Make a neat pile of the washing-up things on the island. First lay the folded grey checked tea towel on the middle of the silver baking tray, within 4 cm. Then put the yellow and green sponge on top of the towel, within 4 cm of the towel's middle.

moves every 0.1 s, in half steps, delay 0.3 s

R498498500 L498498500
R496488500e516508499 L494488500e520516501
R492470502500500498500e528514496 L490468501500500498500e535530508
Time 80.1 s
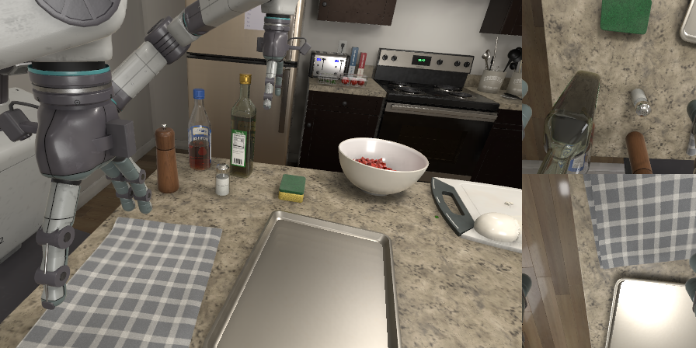C526 R462554315500600500513500599126t500425646i512574647m488574647e395528257 L509542444500600500487500401126t500575645i512426647m488426647e432518493

R492454502e534512498 L492452502e530512502
R494450502e532498504 L494450504e516482491
R496456500e518480507 L496456500e505464486
R500470498e506470508 L502472498e503464486
R506492498500500502500 L506496500500500502500e507482488
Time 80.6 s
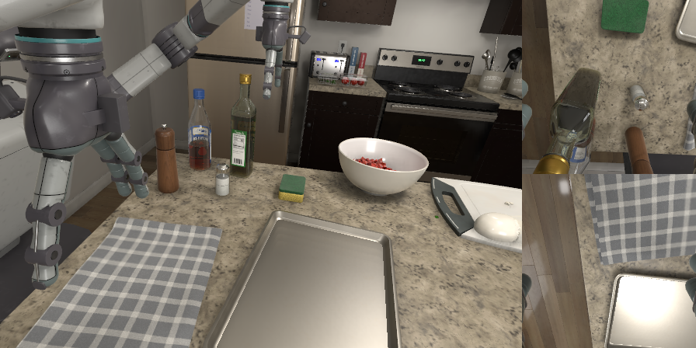C526 R461548315501600500513500599126t500425646i512574647m488574647e399530256 L508537445501600500487500401126t500575645i512426647m488426647e436521495

R508504500 L506506500
hold
hold
hold
R489506519500498496500t500501500i500499500m500499500e500494504 L485506485500500502500t500498500i500502500m500502500e502494492
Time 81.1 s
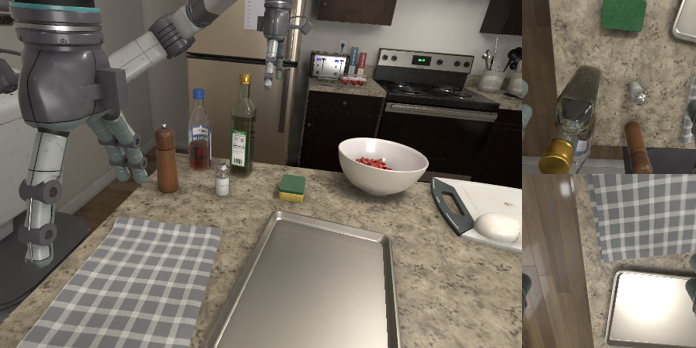C526 R462543315500600500513500599126t500425646i512574647m488574647e400526257 L509532444499600500487500401126t500575645i512426647m488426647e436515493

R488522539500496496500t500507500i500493500m500493500e498486506 L484524467500502506500t500493500i500507500m500507500e501488484
R486536561502490494500t500512500i500488500m500488500e496480508 L501538444501506516500t500488500i500512500m500512500e517478447
R482542573506484494500t500511500i500489500m500489500e505488510 L520540427501508524500t500489500i500511500m500511500e539484408
R475546582506480492500t500509499i500490499m500490499e513498509 L533542414504510528500t500491500i500511500m500511500e553492375
R471546580506480492500t500507500i500489500m500489500e519504511 L535542414502510528500t500493500i500511500m500511500e552504359
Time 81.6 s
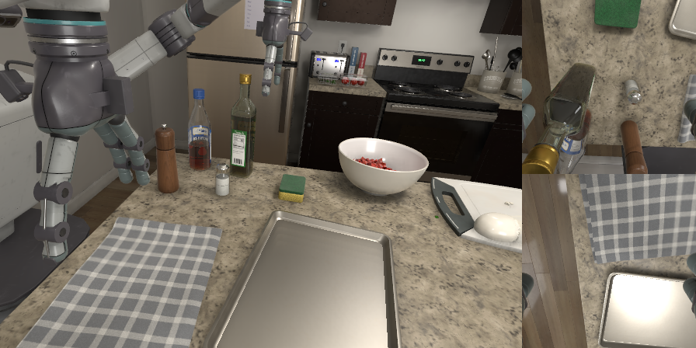C526 R461546320502600500511500599123t500429646i512569647m488569647e400524257 L507535440496600500486500401123t500571646i512431647m488431647e436513492

R463540584504484492500t500506500i500489500m500489500 L525542414501508522500t500495500i500511500m500511500e540512367
R457542587504488492500t500506500i500488500m500488500 L507546421501504516500t500495500i500511500m500511500e528520394
R455540591502492492500t500506500i500489500m500489500 L490550428t500494500i500511500m500511500e516514437
R457542589500496494500t500507500i500489500m500489500 L474558435498498502500t500492500i500511500m500511500e511512477
R459544589500500494500t500508500i500488500m500488500 L460564440498496498500t500492500i500511500m500511500e504506506
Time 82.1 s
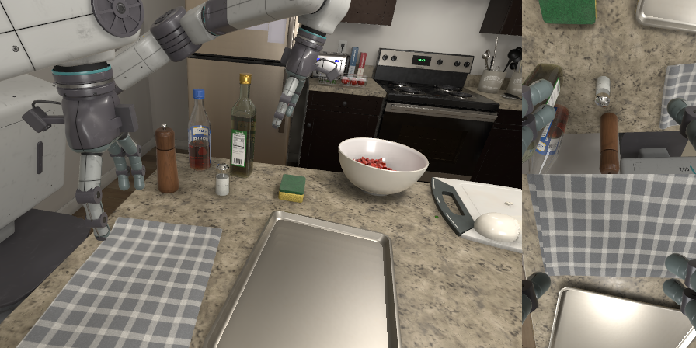C526 R454559342508600504495496600093t500442646i512552647m488552647e402523260 L515547417473596504478498402093t500558646i512448647m488448647e446512463

R463544582500502494500t500509500i500488500m500488500 L451566447500494494500t500491500i500512500m500512500e497498520
R465544578500504494500t500509500i500488500m500488500 L441566449499494490500t500491500i500512500m500512500e492492529
R466544576500506494500t500509500i500495500m500495500 L433566454499492488500t500491500i500506500m500506500e488490535
R472544572500508496500t500509500i500495500m500495500 L429564458497490486500t500491500i500505500m500505500e490494537
R474544566498508496500t500511500i500496500m500496500 L430564464497490486500t500490500i500504500m500504500e492498533
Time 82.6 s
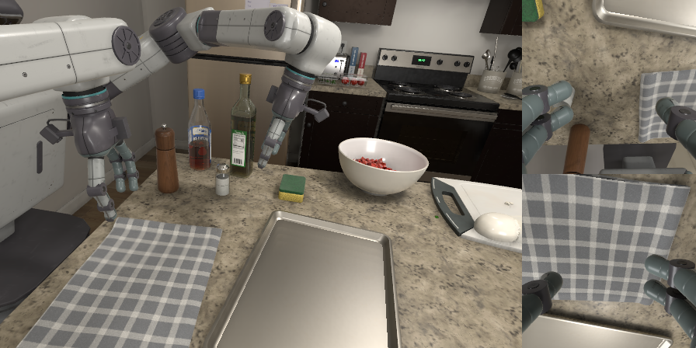C526 R444571365514599504493497600065t500453646i512536647m488536647e411518270 L506564400473596503481498402066t500547646i512464647m488464647e447512459

R479544557498508496500t500508500i500499500m500499500e520470565 L432562470497492486500t500489500
R483542551500508496500t500508498i500492498m500492498e478420575 L434556474499492486500t500492498i500508498m500508498
R486542543500508496500t500502500i500499500m500499500e449394585 L437554478499492488500t500498500i500501500m500501500
R488542535500506496500t500505499i500496499m500496499e443406589 L443550481497494488500t500495499i500503499m500504499
R493542524500504496500t500514497i500491498m500491498e458438577 L457548486498494492500t500499501i500498501m500498501
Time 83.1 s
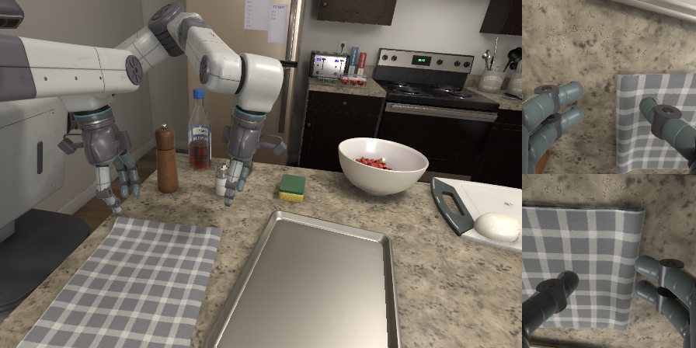C526 R438584382518598501500499600045t500467646i512529647m488529647e420512288 L489582390485599500489498401044t500533646i512471647m488471647e443509468

R499536514500504498500t500502500i500501500m500501500e475466554 L475536491498496496500t500498500
R500522504i500503501m500503501e490486529 L492520494
R498508500502500500500 L496508498i500499500
L496498498500500498500
hold
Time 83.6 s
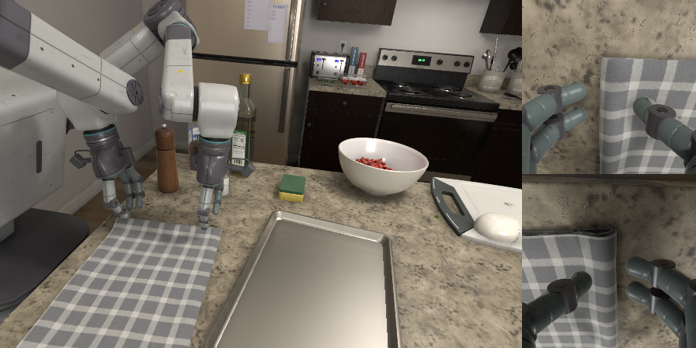C526 R436594389521598498505501600028t500477644i512522645m488522645e408491309 L478594387492600498493498400038t500529646i512473647m488474647e441507469

Ri500501500m500501500
L500496500
hold
R496496498
hold
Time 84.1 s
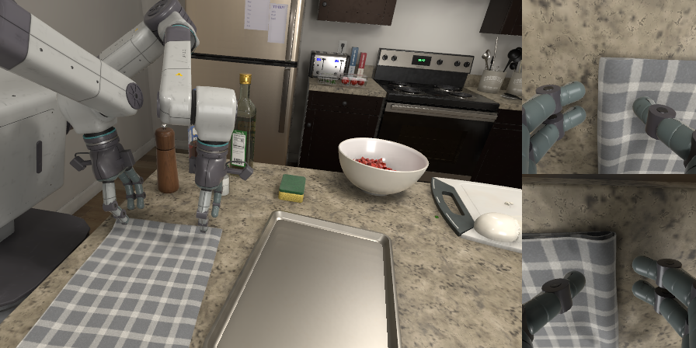C526 R436595389521598499505500600039t500472645i512527647m488527647e407490311 L478596386493600498494498400039t500529645i512472647m488473647e441507470

L496496500
hold
hold
R498498500
R498502498 L498502498
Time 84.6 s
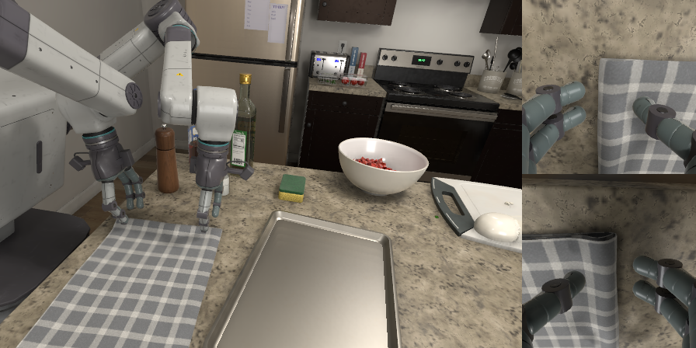C526 R436595389521598499505500600039t500472645i512528647m488528647e407490310 L478595386493600498494498400039t500529645i512472647m488473647e441507470

R500506496 L498506496
R500508496 L498508494
R500508496 L500508494
R498508496e500498508 L498508496
R498508498 L498508498
R498508500 L496508500
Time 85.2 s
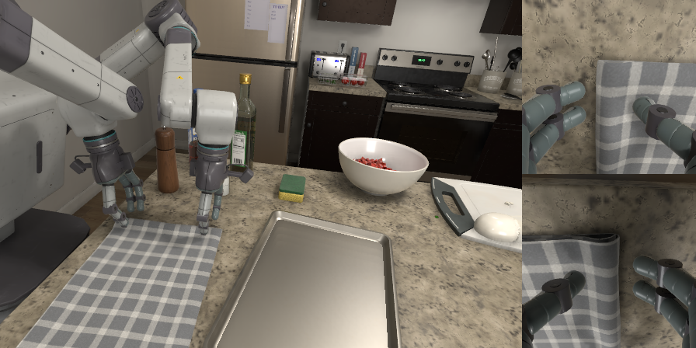C526 R436597388521598499505500600039t500472645i512528647m488528647e408490310 L478597386493600498494498400039t500529645i512472647m488473647e442507469

R498508500 L496510500
R498508500e501500510 L498508500
R498508500e499498512 L500508500
R498508500e501500510 L498508500
R498498500e506504498 L498496500
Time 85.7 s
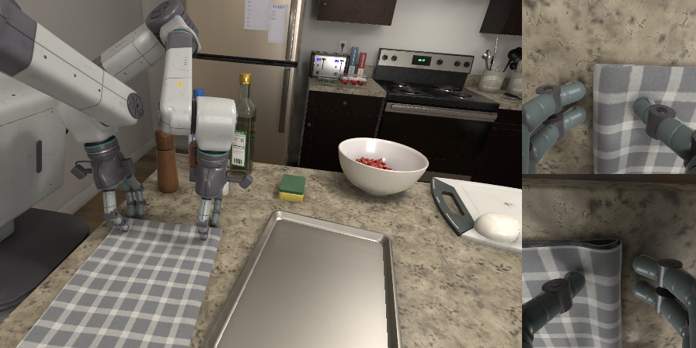C526 R436600388521598499505500600039t500472645i512528647m488528647e408490312 L478600385493600498494498400039t500529645i512472647m488473647e443508468

R498496498 L498496500t500501500
hold
hold
hold
hold
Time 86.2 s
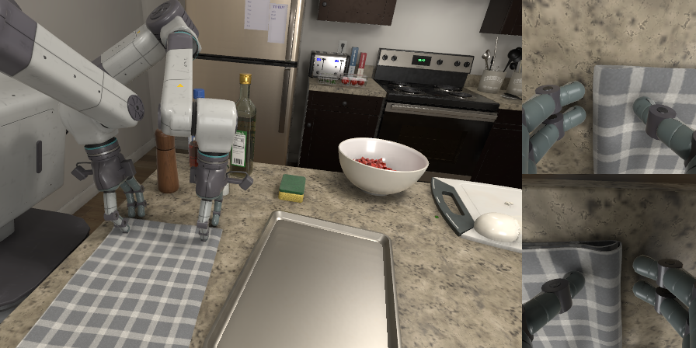C526 R436600388521598499505500600040t500471645i512528646m488528647e407489313 L478601385493600498494498400039t500529645i512472647m488473647e443508468

hold
R498498498 L498500498
L498502500
L498502500
L498504500
L498498500t500500501
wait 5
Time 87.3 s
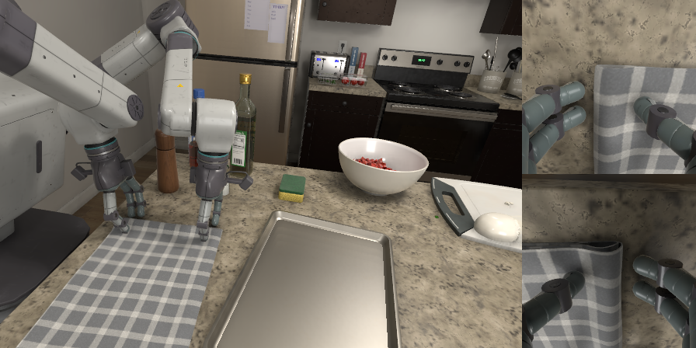C526 R436600388521598499505500600040t500471645i512528647m488528647e407489313 L478601386493600498494498400039t500529646i512472647m488473647e443508468

hold
hold
R498502500
Lt500500499
R498498500 L498498500
R498498498
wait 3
Ri500501501
Ri500500501m500499500 Lt500501501m500501500
Rt500504500i500495500m500495500 Lt500496501i500505500m500506500
Lt500496500
Rt500504500i500494500m500495500 Lt500495500i500505500m500506500
Rt500504500i500495500m500495500 L498500500t500494500i500505500m500506500
Rt500504500i500495500m500495500 Li500505500m500506500
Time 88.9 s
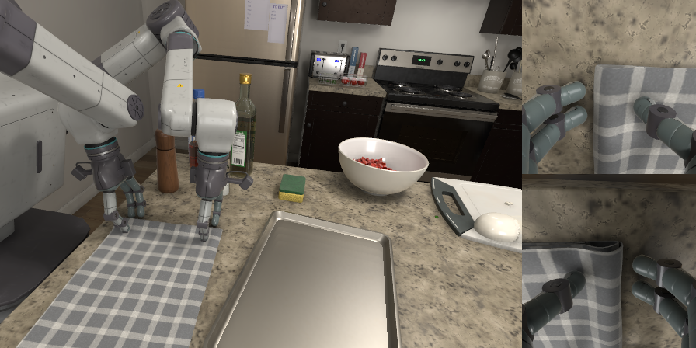C526 R436600388521598499505499600036t500473645i512527647m488526647e407489313 L478601386493600498494498400037t500528646i512474647m488475647e443508468

Rt500504500i500495500m500495500 Lt500495500i500505500m500506500
Rt500504500i500495500m500495500 Lt500494500i500505500m500506500
R498500500t500504500i500495500m500495500 Lt500494500i500505500m500506500
Rt500504500i500495500m500495500 Lt500494500i500505500m500506500
Rt500504500i500495500m500495500 L498500500t500494500i500505500m500507500
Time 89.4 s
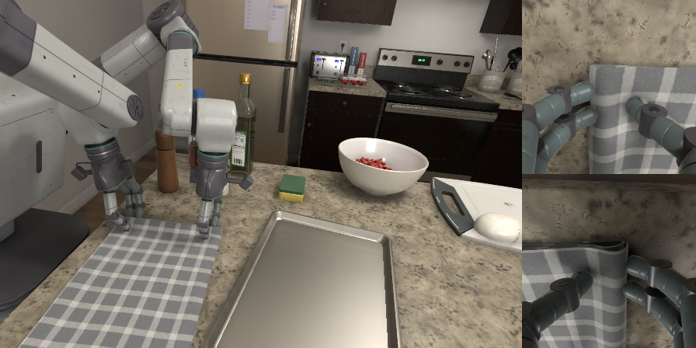C526 R436600388521598499505500600025t500478645i512520647m488519647e407489313 L478601385493600498494497400024t500522646i512480647m488483647e443508468

Rt500504500i500495500m500495500 Lt500493499i500506500m500507499
Rt500505500i500495500m500494500 Lt500498499i500506500m500508499
Rt500505500i500494500m500494500 Li500506500m500508499
Rt500505500m500494500 Li500506499m500507499
Rt500506499i500494499m500493499 Li500506499m500508499
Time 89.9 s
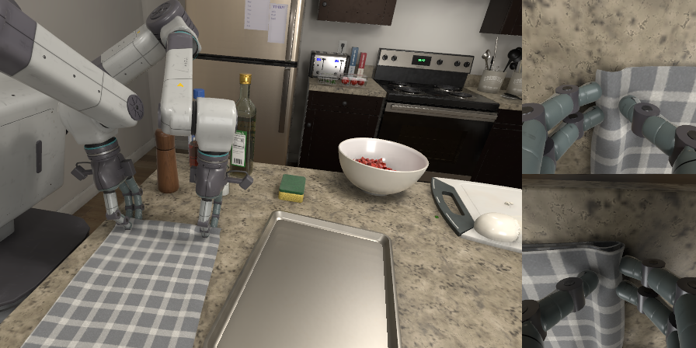C526 R436600388521598499505499600014t500483646i512515647m488513647e407489313 L478600385493600498494497400011t500516646i512487647m488490648e443508468

Rt500506500i500494500m500493499 Li500506500
Rt500506500i500494500m500492499 Li500505500
Rt500506500i500494500m500493499 Li500505500
Rt500501499i500493499 Lt500492497i500505497m500507497
Ri500492499 Lt500480491i500514493m500516492
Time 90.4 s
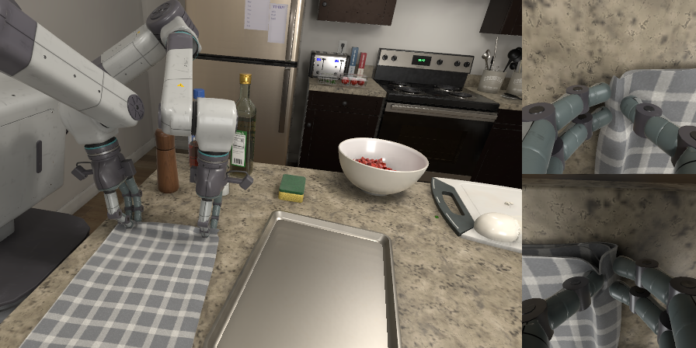C526 R436600389521598499505499600004t500487646i512511647m488507648e407489313 L478600386493600498493497400005t500518646i512494647m488497647e443508468

Rt500501498 Lt500469484i500521487m500524486
Ri500492499 Lt500468482i500523486m500524485
Rt500511495i500493496m500492496
Rt500523489i500484491m500483491
Rt500533481i500477486m500475485
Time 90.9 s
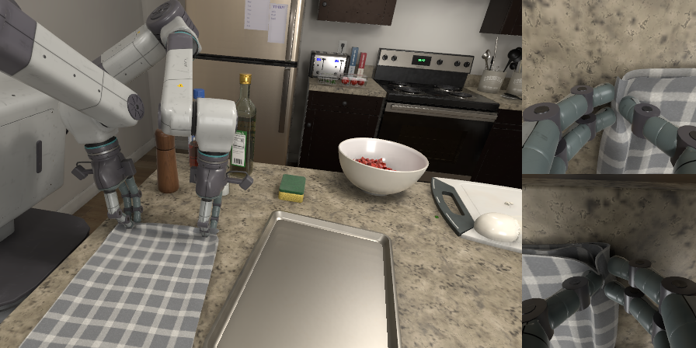C526 R436600389521598500505499600001t500486647i512506648m488503648e407489313 L478601386493600498493497400001t500516645i512497646m488499646e443508468

Rt500533480i500476486m500474484
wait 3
R496484496504500500500 L500484498504500502500
R498466494508498502500 L500466496508500506500
R497444490514498501500t500531481i500478487m500475485 L499442490513500511500
R497430488516498503500t500528484i500480489m500477487 L499428486515500513500
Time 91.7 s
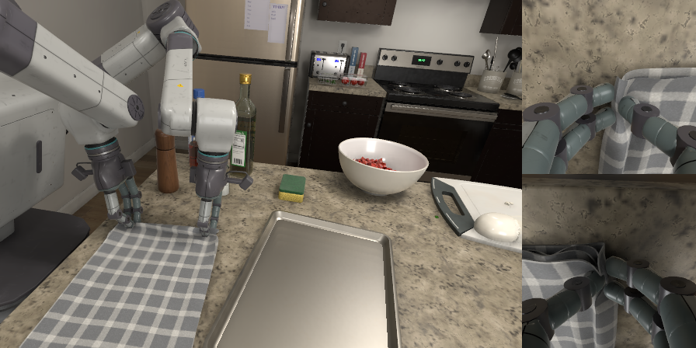C526 R436600388521598499505500600000t500488646i512504647m488503647e407489313 L478601385493600498493497400000t500516645i512497646m488499646e443508468

R497422484516496503500t500523489i500485492m500482490e485520413 L497420482517502515500e501492450
R497426482516496501500t500517492i500489494m500486493e495534410 L497424482517500515500e501492446
R499440482514498501500e498534426 L497436482513500511500e501496452
R499458486510498501500 L497456488508500508500
R498478496i500489495 L498476494
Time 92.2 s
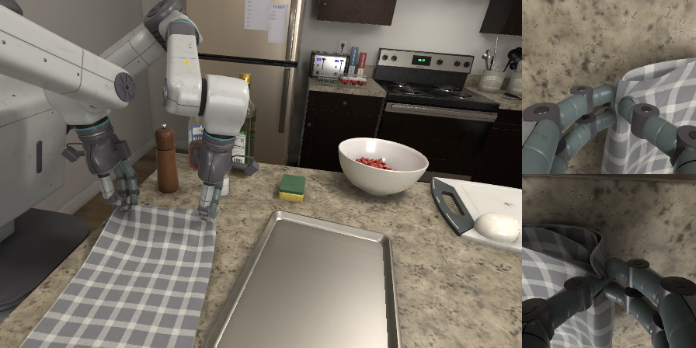C526 R436586386520597511503488599000t500488646i512504647m488503648e403491297 L478587384483598509493508401000t500515645i512497646m488499646e443507461

R498490502 L498490500
hold
hold
hold
hold
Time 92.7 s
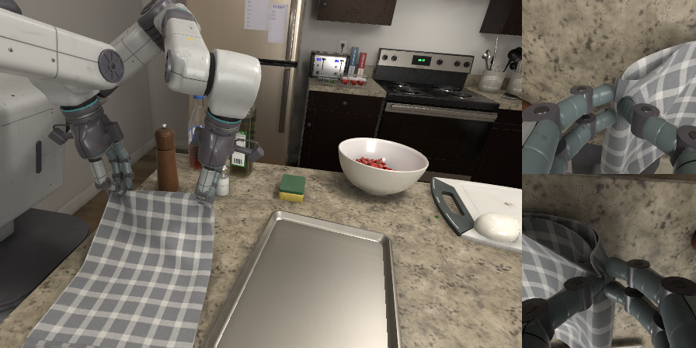C526 R436577383519596519501481598000t500488646i512504646m488503648e401495285 L478577381477596516492514401000t500515645i512497646m488499646e443505454

L496496502
hold
hold
hold
R498500502 L498498502
R499510510498502502500 L498508508498500500500
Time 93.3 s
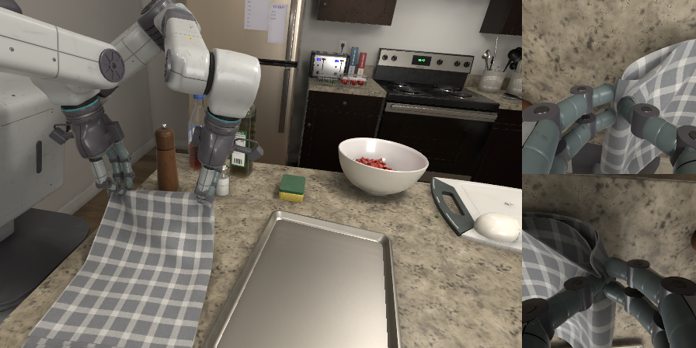C526 R436577383519596519501481598000t500488646i512504646m488503648e401495285 L478577381477596515492514401000t500515645i512497646m488499646e442505454

R499522518494502502500 L499524518494500498500
R500538528490502503500 L500540528490500497500
R500550534486502505500 L500550534488500495500
R498558532484502505500 L500558532488498495500e505516544
R500558526486502505500 L500560526488498495500e504516536
R499554518488502505500 L497554518488500495500
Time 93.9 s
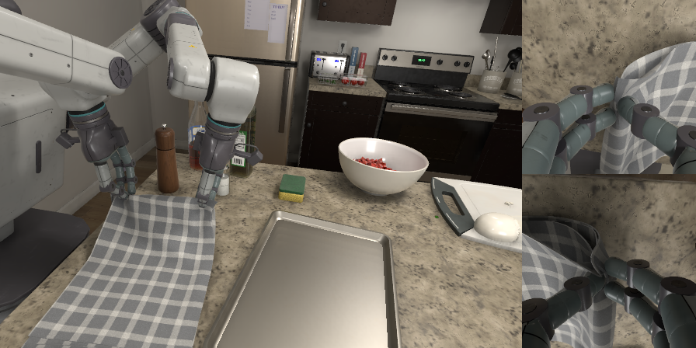C526 R437580386518597516503483599000t500488646i512504646m488503648e404494292 L478580383478597513492511401000t500515645i512497646m488499646e443507460

R499544512490502503500 L497542512490500497500
R496532508494500502500 L496532506494500496500
R496520504496500502500 L498522504496500498500
R498510500 L498510500498500498500
Rt500519491i500488494m500485492
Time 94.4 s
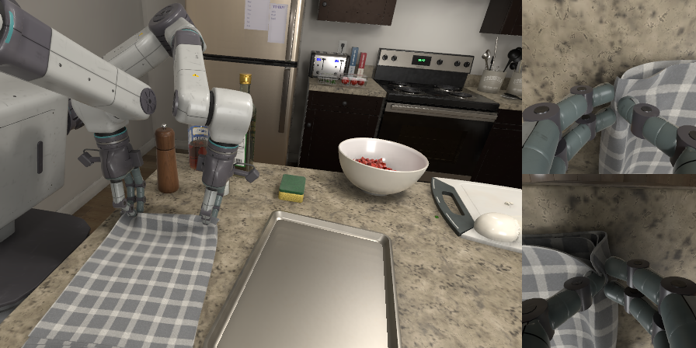C526 R437597393513599502505497600000t500488646i512504646m488503648e413495310 L478597390482598501493500400000t500515645i512497646m488499646e444510470

Rt500522489i500486493m500483491
Rt500525487i500483491m500480489
Rt500525486
Rt500515492i500493495m500491494
R498498498t500494498i500514500m500514499
R498496498t500478500i500524501m500524500
Rt500474501i500528501m500531500
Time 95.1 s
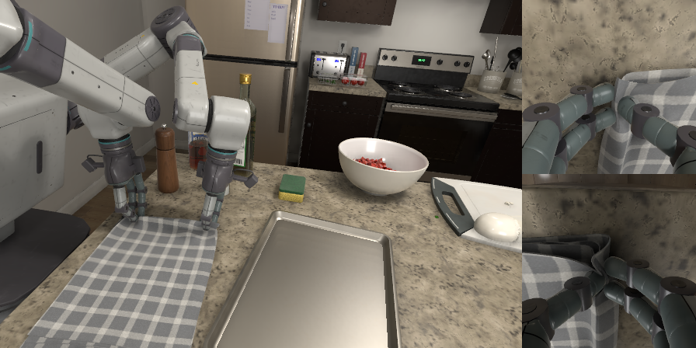C526 R437600393512599500505499600000t500488646i512504646m488503647e415496312 L478600390484599499493498400000t500515645i512497646m488499646e444511472

R498494500t500478501i500522501m500525500
R498494500t500491500i500512500m500513499
R498492498t500498500i500505500
R498492498t500501500
R498490496
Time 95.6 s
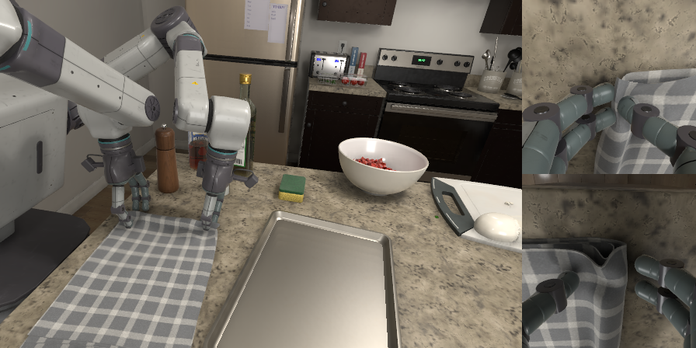C526 R437599393512599500505499600050t500465645i512531647m488532647e415495312 L478600390484599499493498400000t500515645i512497646m488499646e444511472

R498490496
R498490496
R498490498
R498492498
R498492498
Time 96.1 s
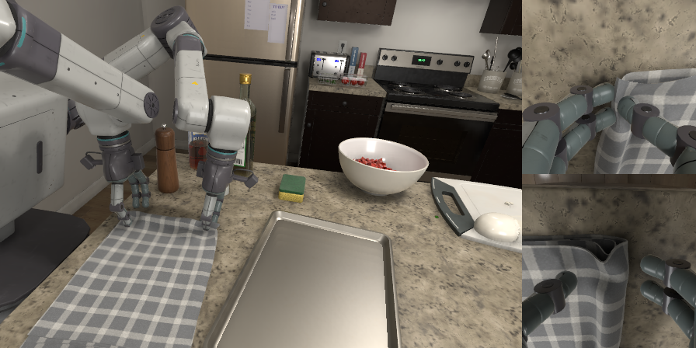C526 R437598393512599500505499600052t500465645i512534647m488534646e414495311 L478600390484599499493498400000t500515645i512497646m488499646e444511472

hold
hold
R498496498
hold
hold
hold
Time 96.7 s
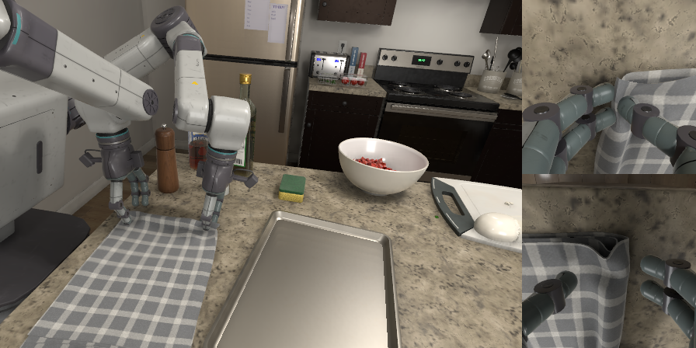C526 R437597392512599500505499600052t500465645i512534647m488534646e414495310 L478600390484599499493498400000t500515645i512497646m488499646e444511472

R498500500
R498504500
R498508500
R496508500
R498508500
R498508500
R498510498
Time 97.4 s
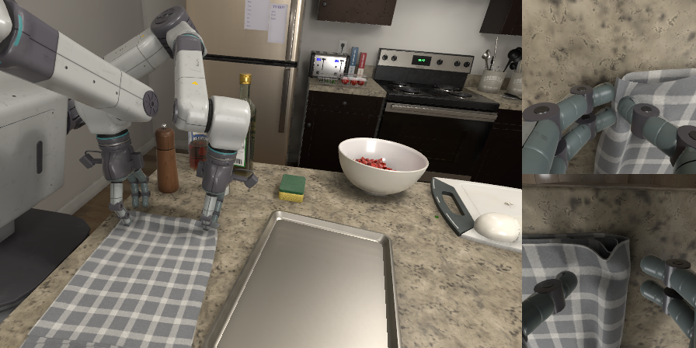C526 R437597392512599500505499600052t500465645i512534647m488534646e414495310 L478600390484599499493498400000t500515645i512497646m488499646e444511472

R498508498
R498508498
R498508500
R498498500 L498498500
hold
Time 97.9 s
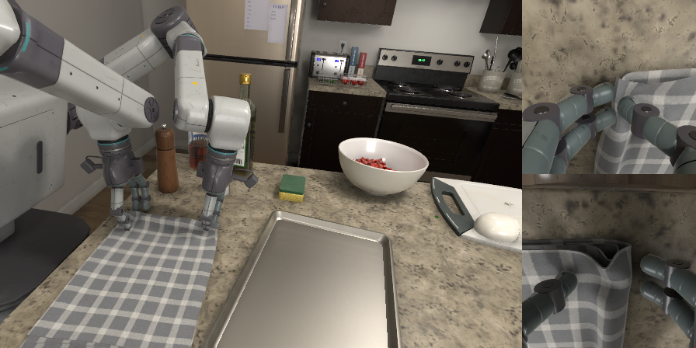C526 R437600392512599500505499600052t500465645i512534647m488534646e415496312 L478600390484599499493498400000t500515645i512497646m488499646e444511472

hold
R498498498
hold
hold
R498500500t500502500i500498500m500499500
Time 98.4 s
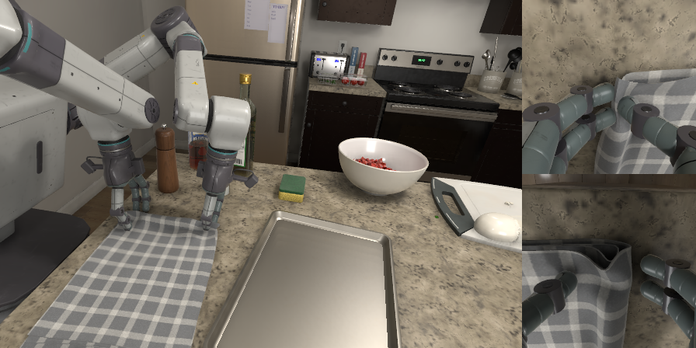C526 R437600392512599500505499600052t500465645i512534647m488534646e415496312 L478600390484599499493498400000t500515645i512497646m488499646e444511472

R498502500t500505500i500495500m500495500
hold
Ri500495500
Rt500505500i500495500m500496500
Ri500495500m500496500
Rt500505500i500495500m500496500
Ri500495500m500496500
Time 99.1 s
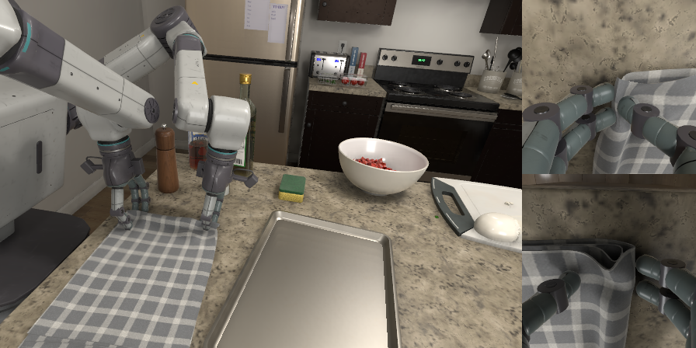C526 R437601392512599500505499600045t500468645i512530647m488530646e415496312 L478600390484599499493498400000t500515645i512497646m488499646e444511472

Rt500505500i500495500m500496500
Ri500495500m500496500
Rt500505500i500494499m500496500
Ri500494499m500496500
Rt500505500i500494499m500496500
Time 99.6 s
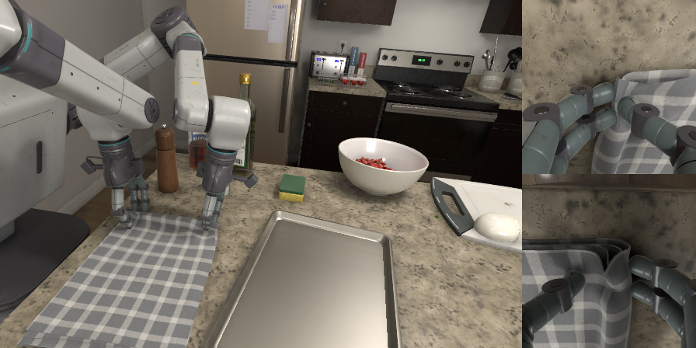C526 R437601392512599500505499600035t500472645i512523647m488525646e415496312 L478600390484599499493498400000t500515645i512497646m488499646e444511472

Ri500495500m500496500
Rt500505500i500496500m500496500
Rt500502500i500496500m500495500
Rt500499500i500495500m500495500
Rt500499500i500495500m500495500
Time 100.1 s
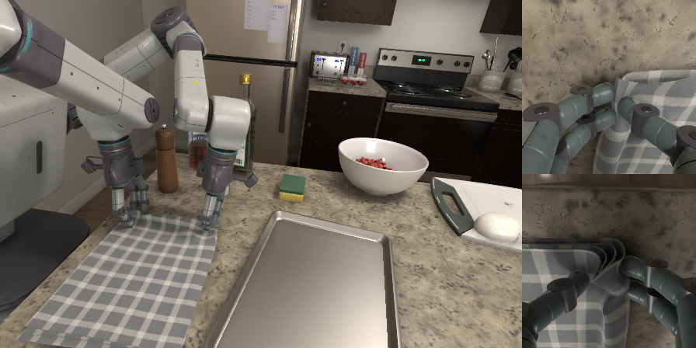C526 R437600392512599500505499600026t500476645i512517646m488520646e415496312 L478600390484599499493498400000t500515645i512497646m488499646e444511472

Ri500495500m500495500
Ri500495500m500494500
Ri500495500m500494500
Ri500494500m500494500
Ri500494499m500494499
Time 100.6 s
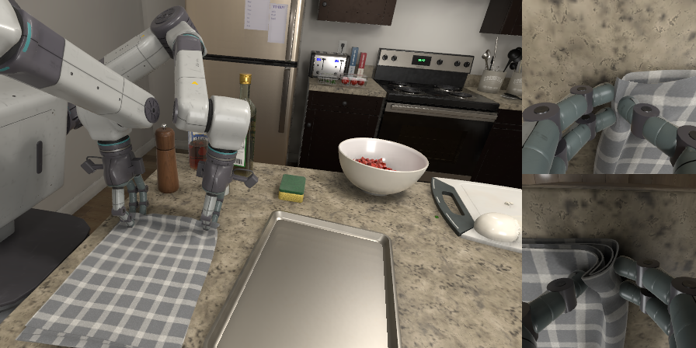C526 R437600392512599500505499600021t500475645i512511647m488515647e415496312 L478600390484599499493498400000t500515645i512497646m488499646e444511472

Ri500494499m500493499
Ri500493499m500493499
hold
Rm500494500
Rm500494500
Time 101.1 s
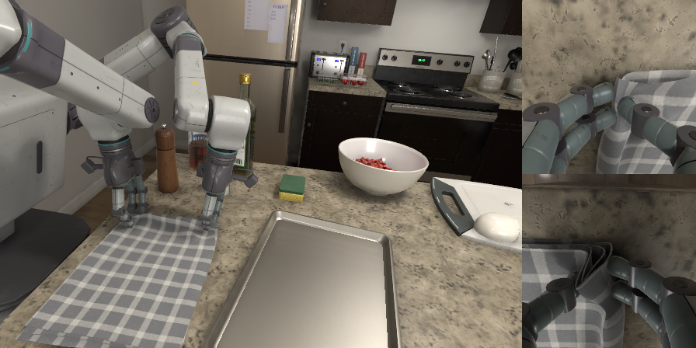C526 R437600393512599500505499600015t500475646i512506647m488508647e415496312 L478600390484599499493498400000t500515645i512497646m488499646e444511472

Rt500511497i500491496m500492496
Rt500524491i500482490m500483490
Rt500534483i500474484m500476484
Rt500529485m500480487
Rt500527486m500480488
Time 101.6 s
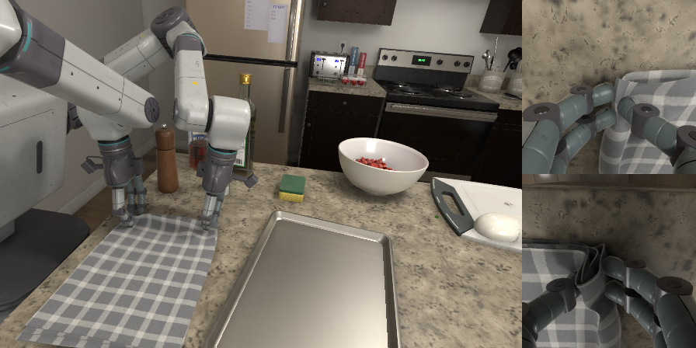C526 R437600393512599500505499600007t500477645i512501647m488501646e415496312 L478600390484599499493498400000t500515645i512497646m488499646e444511472

Ri500477486
hold
R496496498 L498492498498500500500
R496482496502500500500 L498478496494500504500
R498462492506500500500 L498462494488502507500
R497442488508498500500 L497442490481504511500
R497428484510498501500 L497426484477504515500
R497414478510498501500 L497412478471504518500e501512520
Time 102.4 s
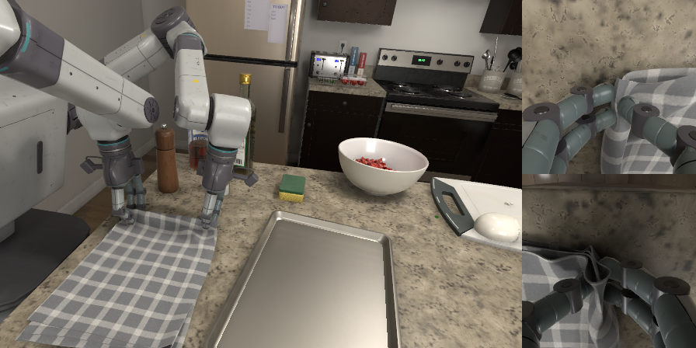C526 R437599392512599501505498600000t500482643i512499646m488499645e414495311 L478598390482598497493496400000t500515645i512497646m488499646e444512473

R496408468512498501500 L496406470467506518500e503512514
R494408462512498501500 L494406462467506518500e510516501
R493412454510498501500 L493410456467506516500e514518495
R495412446510498501500 L495408448465506514500e518522491
R493414442510498501500e477540421 L493412444465506512500e525534490
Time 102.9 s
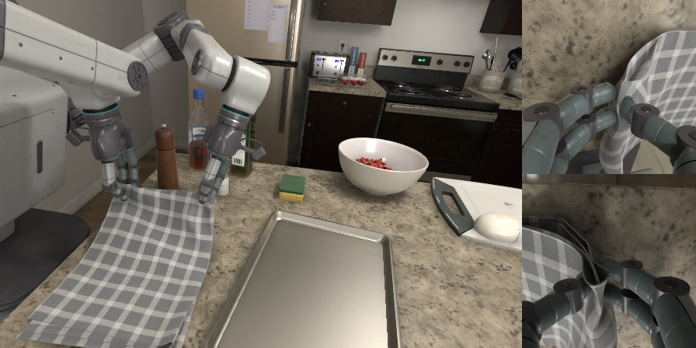C526 R436580387511599510504489599000t500482643i512499646m488499645e407494294 L478578385469592476491472404000t500515645i512497646m488500646e443514479

R490418436508498504500e486550425 L490418438463506510500e529548486
R492422430506498504500e484552433 L490422434462504506500e527542484
R488426425e478548439 L488426429460500504500e527544482
R483430421502500502500e481548447 L484430427462496502500e521536485
R483434423500500502500 L482436427462492498500
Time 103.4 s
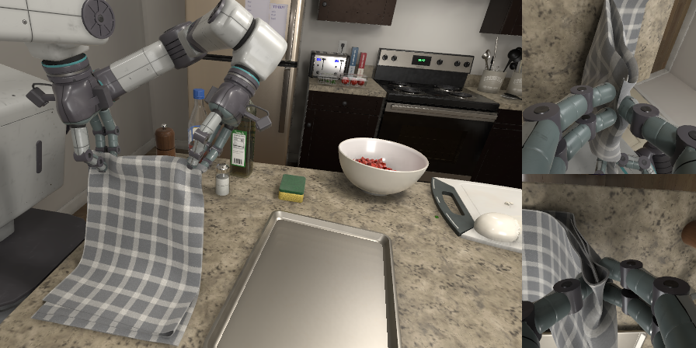C526 R435557373510597520502479598000t500482643i512499646m488499645e397502273 L476555370457576451491443419000t500515645i512497646m488499646e447521478

R487436423498500502500 L484440427462488496500e515524489
R494434426494498504500e475514477 L492440430464484496500e515528487
R504436430492498504500e483502489 L502442436466482496500
R512428435492500502500e486488497 L508430439466478494500
R521438441492502502500e500492506 L517444445470476496500
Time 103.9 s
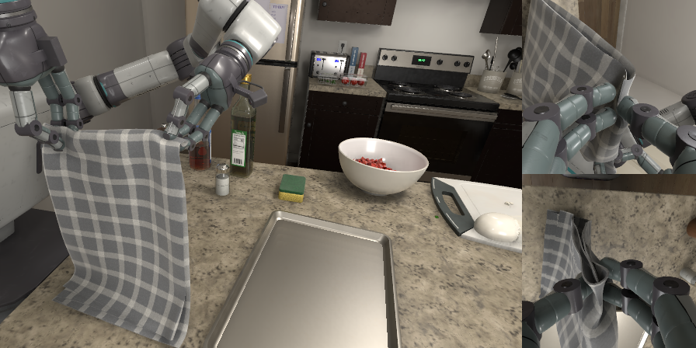C526 R432539352508597523502477597000t500482643i512499646m488499645e389513259 L472536350459554427494418443000t500515645i512497646m488499646e452528475

R537442450492502502500e511486515 L531446450470474496500
R553452455490502503500e521482523 L549458453472472498500
R570466462490504503500e530480528 L566472460474472498500
R584478465490506501500 L580482461474470500500
R592490471492506500500 L588494465476470499500
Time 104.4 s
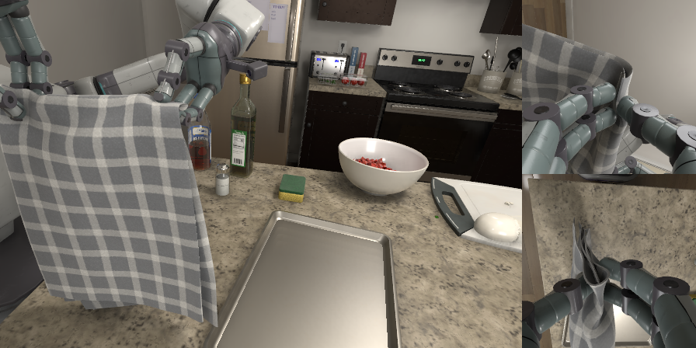C526 R435524336506598518502482598000t500482643i512499646m488499645e386512258 L476522334475534409499406465000t500515645i512497646m488499646e453528472

R599498472492506498500e542484538 L592500465480472499500
R599500472494508498500e539482542 L594502462484472501500e507496446
R595498472496508496500e541488542 L590500463488472503500
R595504472496508496500e548496541 L590502465494474500500
R593510479500508496500e550502539 L588506471500478500500
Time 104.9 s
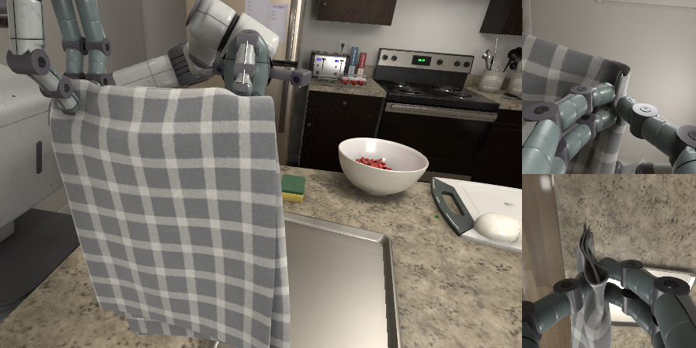C526 R460518324504599509507490599000t500482643i512499646m488499645e395508266 L500517321503511401504401489000t500515645i512497646m488499646e455529464

R593518489502506494500 L589514479506480498500
R588530501504506492500 L586526493510482497500
R577538518506504492500 L577532512514482495500
R566546534510504491500 L564540530518484495500
R549552555511504489500 L547542549522488493500
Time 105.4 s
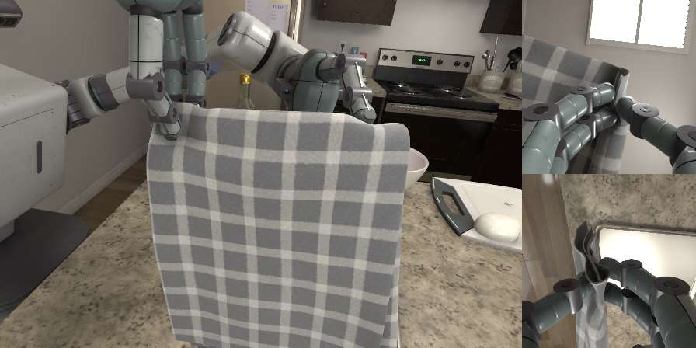C526 R485520317506599508514491599000t500482643i512499646m488499645e406506276 L525520312523509403506400493000t500515645i512497646m488500646e455527447

R536556570513502489500 L536548564526492492500
R527558583513502487500 L528550574532494492500
R523560587515504487500 L525550577536496492500
R519558587515506489500 L520548575535500490500
R517556581515506489500 L518548571535502490500e501500512
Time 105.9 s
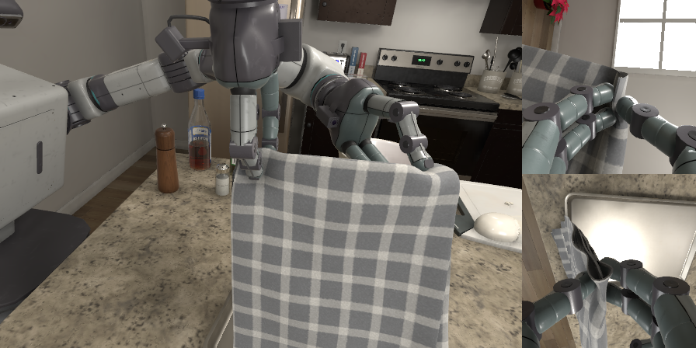C526 R502533326514598516516482597000t500482643i512499646m488499645e415512279 L541532320534523409503403476000t500514644i512497646m488500646e455528444

R515556579515506489500e518522505 L518550571538504492500e500500504
R515560577514506491500 L518552567540504492500
R513552581511506489500 L516548567537506490500
R511564580510504491500 L514562567538506492500
R516564575510504493500 L520564565538508494500
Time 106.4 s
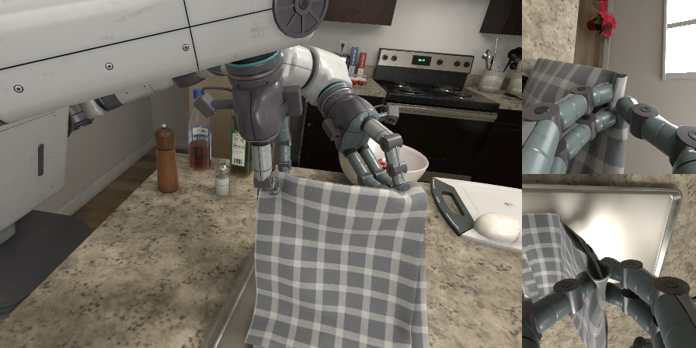C526 R509550346524593527518469593000t500482643i512499646m488499645e420520279 L548547340537548421495416446000t500514644i512497646m488500646e455526451

R516568575510506493500 L520566565540508494500
R514566571508506494500 L518570563538508494500
R512566571506504494500 L514570563540508494500
R510568568504502494500 L514572561540506494500
R510572562504502494500 L513574557538506494500
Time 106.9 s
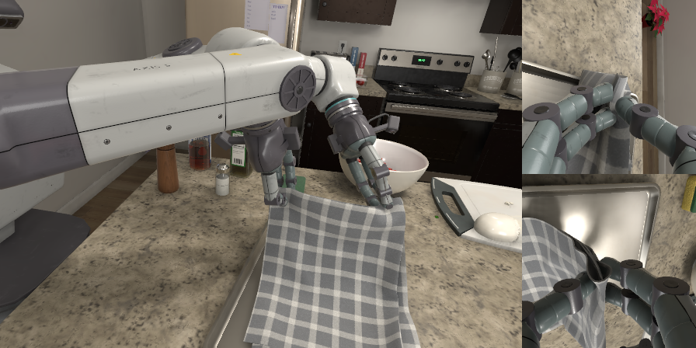C526 R515566365533589533520460589000t500482643i512499646m488499645e426524284 L554563358537570439485439422000t500514644i512497646m488500646e455527453

R509568552 L513572551534504496500
R507566546502500496500 L511568545532504496500
R504556538 L508556536526504496500e508522469
R500544530502502496500 L504546530522502499500
R499530522 L501532520516502499500
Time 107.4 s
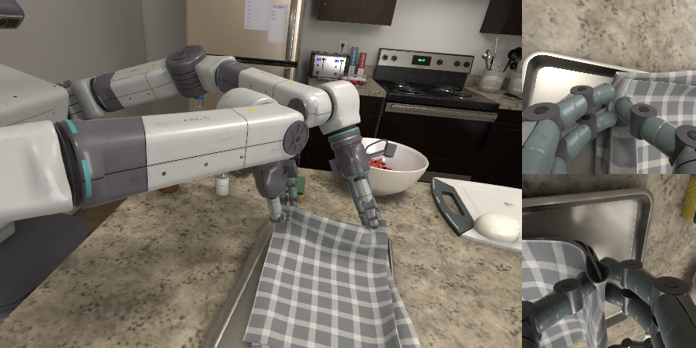C526 R519582380537586534520457588000t500482643i512499646m488499645e433530292 L559581373538584461478467408000t500513644i512497646m488500646e457532451

R497522512 L501522514510500499500
R496510508 L500510508506500498500
hold
L496498500
hold
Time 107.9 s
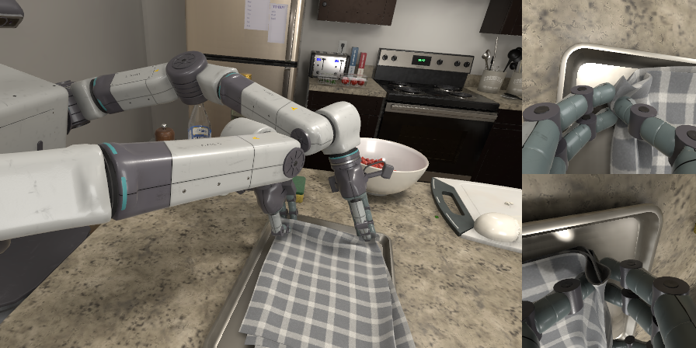C526 R521596388540585534520456587000t500482643i512499646m488499645e436534297 L562595381538590478476487404000t500513644i512497646m488500646e458535448

hold
hold
R498498506
R499496510
R499496514
R501496514
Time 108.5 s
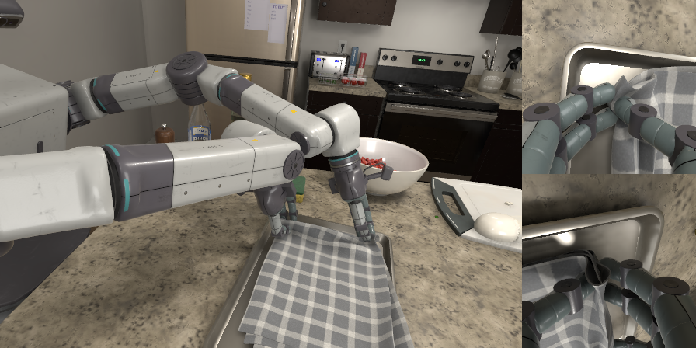C526 R522596388540585534520456587000t500482643i512499646m488499645e436534298 L562596382539590479475488404000t500513644i512497646m488500646e458535448

R501496512
R499496510
hold
hold
hold
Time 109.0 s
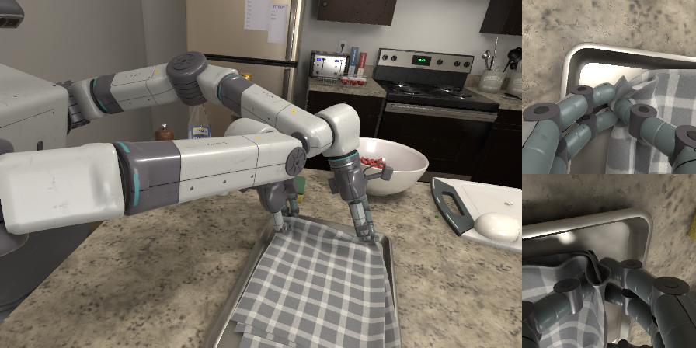C526 R522596391540585534520456587000t500482643i512499646m488499645e437535300 L562596382539590479475488404000t500513644i512497646m488500646e458535448

hold
Le501502480
Re502502506 Le498494472
L496496498500500500500e494488464
Le492486462
Le494492462
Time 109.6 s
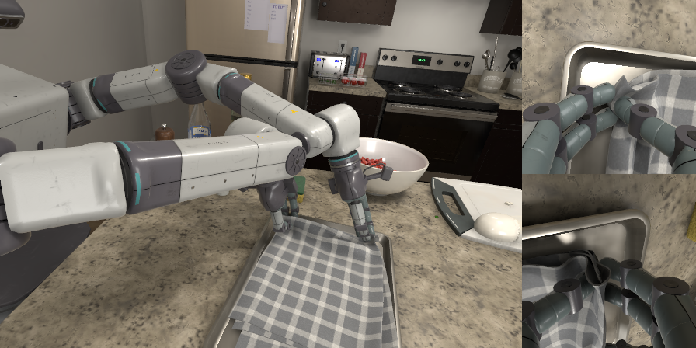C526 R522596392540585534520456587000t500482643i512499646m488499645e438535301 L562596382539590479475488404000t500513644i512497646m488500646e458534448

L498498502e496500468
hold
hold
hold
hold
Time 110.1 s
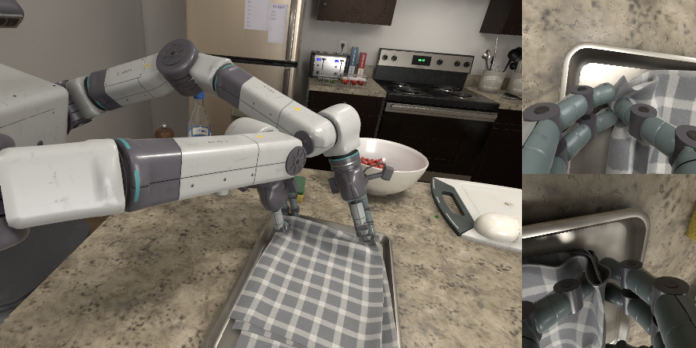C526 R523596392540585534520456587000t500482643i512499646m488499645e437534301 L562596381539590479475488404000t500513644i512497646m488500646e455528441

hold
Rt500521490i500484490m500486491 Lt500479489i500515491m500515491
R496494500t500502498i500509499m500510500 L496494500t500504500i500488501m500487501
Rt500481502i500531501m500532502 Lt500532503i500460502m500459503e510522497
R498492500t500474503i500537502m500537503 L498494500t500539502i500453500m500452501
Rt500472503i500533502m500532502 L496496502t500537501i500460499m500459500e508522502
R498490500t500485501i500523500m500522500 L496490500t500519499m500475498e506520504
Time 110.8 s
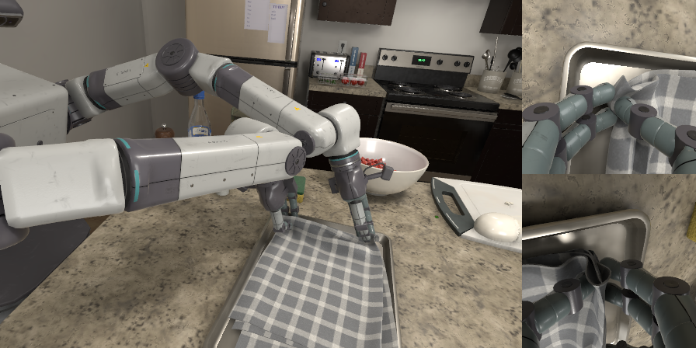C526 R522596392540585534520456587001t500482643i512500646m488501645e437534301 L562596382539590479475488404000t500513644i512496646m488499646e455528441

R496494498t500490500i500512499m500511499 L496492506i500491499m500479498e508522504
R498492500t500493500m500506499 L498492506m500481498
R500478500t500494499 L498482506i500499500m500481497
R498456500 L496462500500502500500m500492498
R494428496t500500499 L494434500m500502500
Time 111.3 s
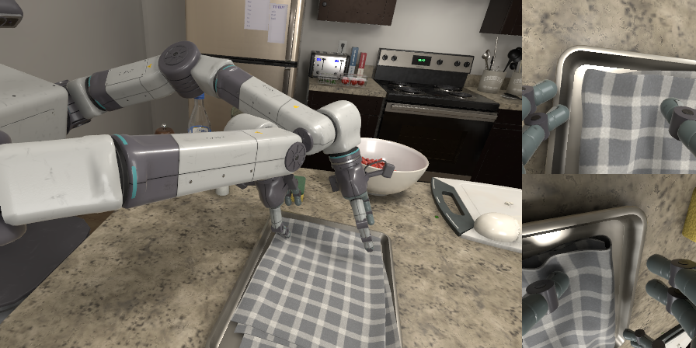C526 R522594392540585534520456587067t500457646i512541647m488541647e437533301 L562594381539590479475488404083t500553646i512449646m488457647e456530443

R489412487498500500500t500503500 L490424503502504498500m500507502
R476418459494500500500t500504501 L475442517514516493500
R460436434492498502500 L456472535527530490500m500504501
R451452417492498504500 L443496551533538490500
R449458411490498505500t500501500 L437504558533542490500e482470575
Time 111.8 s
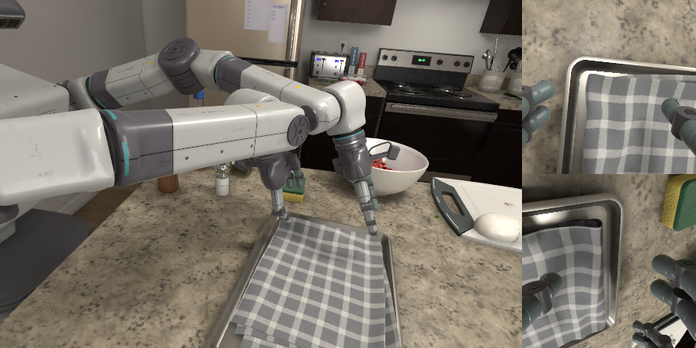C526 R522582391539585534520456588073t500453645i512543647m488543647e435528301 L562583382539590479474488404090t500553646i512448647m488444646e455527444

R451464413490498505500 L437508560534542492500e482480573
R451468415490498505500 L440508562534540496500e488496569
R449468415490498505500 L444506563534540500500e488500561
R449470413490498507500 L448508563534540504500
R449468409490498507500 L450506565537540508500
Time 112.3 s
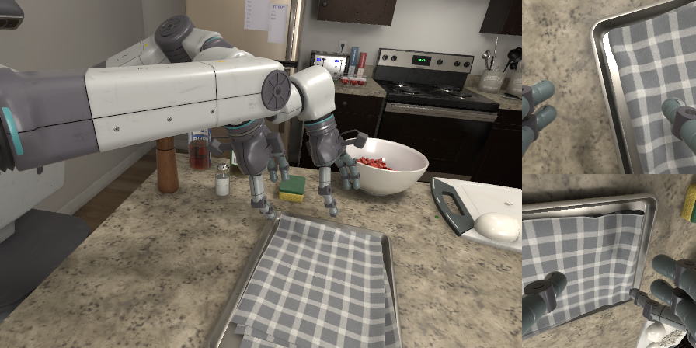C526 R510569369537589528520464591070t500456646i512543647m488543647e424521284 L548581395542590490444518419088t500553646i512448647m488448647e449516462

R449468413490498505500e451492455 L456504563535538510500e494506532
R449470413488500505500 L462504562535538516500e502518528
R449470411488500505500 L467504560533538520500
R451470411490498507500 L473504558531538522500
R451470411490498507500 L479504555532536526500
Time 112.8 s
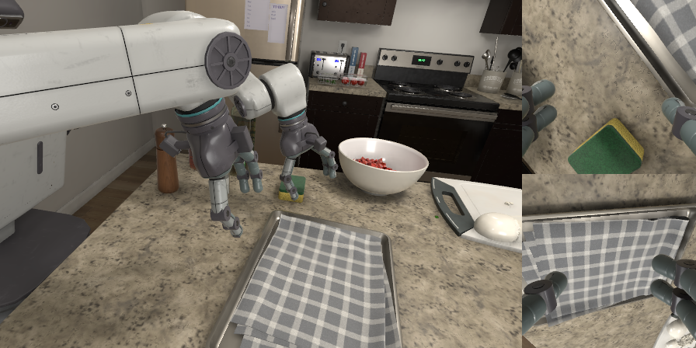C526 R496561346533592521519472594070t500456645i512543647m488543647e410519268 L535583412538592505419536454088t500553646i512448647m488448647e444514477

R449468413490498505500 L487504549530534530500
R451470417490498505500 L492506543528532530500
R456472424490498505500 L496510536524530531500
R462478438492498504500e469504484 L498514526517524525500
R471482454494500504500 L501518518513518519500
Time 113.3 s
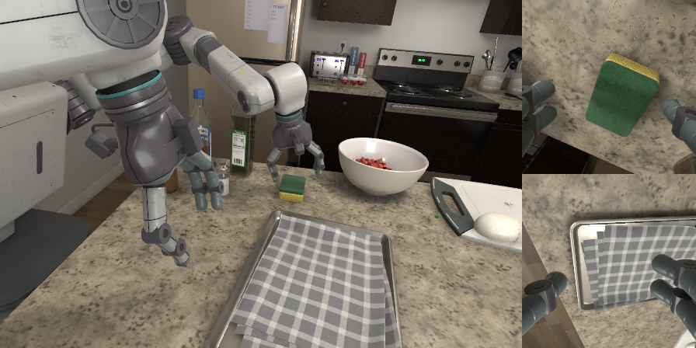C526 R484555324529595513519480596070t500456645i512543647m488543647e395521257 L528585426524595520404526491088t500553646i512448647m488448647e444517480

R480486469496500502500 L501516510509514512500
R489492487 L498510504504508506500
R496494498498500500500
hold
hold
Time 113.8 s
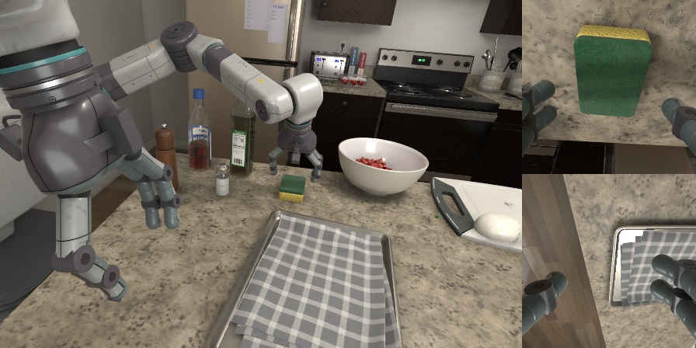C526 R474549306526596508518487597070t500456645i512543647m488543647e386523251 L528589434508594533402502517088t500553646i512448647m488448647e448520475

hold
hold
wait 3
L496502504508500500500t500496500i500506500m500505500
L494510504514500497500t500490500i500511500m500511500e510500471
L492522502518498497500t500489500i500512500m500512500
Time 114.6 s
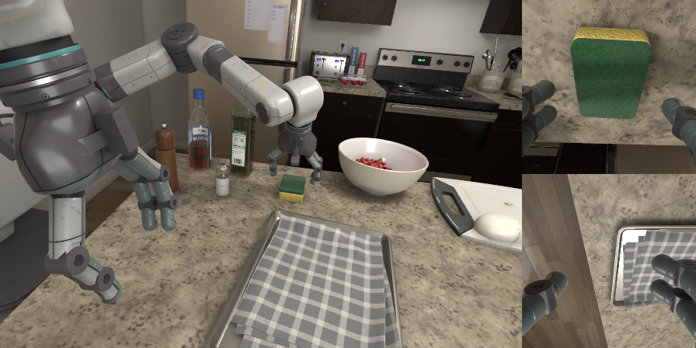C526 R474549305525596507518488598070t500456645i512543647m488543647e386523251 L528590433508594534402501519088t500553646i512448647m488448647e449520475

L492530500516498497500t500491500i500512500m500512500e517520477
L494536502512500499500t500494500i500505500m500510500e519536491
L496532504t500496500i500505500m500505500e516534499
L496520504500500500500i500505500m500504500
Lt500496500m500503500
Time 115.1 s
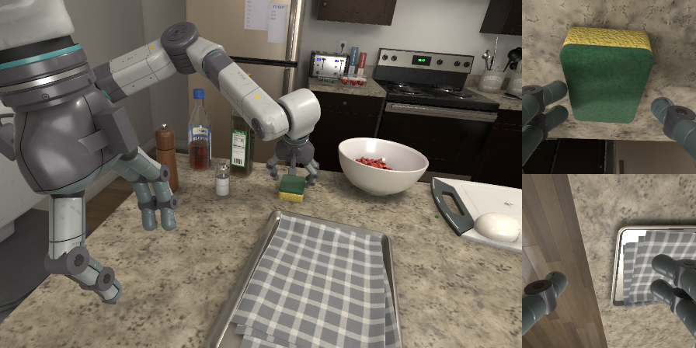C526 R474549305525596507518488598070t500456645i512543647m488543647e386523251 L527595434509589545402501518067t500543646i512459647m488459647e450521471

L496502502t500495500
Lt500499499i500501500m500501499
Lt500497499i500503500m500503499
Lm500503500
hold
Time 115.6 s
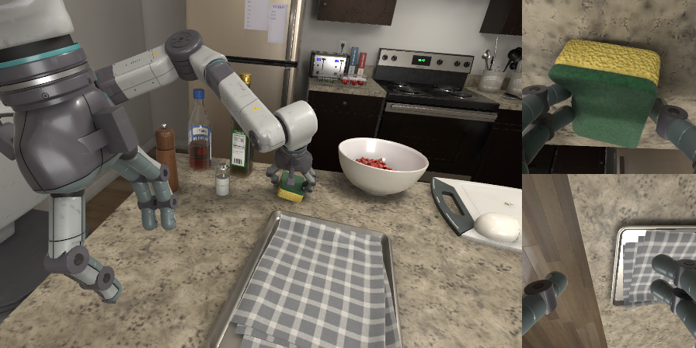C526 R474548305525596507518488598070t500456645i512543647m488543647e386524251 L527599434510588546402501518059t500539646i512462646m488464647e452525472

hold
L492478496498506500500
L489454487498512498500
L480442465498522492500
L473446446497530486500t500498500i500504500m500502500e484468501
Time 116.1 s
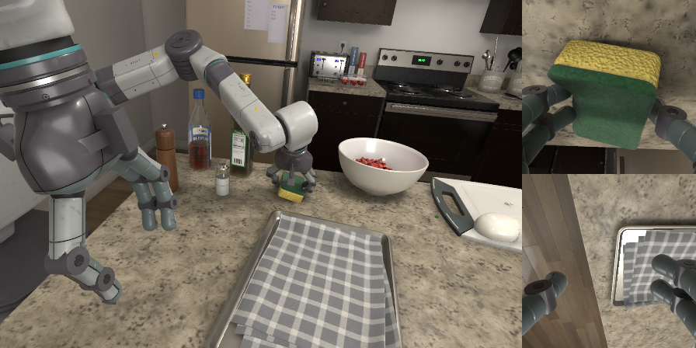C526 R474549305525596507518488598070t500456645i512543647m488543647e386524251 L527599434510588546402501518057t500538645i512462646m488465647e452525472

L470456430499534482500t500498500i500503500m500502500e486468493
L472472428501532484500t500499500i500501500m500499500e491478486
L481488453501520490500m500499500
L495496484500508496500
L500498502
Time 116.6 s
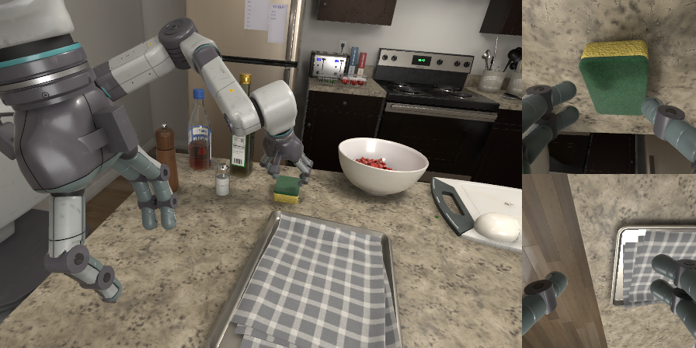C526 R474548306525596507518488598070t500456645i512543647m488543647e386523251 L523588425524588542407509535052t500536645i512465646m488467647e447517474

hold
hold
hold
L499494510498494502500t500504500i500496500m500495500
L501492518494490506500t500510500i500490500m500490500
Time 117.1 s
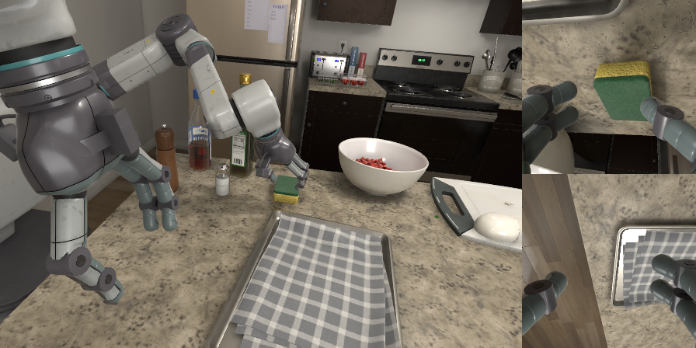C526 R474549306525596507518488598070t500456645i512543647m488543647e386523251 L521586416535585538413514547052t500535645i512466646m488467647e446516473

L506496530492484508500t500515500i500485500m500485500
L506500538493480510500t500515500i500485500m500485500
L506504542493480510500
L504504540495482510500
L504510538495482510500
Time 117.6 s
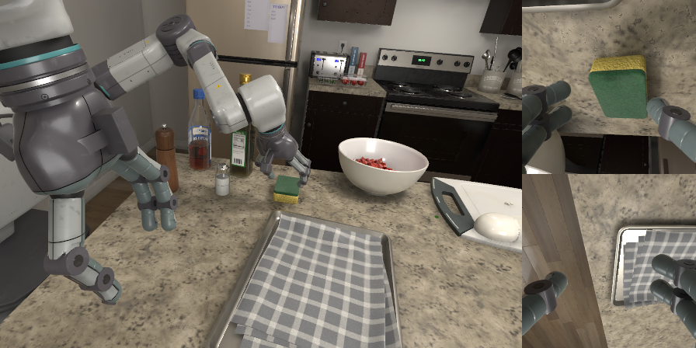C526 R474549305525596507518488598070t500456645i512543647m488543647e386523251 L521585419531587538410513542063t500541645i512461647m488461647e446516474

L504514536495480510500e510516497
L504514528496484508500e508510494
L501512516498490504500
L498506506498494502500
hold
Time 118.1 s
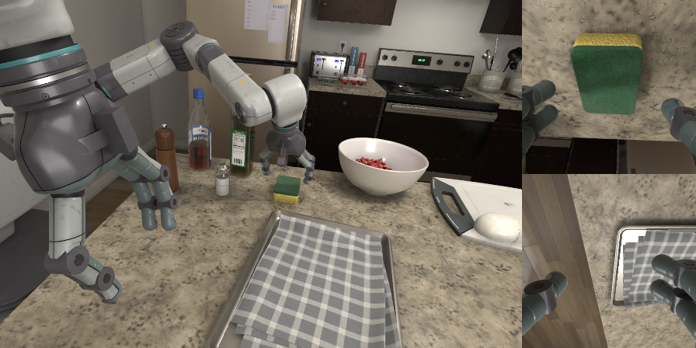C526 R474549305525596507518488598070t500456645i512543647m488543647e386524251 L523588429513592537403505523087t500553645i512448647m488448647e448520477

L498498502500500500500
hold
L498496502
hold
L498496502
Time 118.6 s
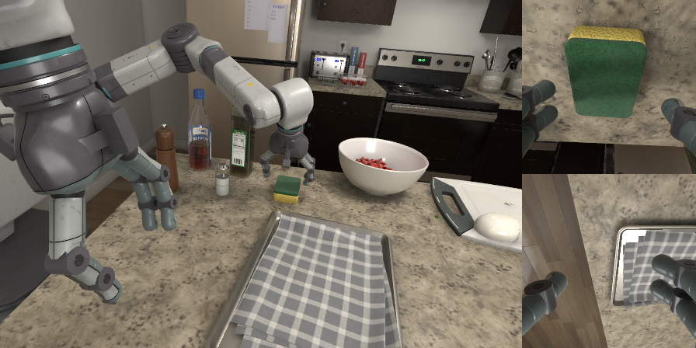C526 R474549305525596507518488598070t500456645i512543647m488543647e386523251 L523590431509593536402503518088t500553645i512448647m488448647e448521477

L498496502
hold
L498496502
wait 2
L498518502t500491500i500506500m500505500
L500540502t500485500i500511500m500511500
L500546502i500512500m500511500
L500538502t500493500i500512500m500511500
L498520502i500512500m500512500
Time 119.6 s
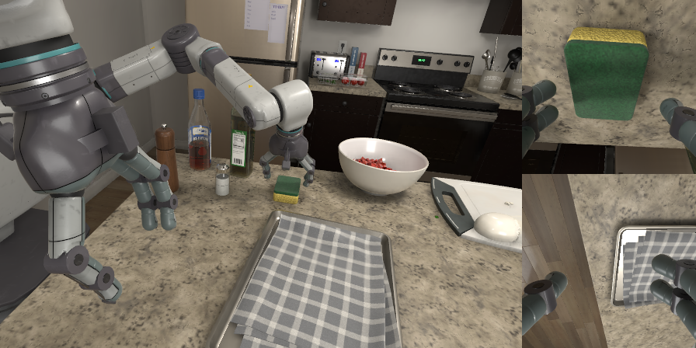C526 R474549305525596507518488598070t500456645i512543647m488543647e386523251 L523593431509593536402503518082t500549645i512451647m488450647e448521477

Lt500497500i500505500m500505500
Lt500496500i500505500m500505500
Li500505500m500505500
Lt500495500
Lt500495500
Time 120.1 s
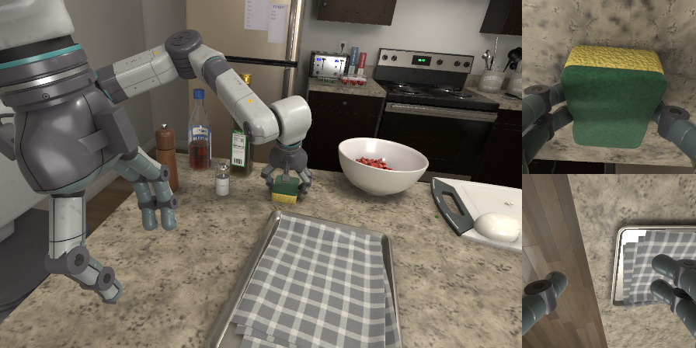C526 R474549305525596507518488598070t500456645i512543647m488543647e386523251 L524599431509593536402503518059t500540645i512464647m488463647e450525477

hold
Lt500498500i500502500
Lt500495499i500504499m500505499
Li500505499
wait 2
L494478492500506498500
L491458481500516498500e494482492
L486446459500526494500e493476486
L480448437500532492500e493476482
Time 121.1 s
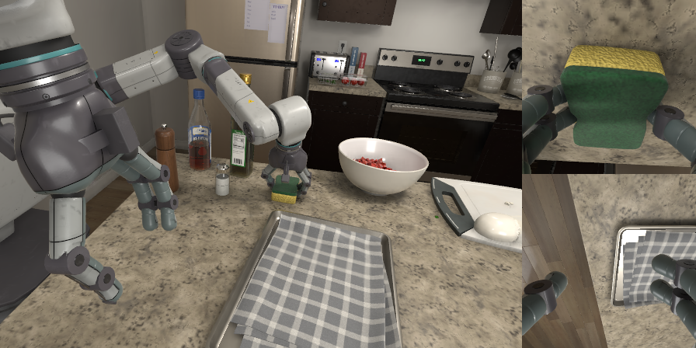C526 R474549305525596507518488598070t500456645i512543647m488543647e386523251 L524599431509593536402503518051t500535645i512467646m488467647e450525477

L479458423502534492500e498480470
L483466417504534492500e502484462
L483474411504536492500e505488456
L487478411504536492500e507492453
L491484412504536494500e509496447
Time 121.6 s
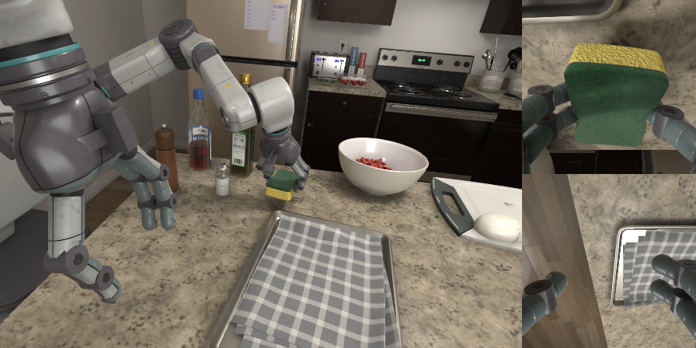C526 R474548305525596507518488598070t500456645i512543647m488543647e386524251 L521588418522592533409507540051t500535645i512467646m488467647e448518474

L495488414504536496500
L499490414504538498500
L503492418506538498500
L507496421506536500500e511514443
L512500423504536500500e509514443
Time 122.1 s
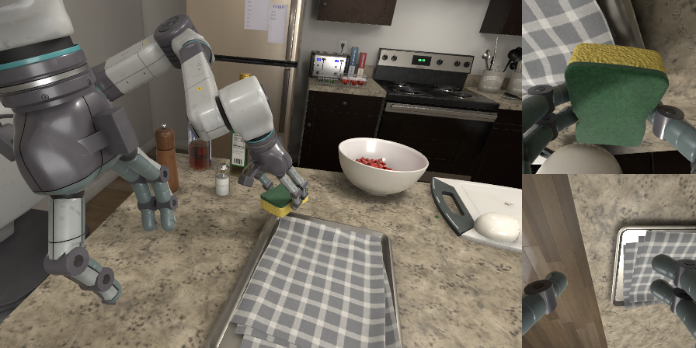C526 R474549305525596507518488598070t500456645i512543647m488543647e386524251 L518583392539588526430510571051t500535645i512467646m488467647e449516462

L516502423504538502500
L518504431504536504500
L524510434502538504500
L527514440500538504500
L529520450500536506500
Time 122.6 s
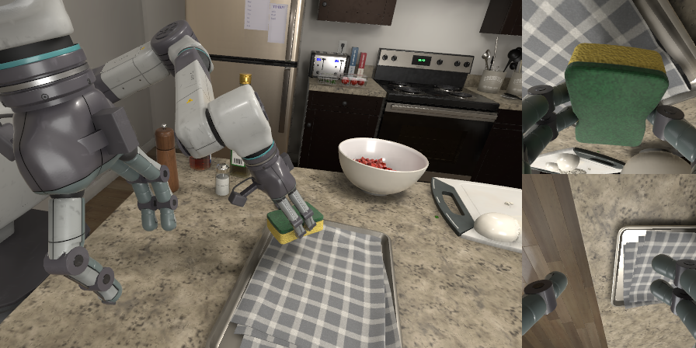C526 R474549305525596507518488598070t500456645i512543647m488543647e386523251 L522584370545588516458505591051t500535645i512467646m488467647e451519448

L531526456500536506500e510538457
L528532466500532504500
L521536477500528504500
L511532489500520502500
L506526498500514500500
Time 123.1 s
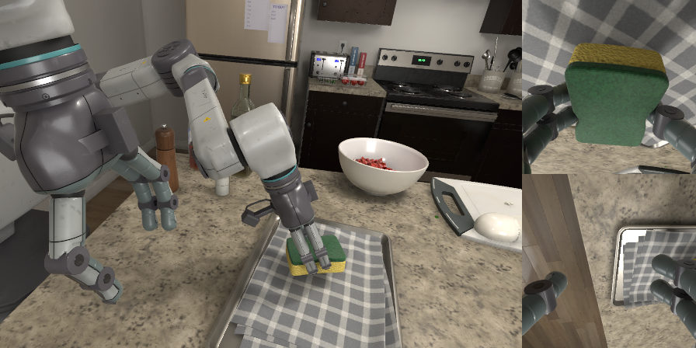C526 R474549305525596507518488598070t500456645i512543647m488543647e386524251 L530590354543590502490502599051t500535645i512467646m488467647e454528437

L500514502500508498500
hold
Lt500496500
hold
hold
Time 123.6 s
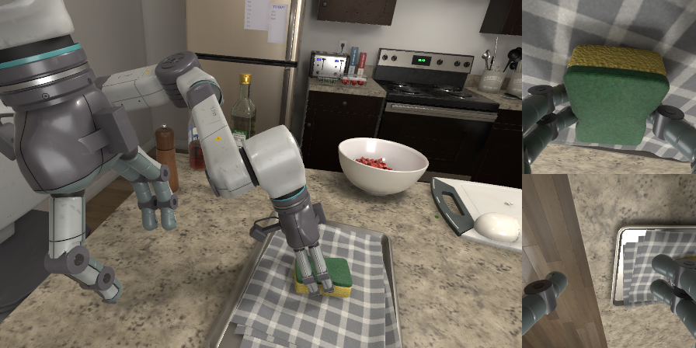C526 R474548305525596507518488598070t500456645i512543647m488543647e386524251 L533597352542591497504502600051t500535645i512467646m488467647e456534435

Li500504500m500504500
hold
L498498504t500495499
hold
Lm500504499
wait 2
Lt500498500i500502500m500501500
L498494502t500508501i500491501m500490501
L496478502t500520501i500479501m500478501
L494458504t500522500i500476500m500476500
L488432509t500518499i500481499m500481499e490470497
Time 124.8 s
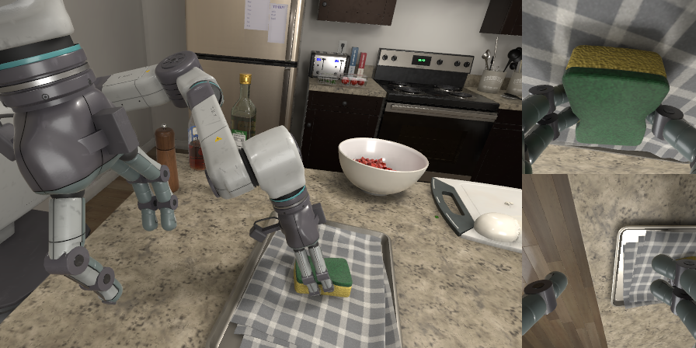C526 R474549305525596507518488598070t500456645i512543647m488543647e386524251 L533597352542591497504502600050t500535645i512467647m488468647e456534436

L479414513t500509499i500491499
L469412518m500496499
L467430520
L477444517
L483460511
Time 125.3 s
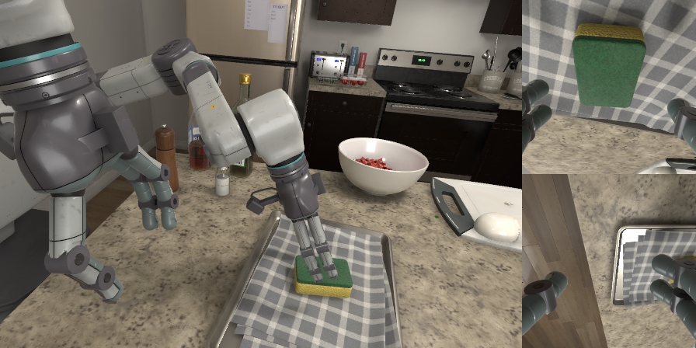C526 R474548305526596507518488598070t500456645i512543647m488543647e386523251 L530582353543590497504502600099t500559646i512443647m488443647e454527438

L490480507
L494490502
hold
hold
hold
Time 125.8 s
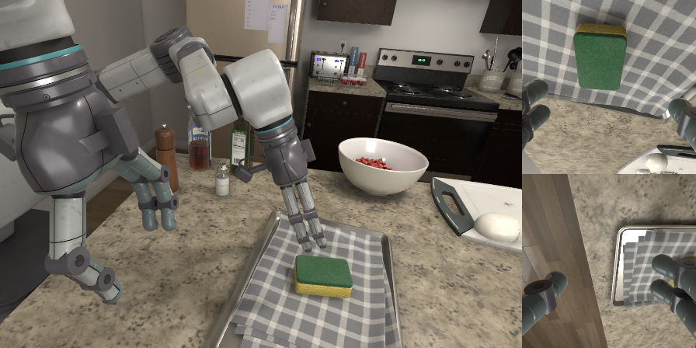C526 R474549305525596507518488598070t500456645i512543647m488543647e386523251 L525572356542590497504502600100t500559646i512443647m488442647e452521443

hold
hold
hold
hold
hold
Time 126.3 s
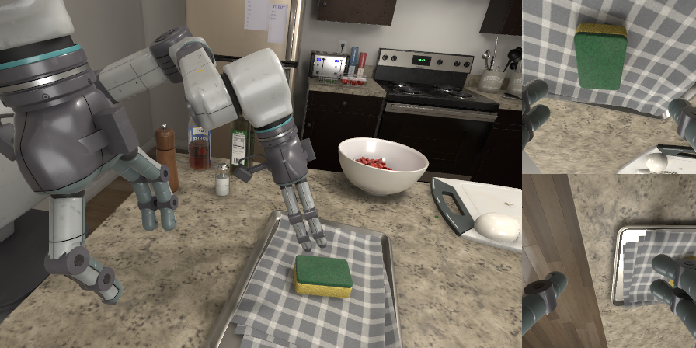C526 R474549305525596507518488598070t500456645i512543647m488543647e386523251 L525572356542591497504502600100t500559646i512443647m488442647e452521442

hold
hold
hold
hold
hold
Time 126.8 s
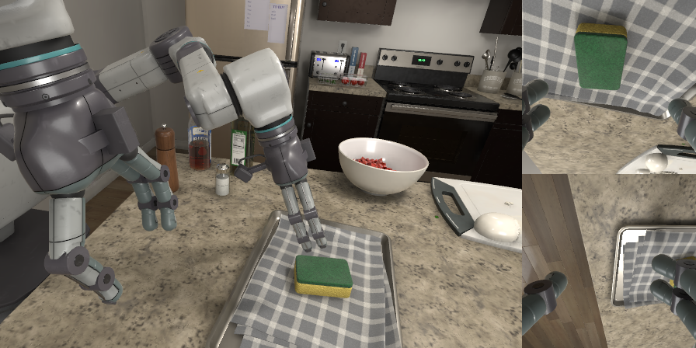C526 R474549305525596507518488598070t500456645i512543647m488543647e386523251 L525572356542591497504502600100t500559646i512443647m488442647e452521442

done
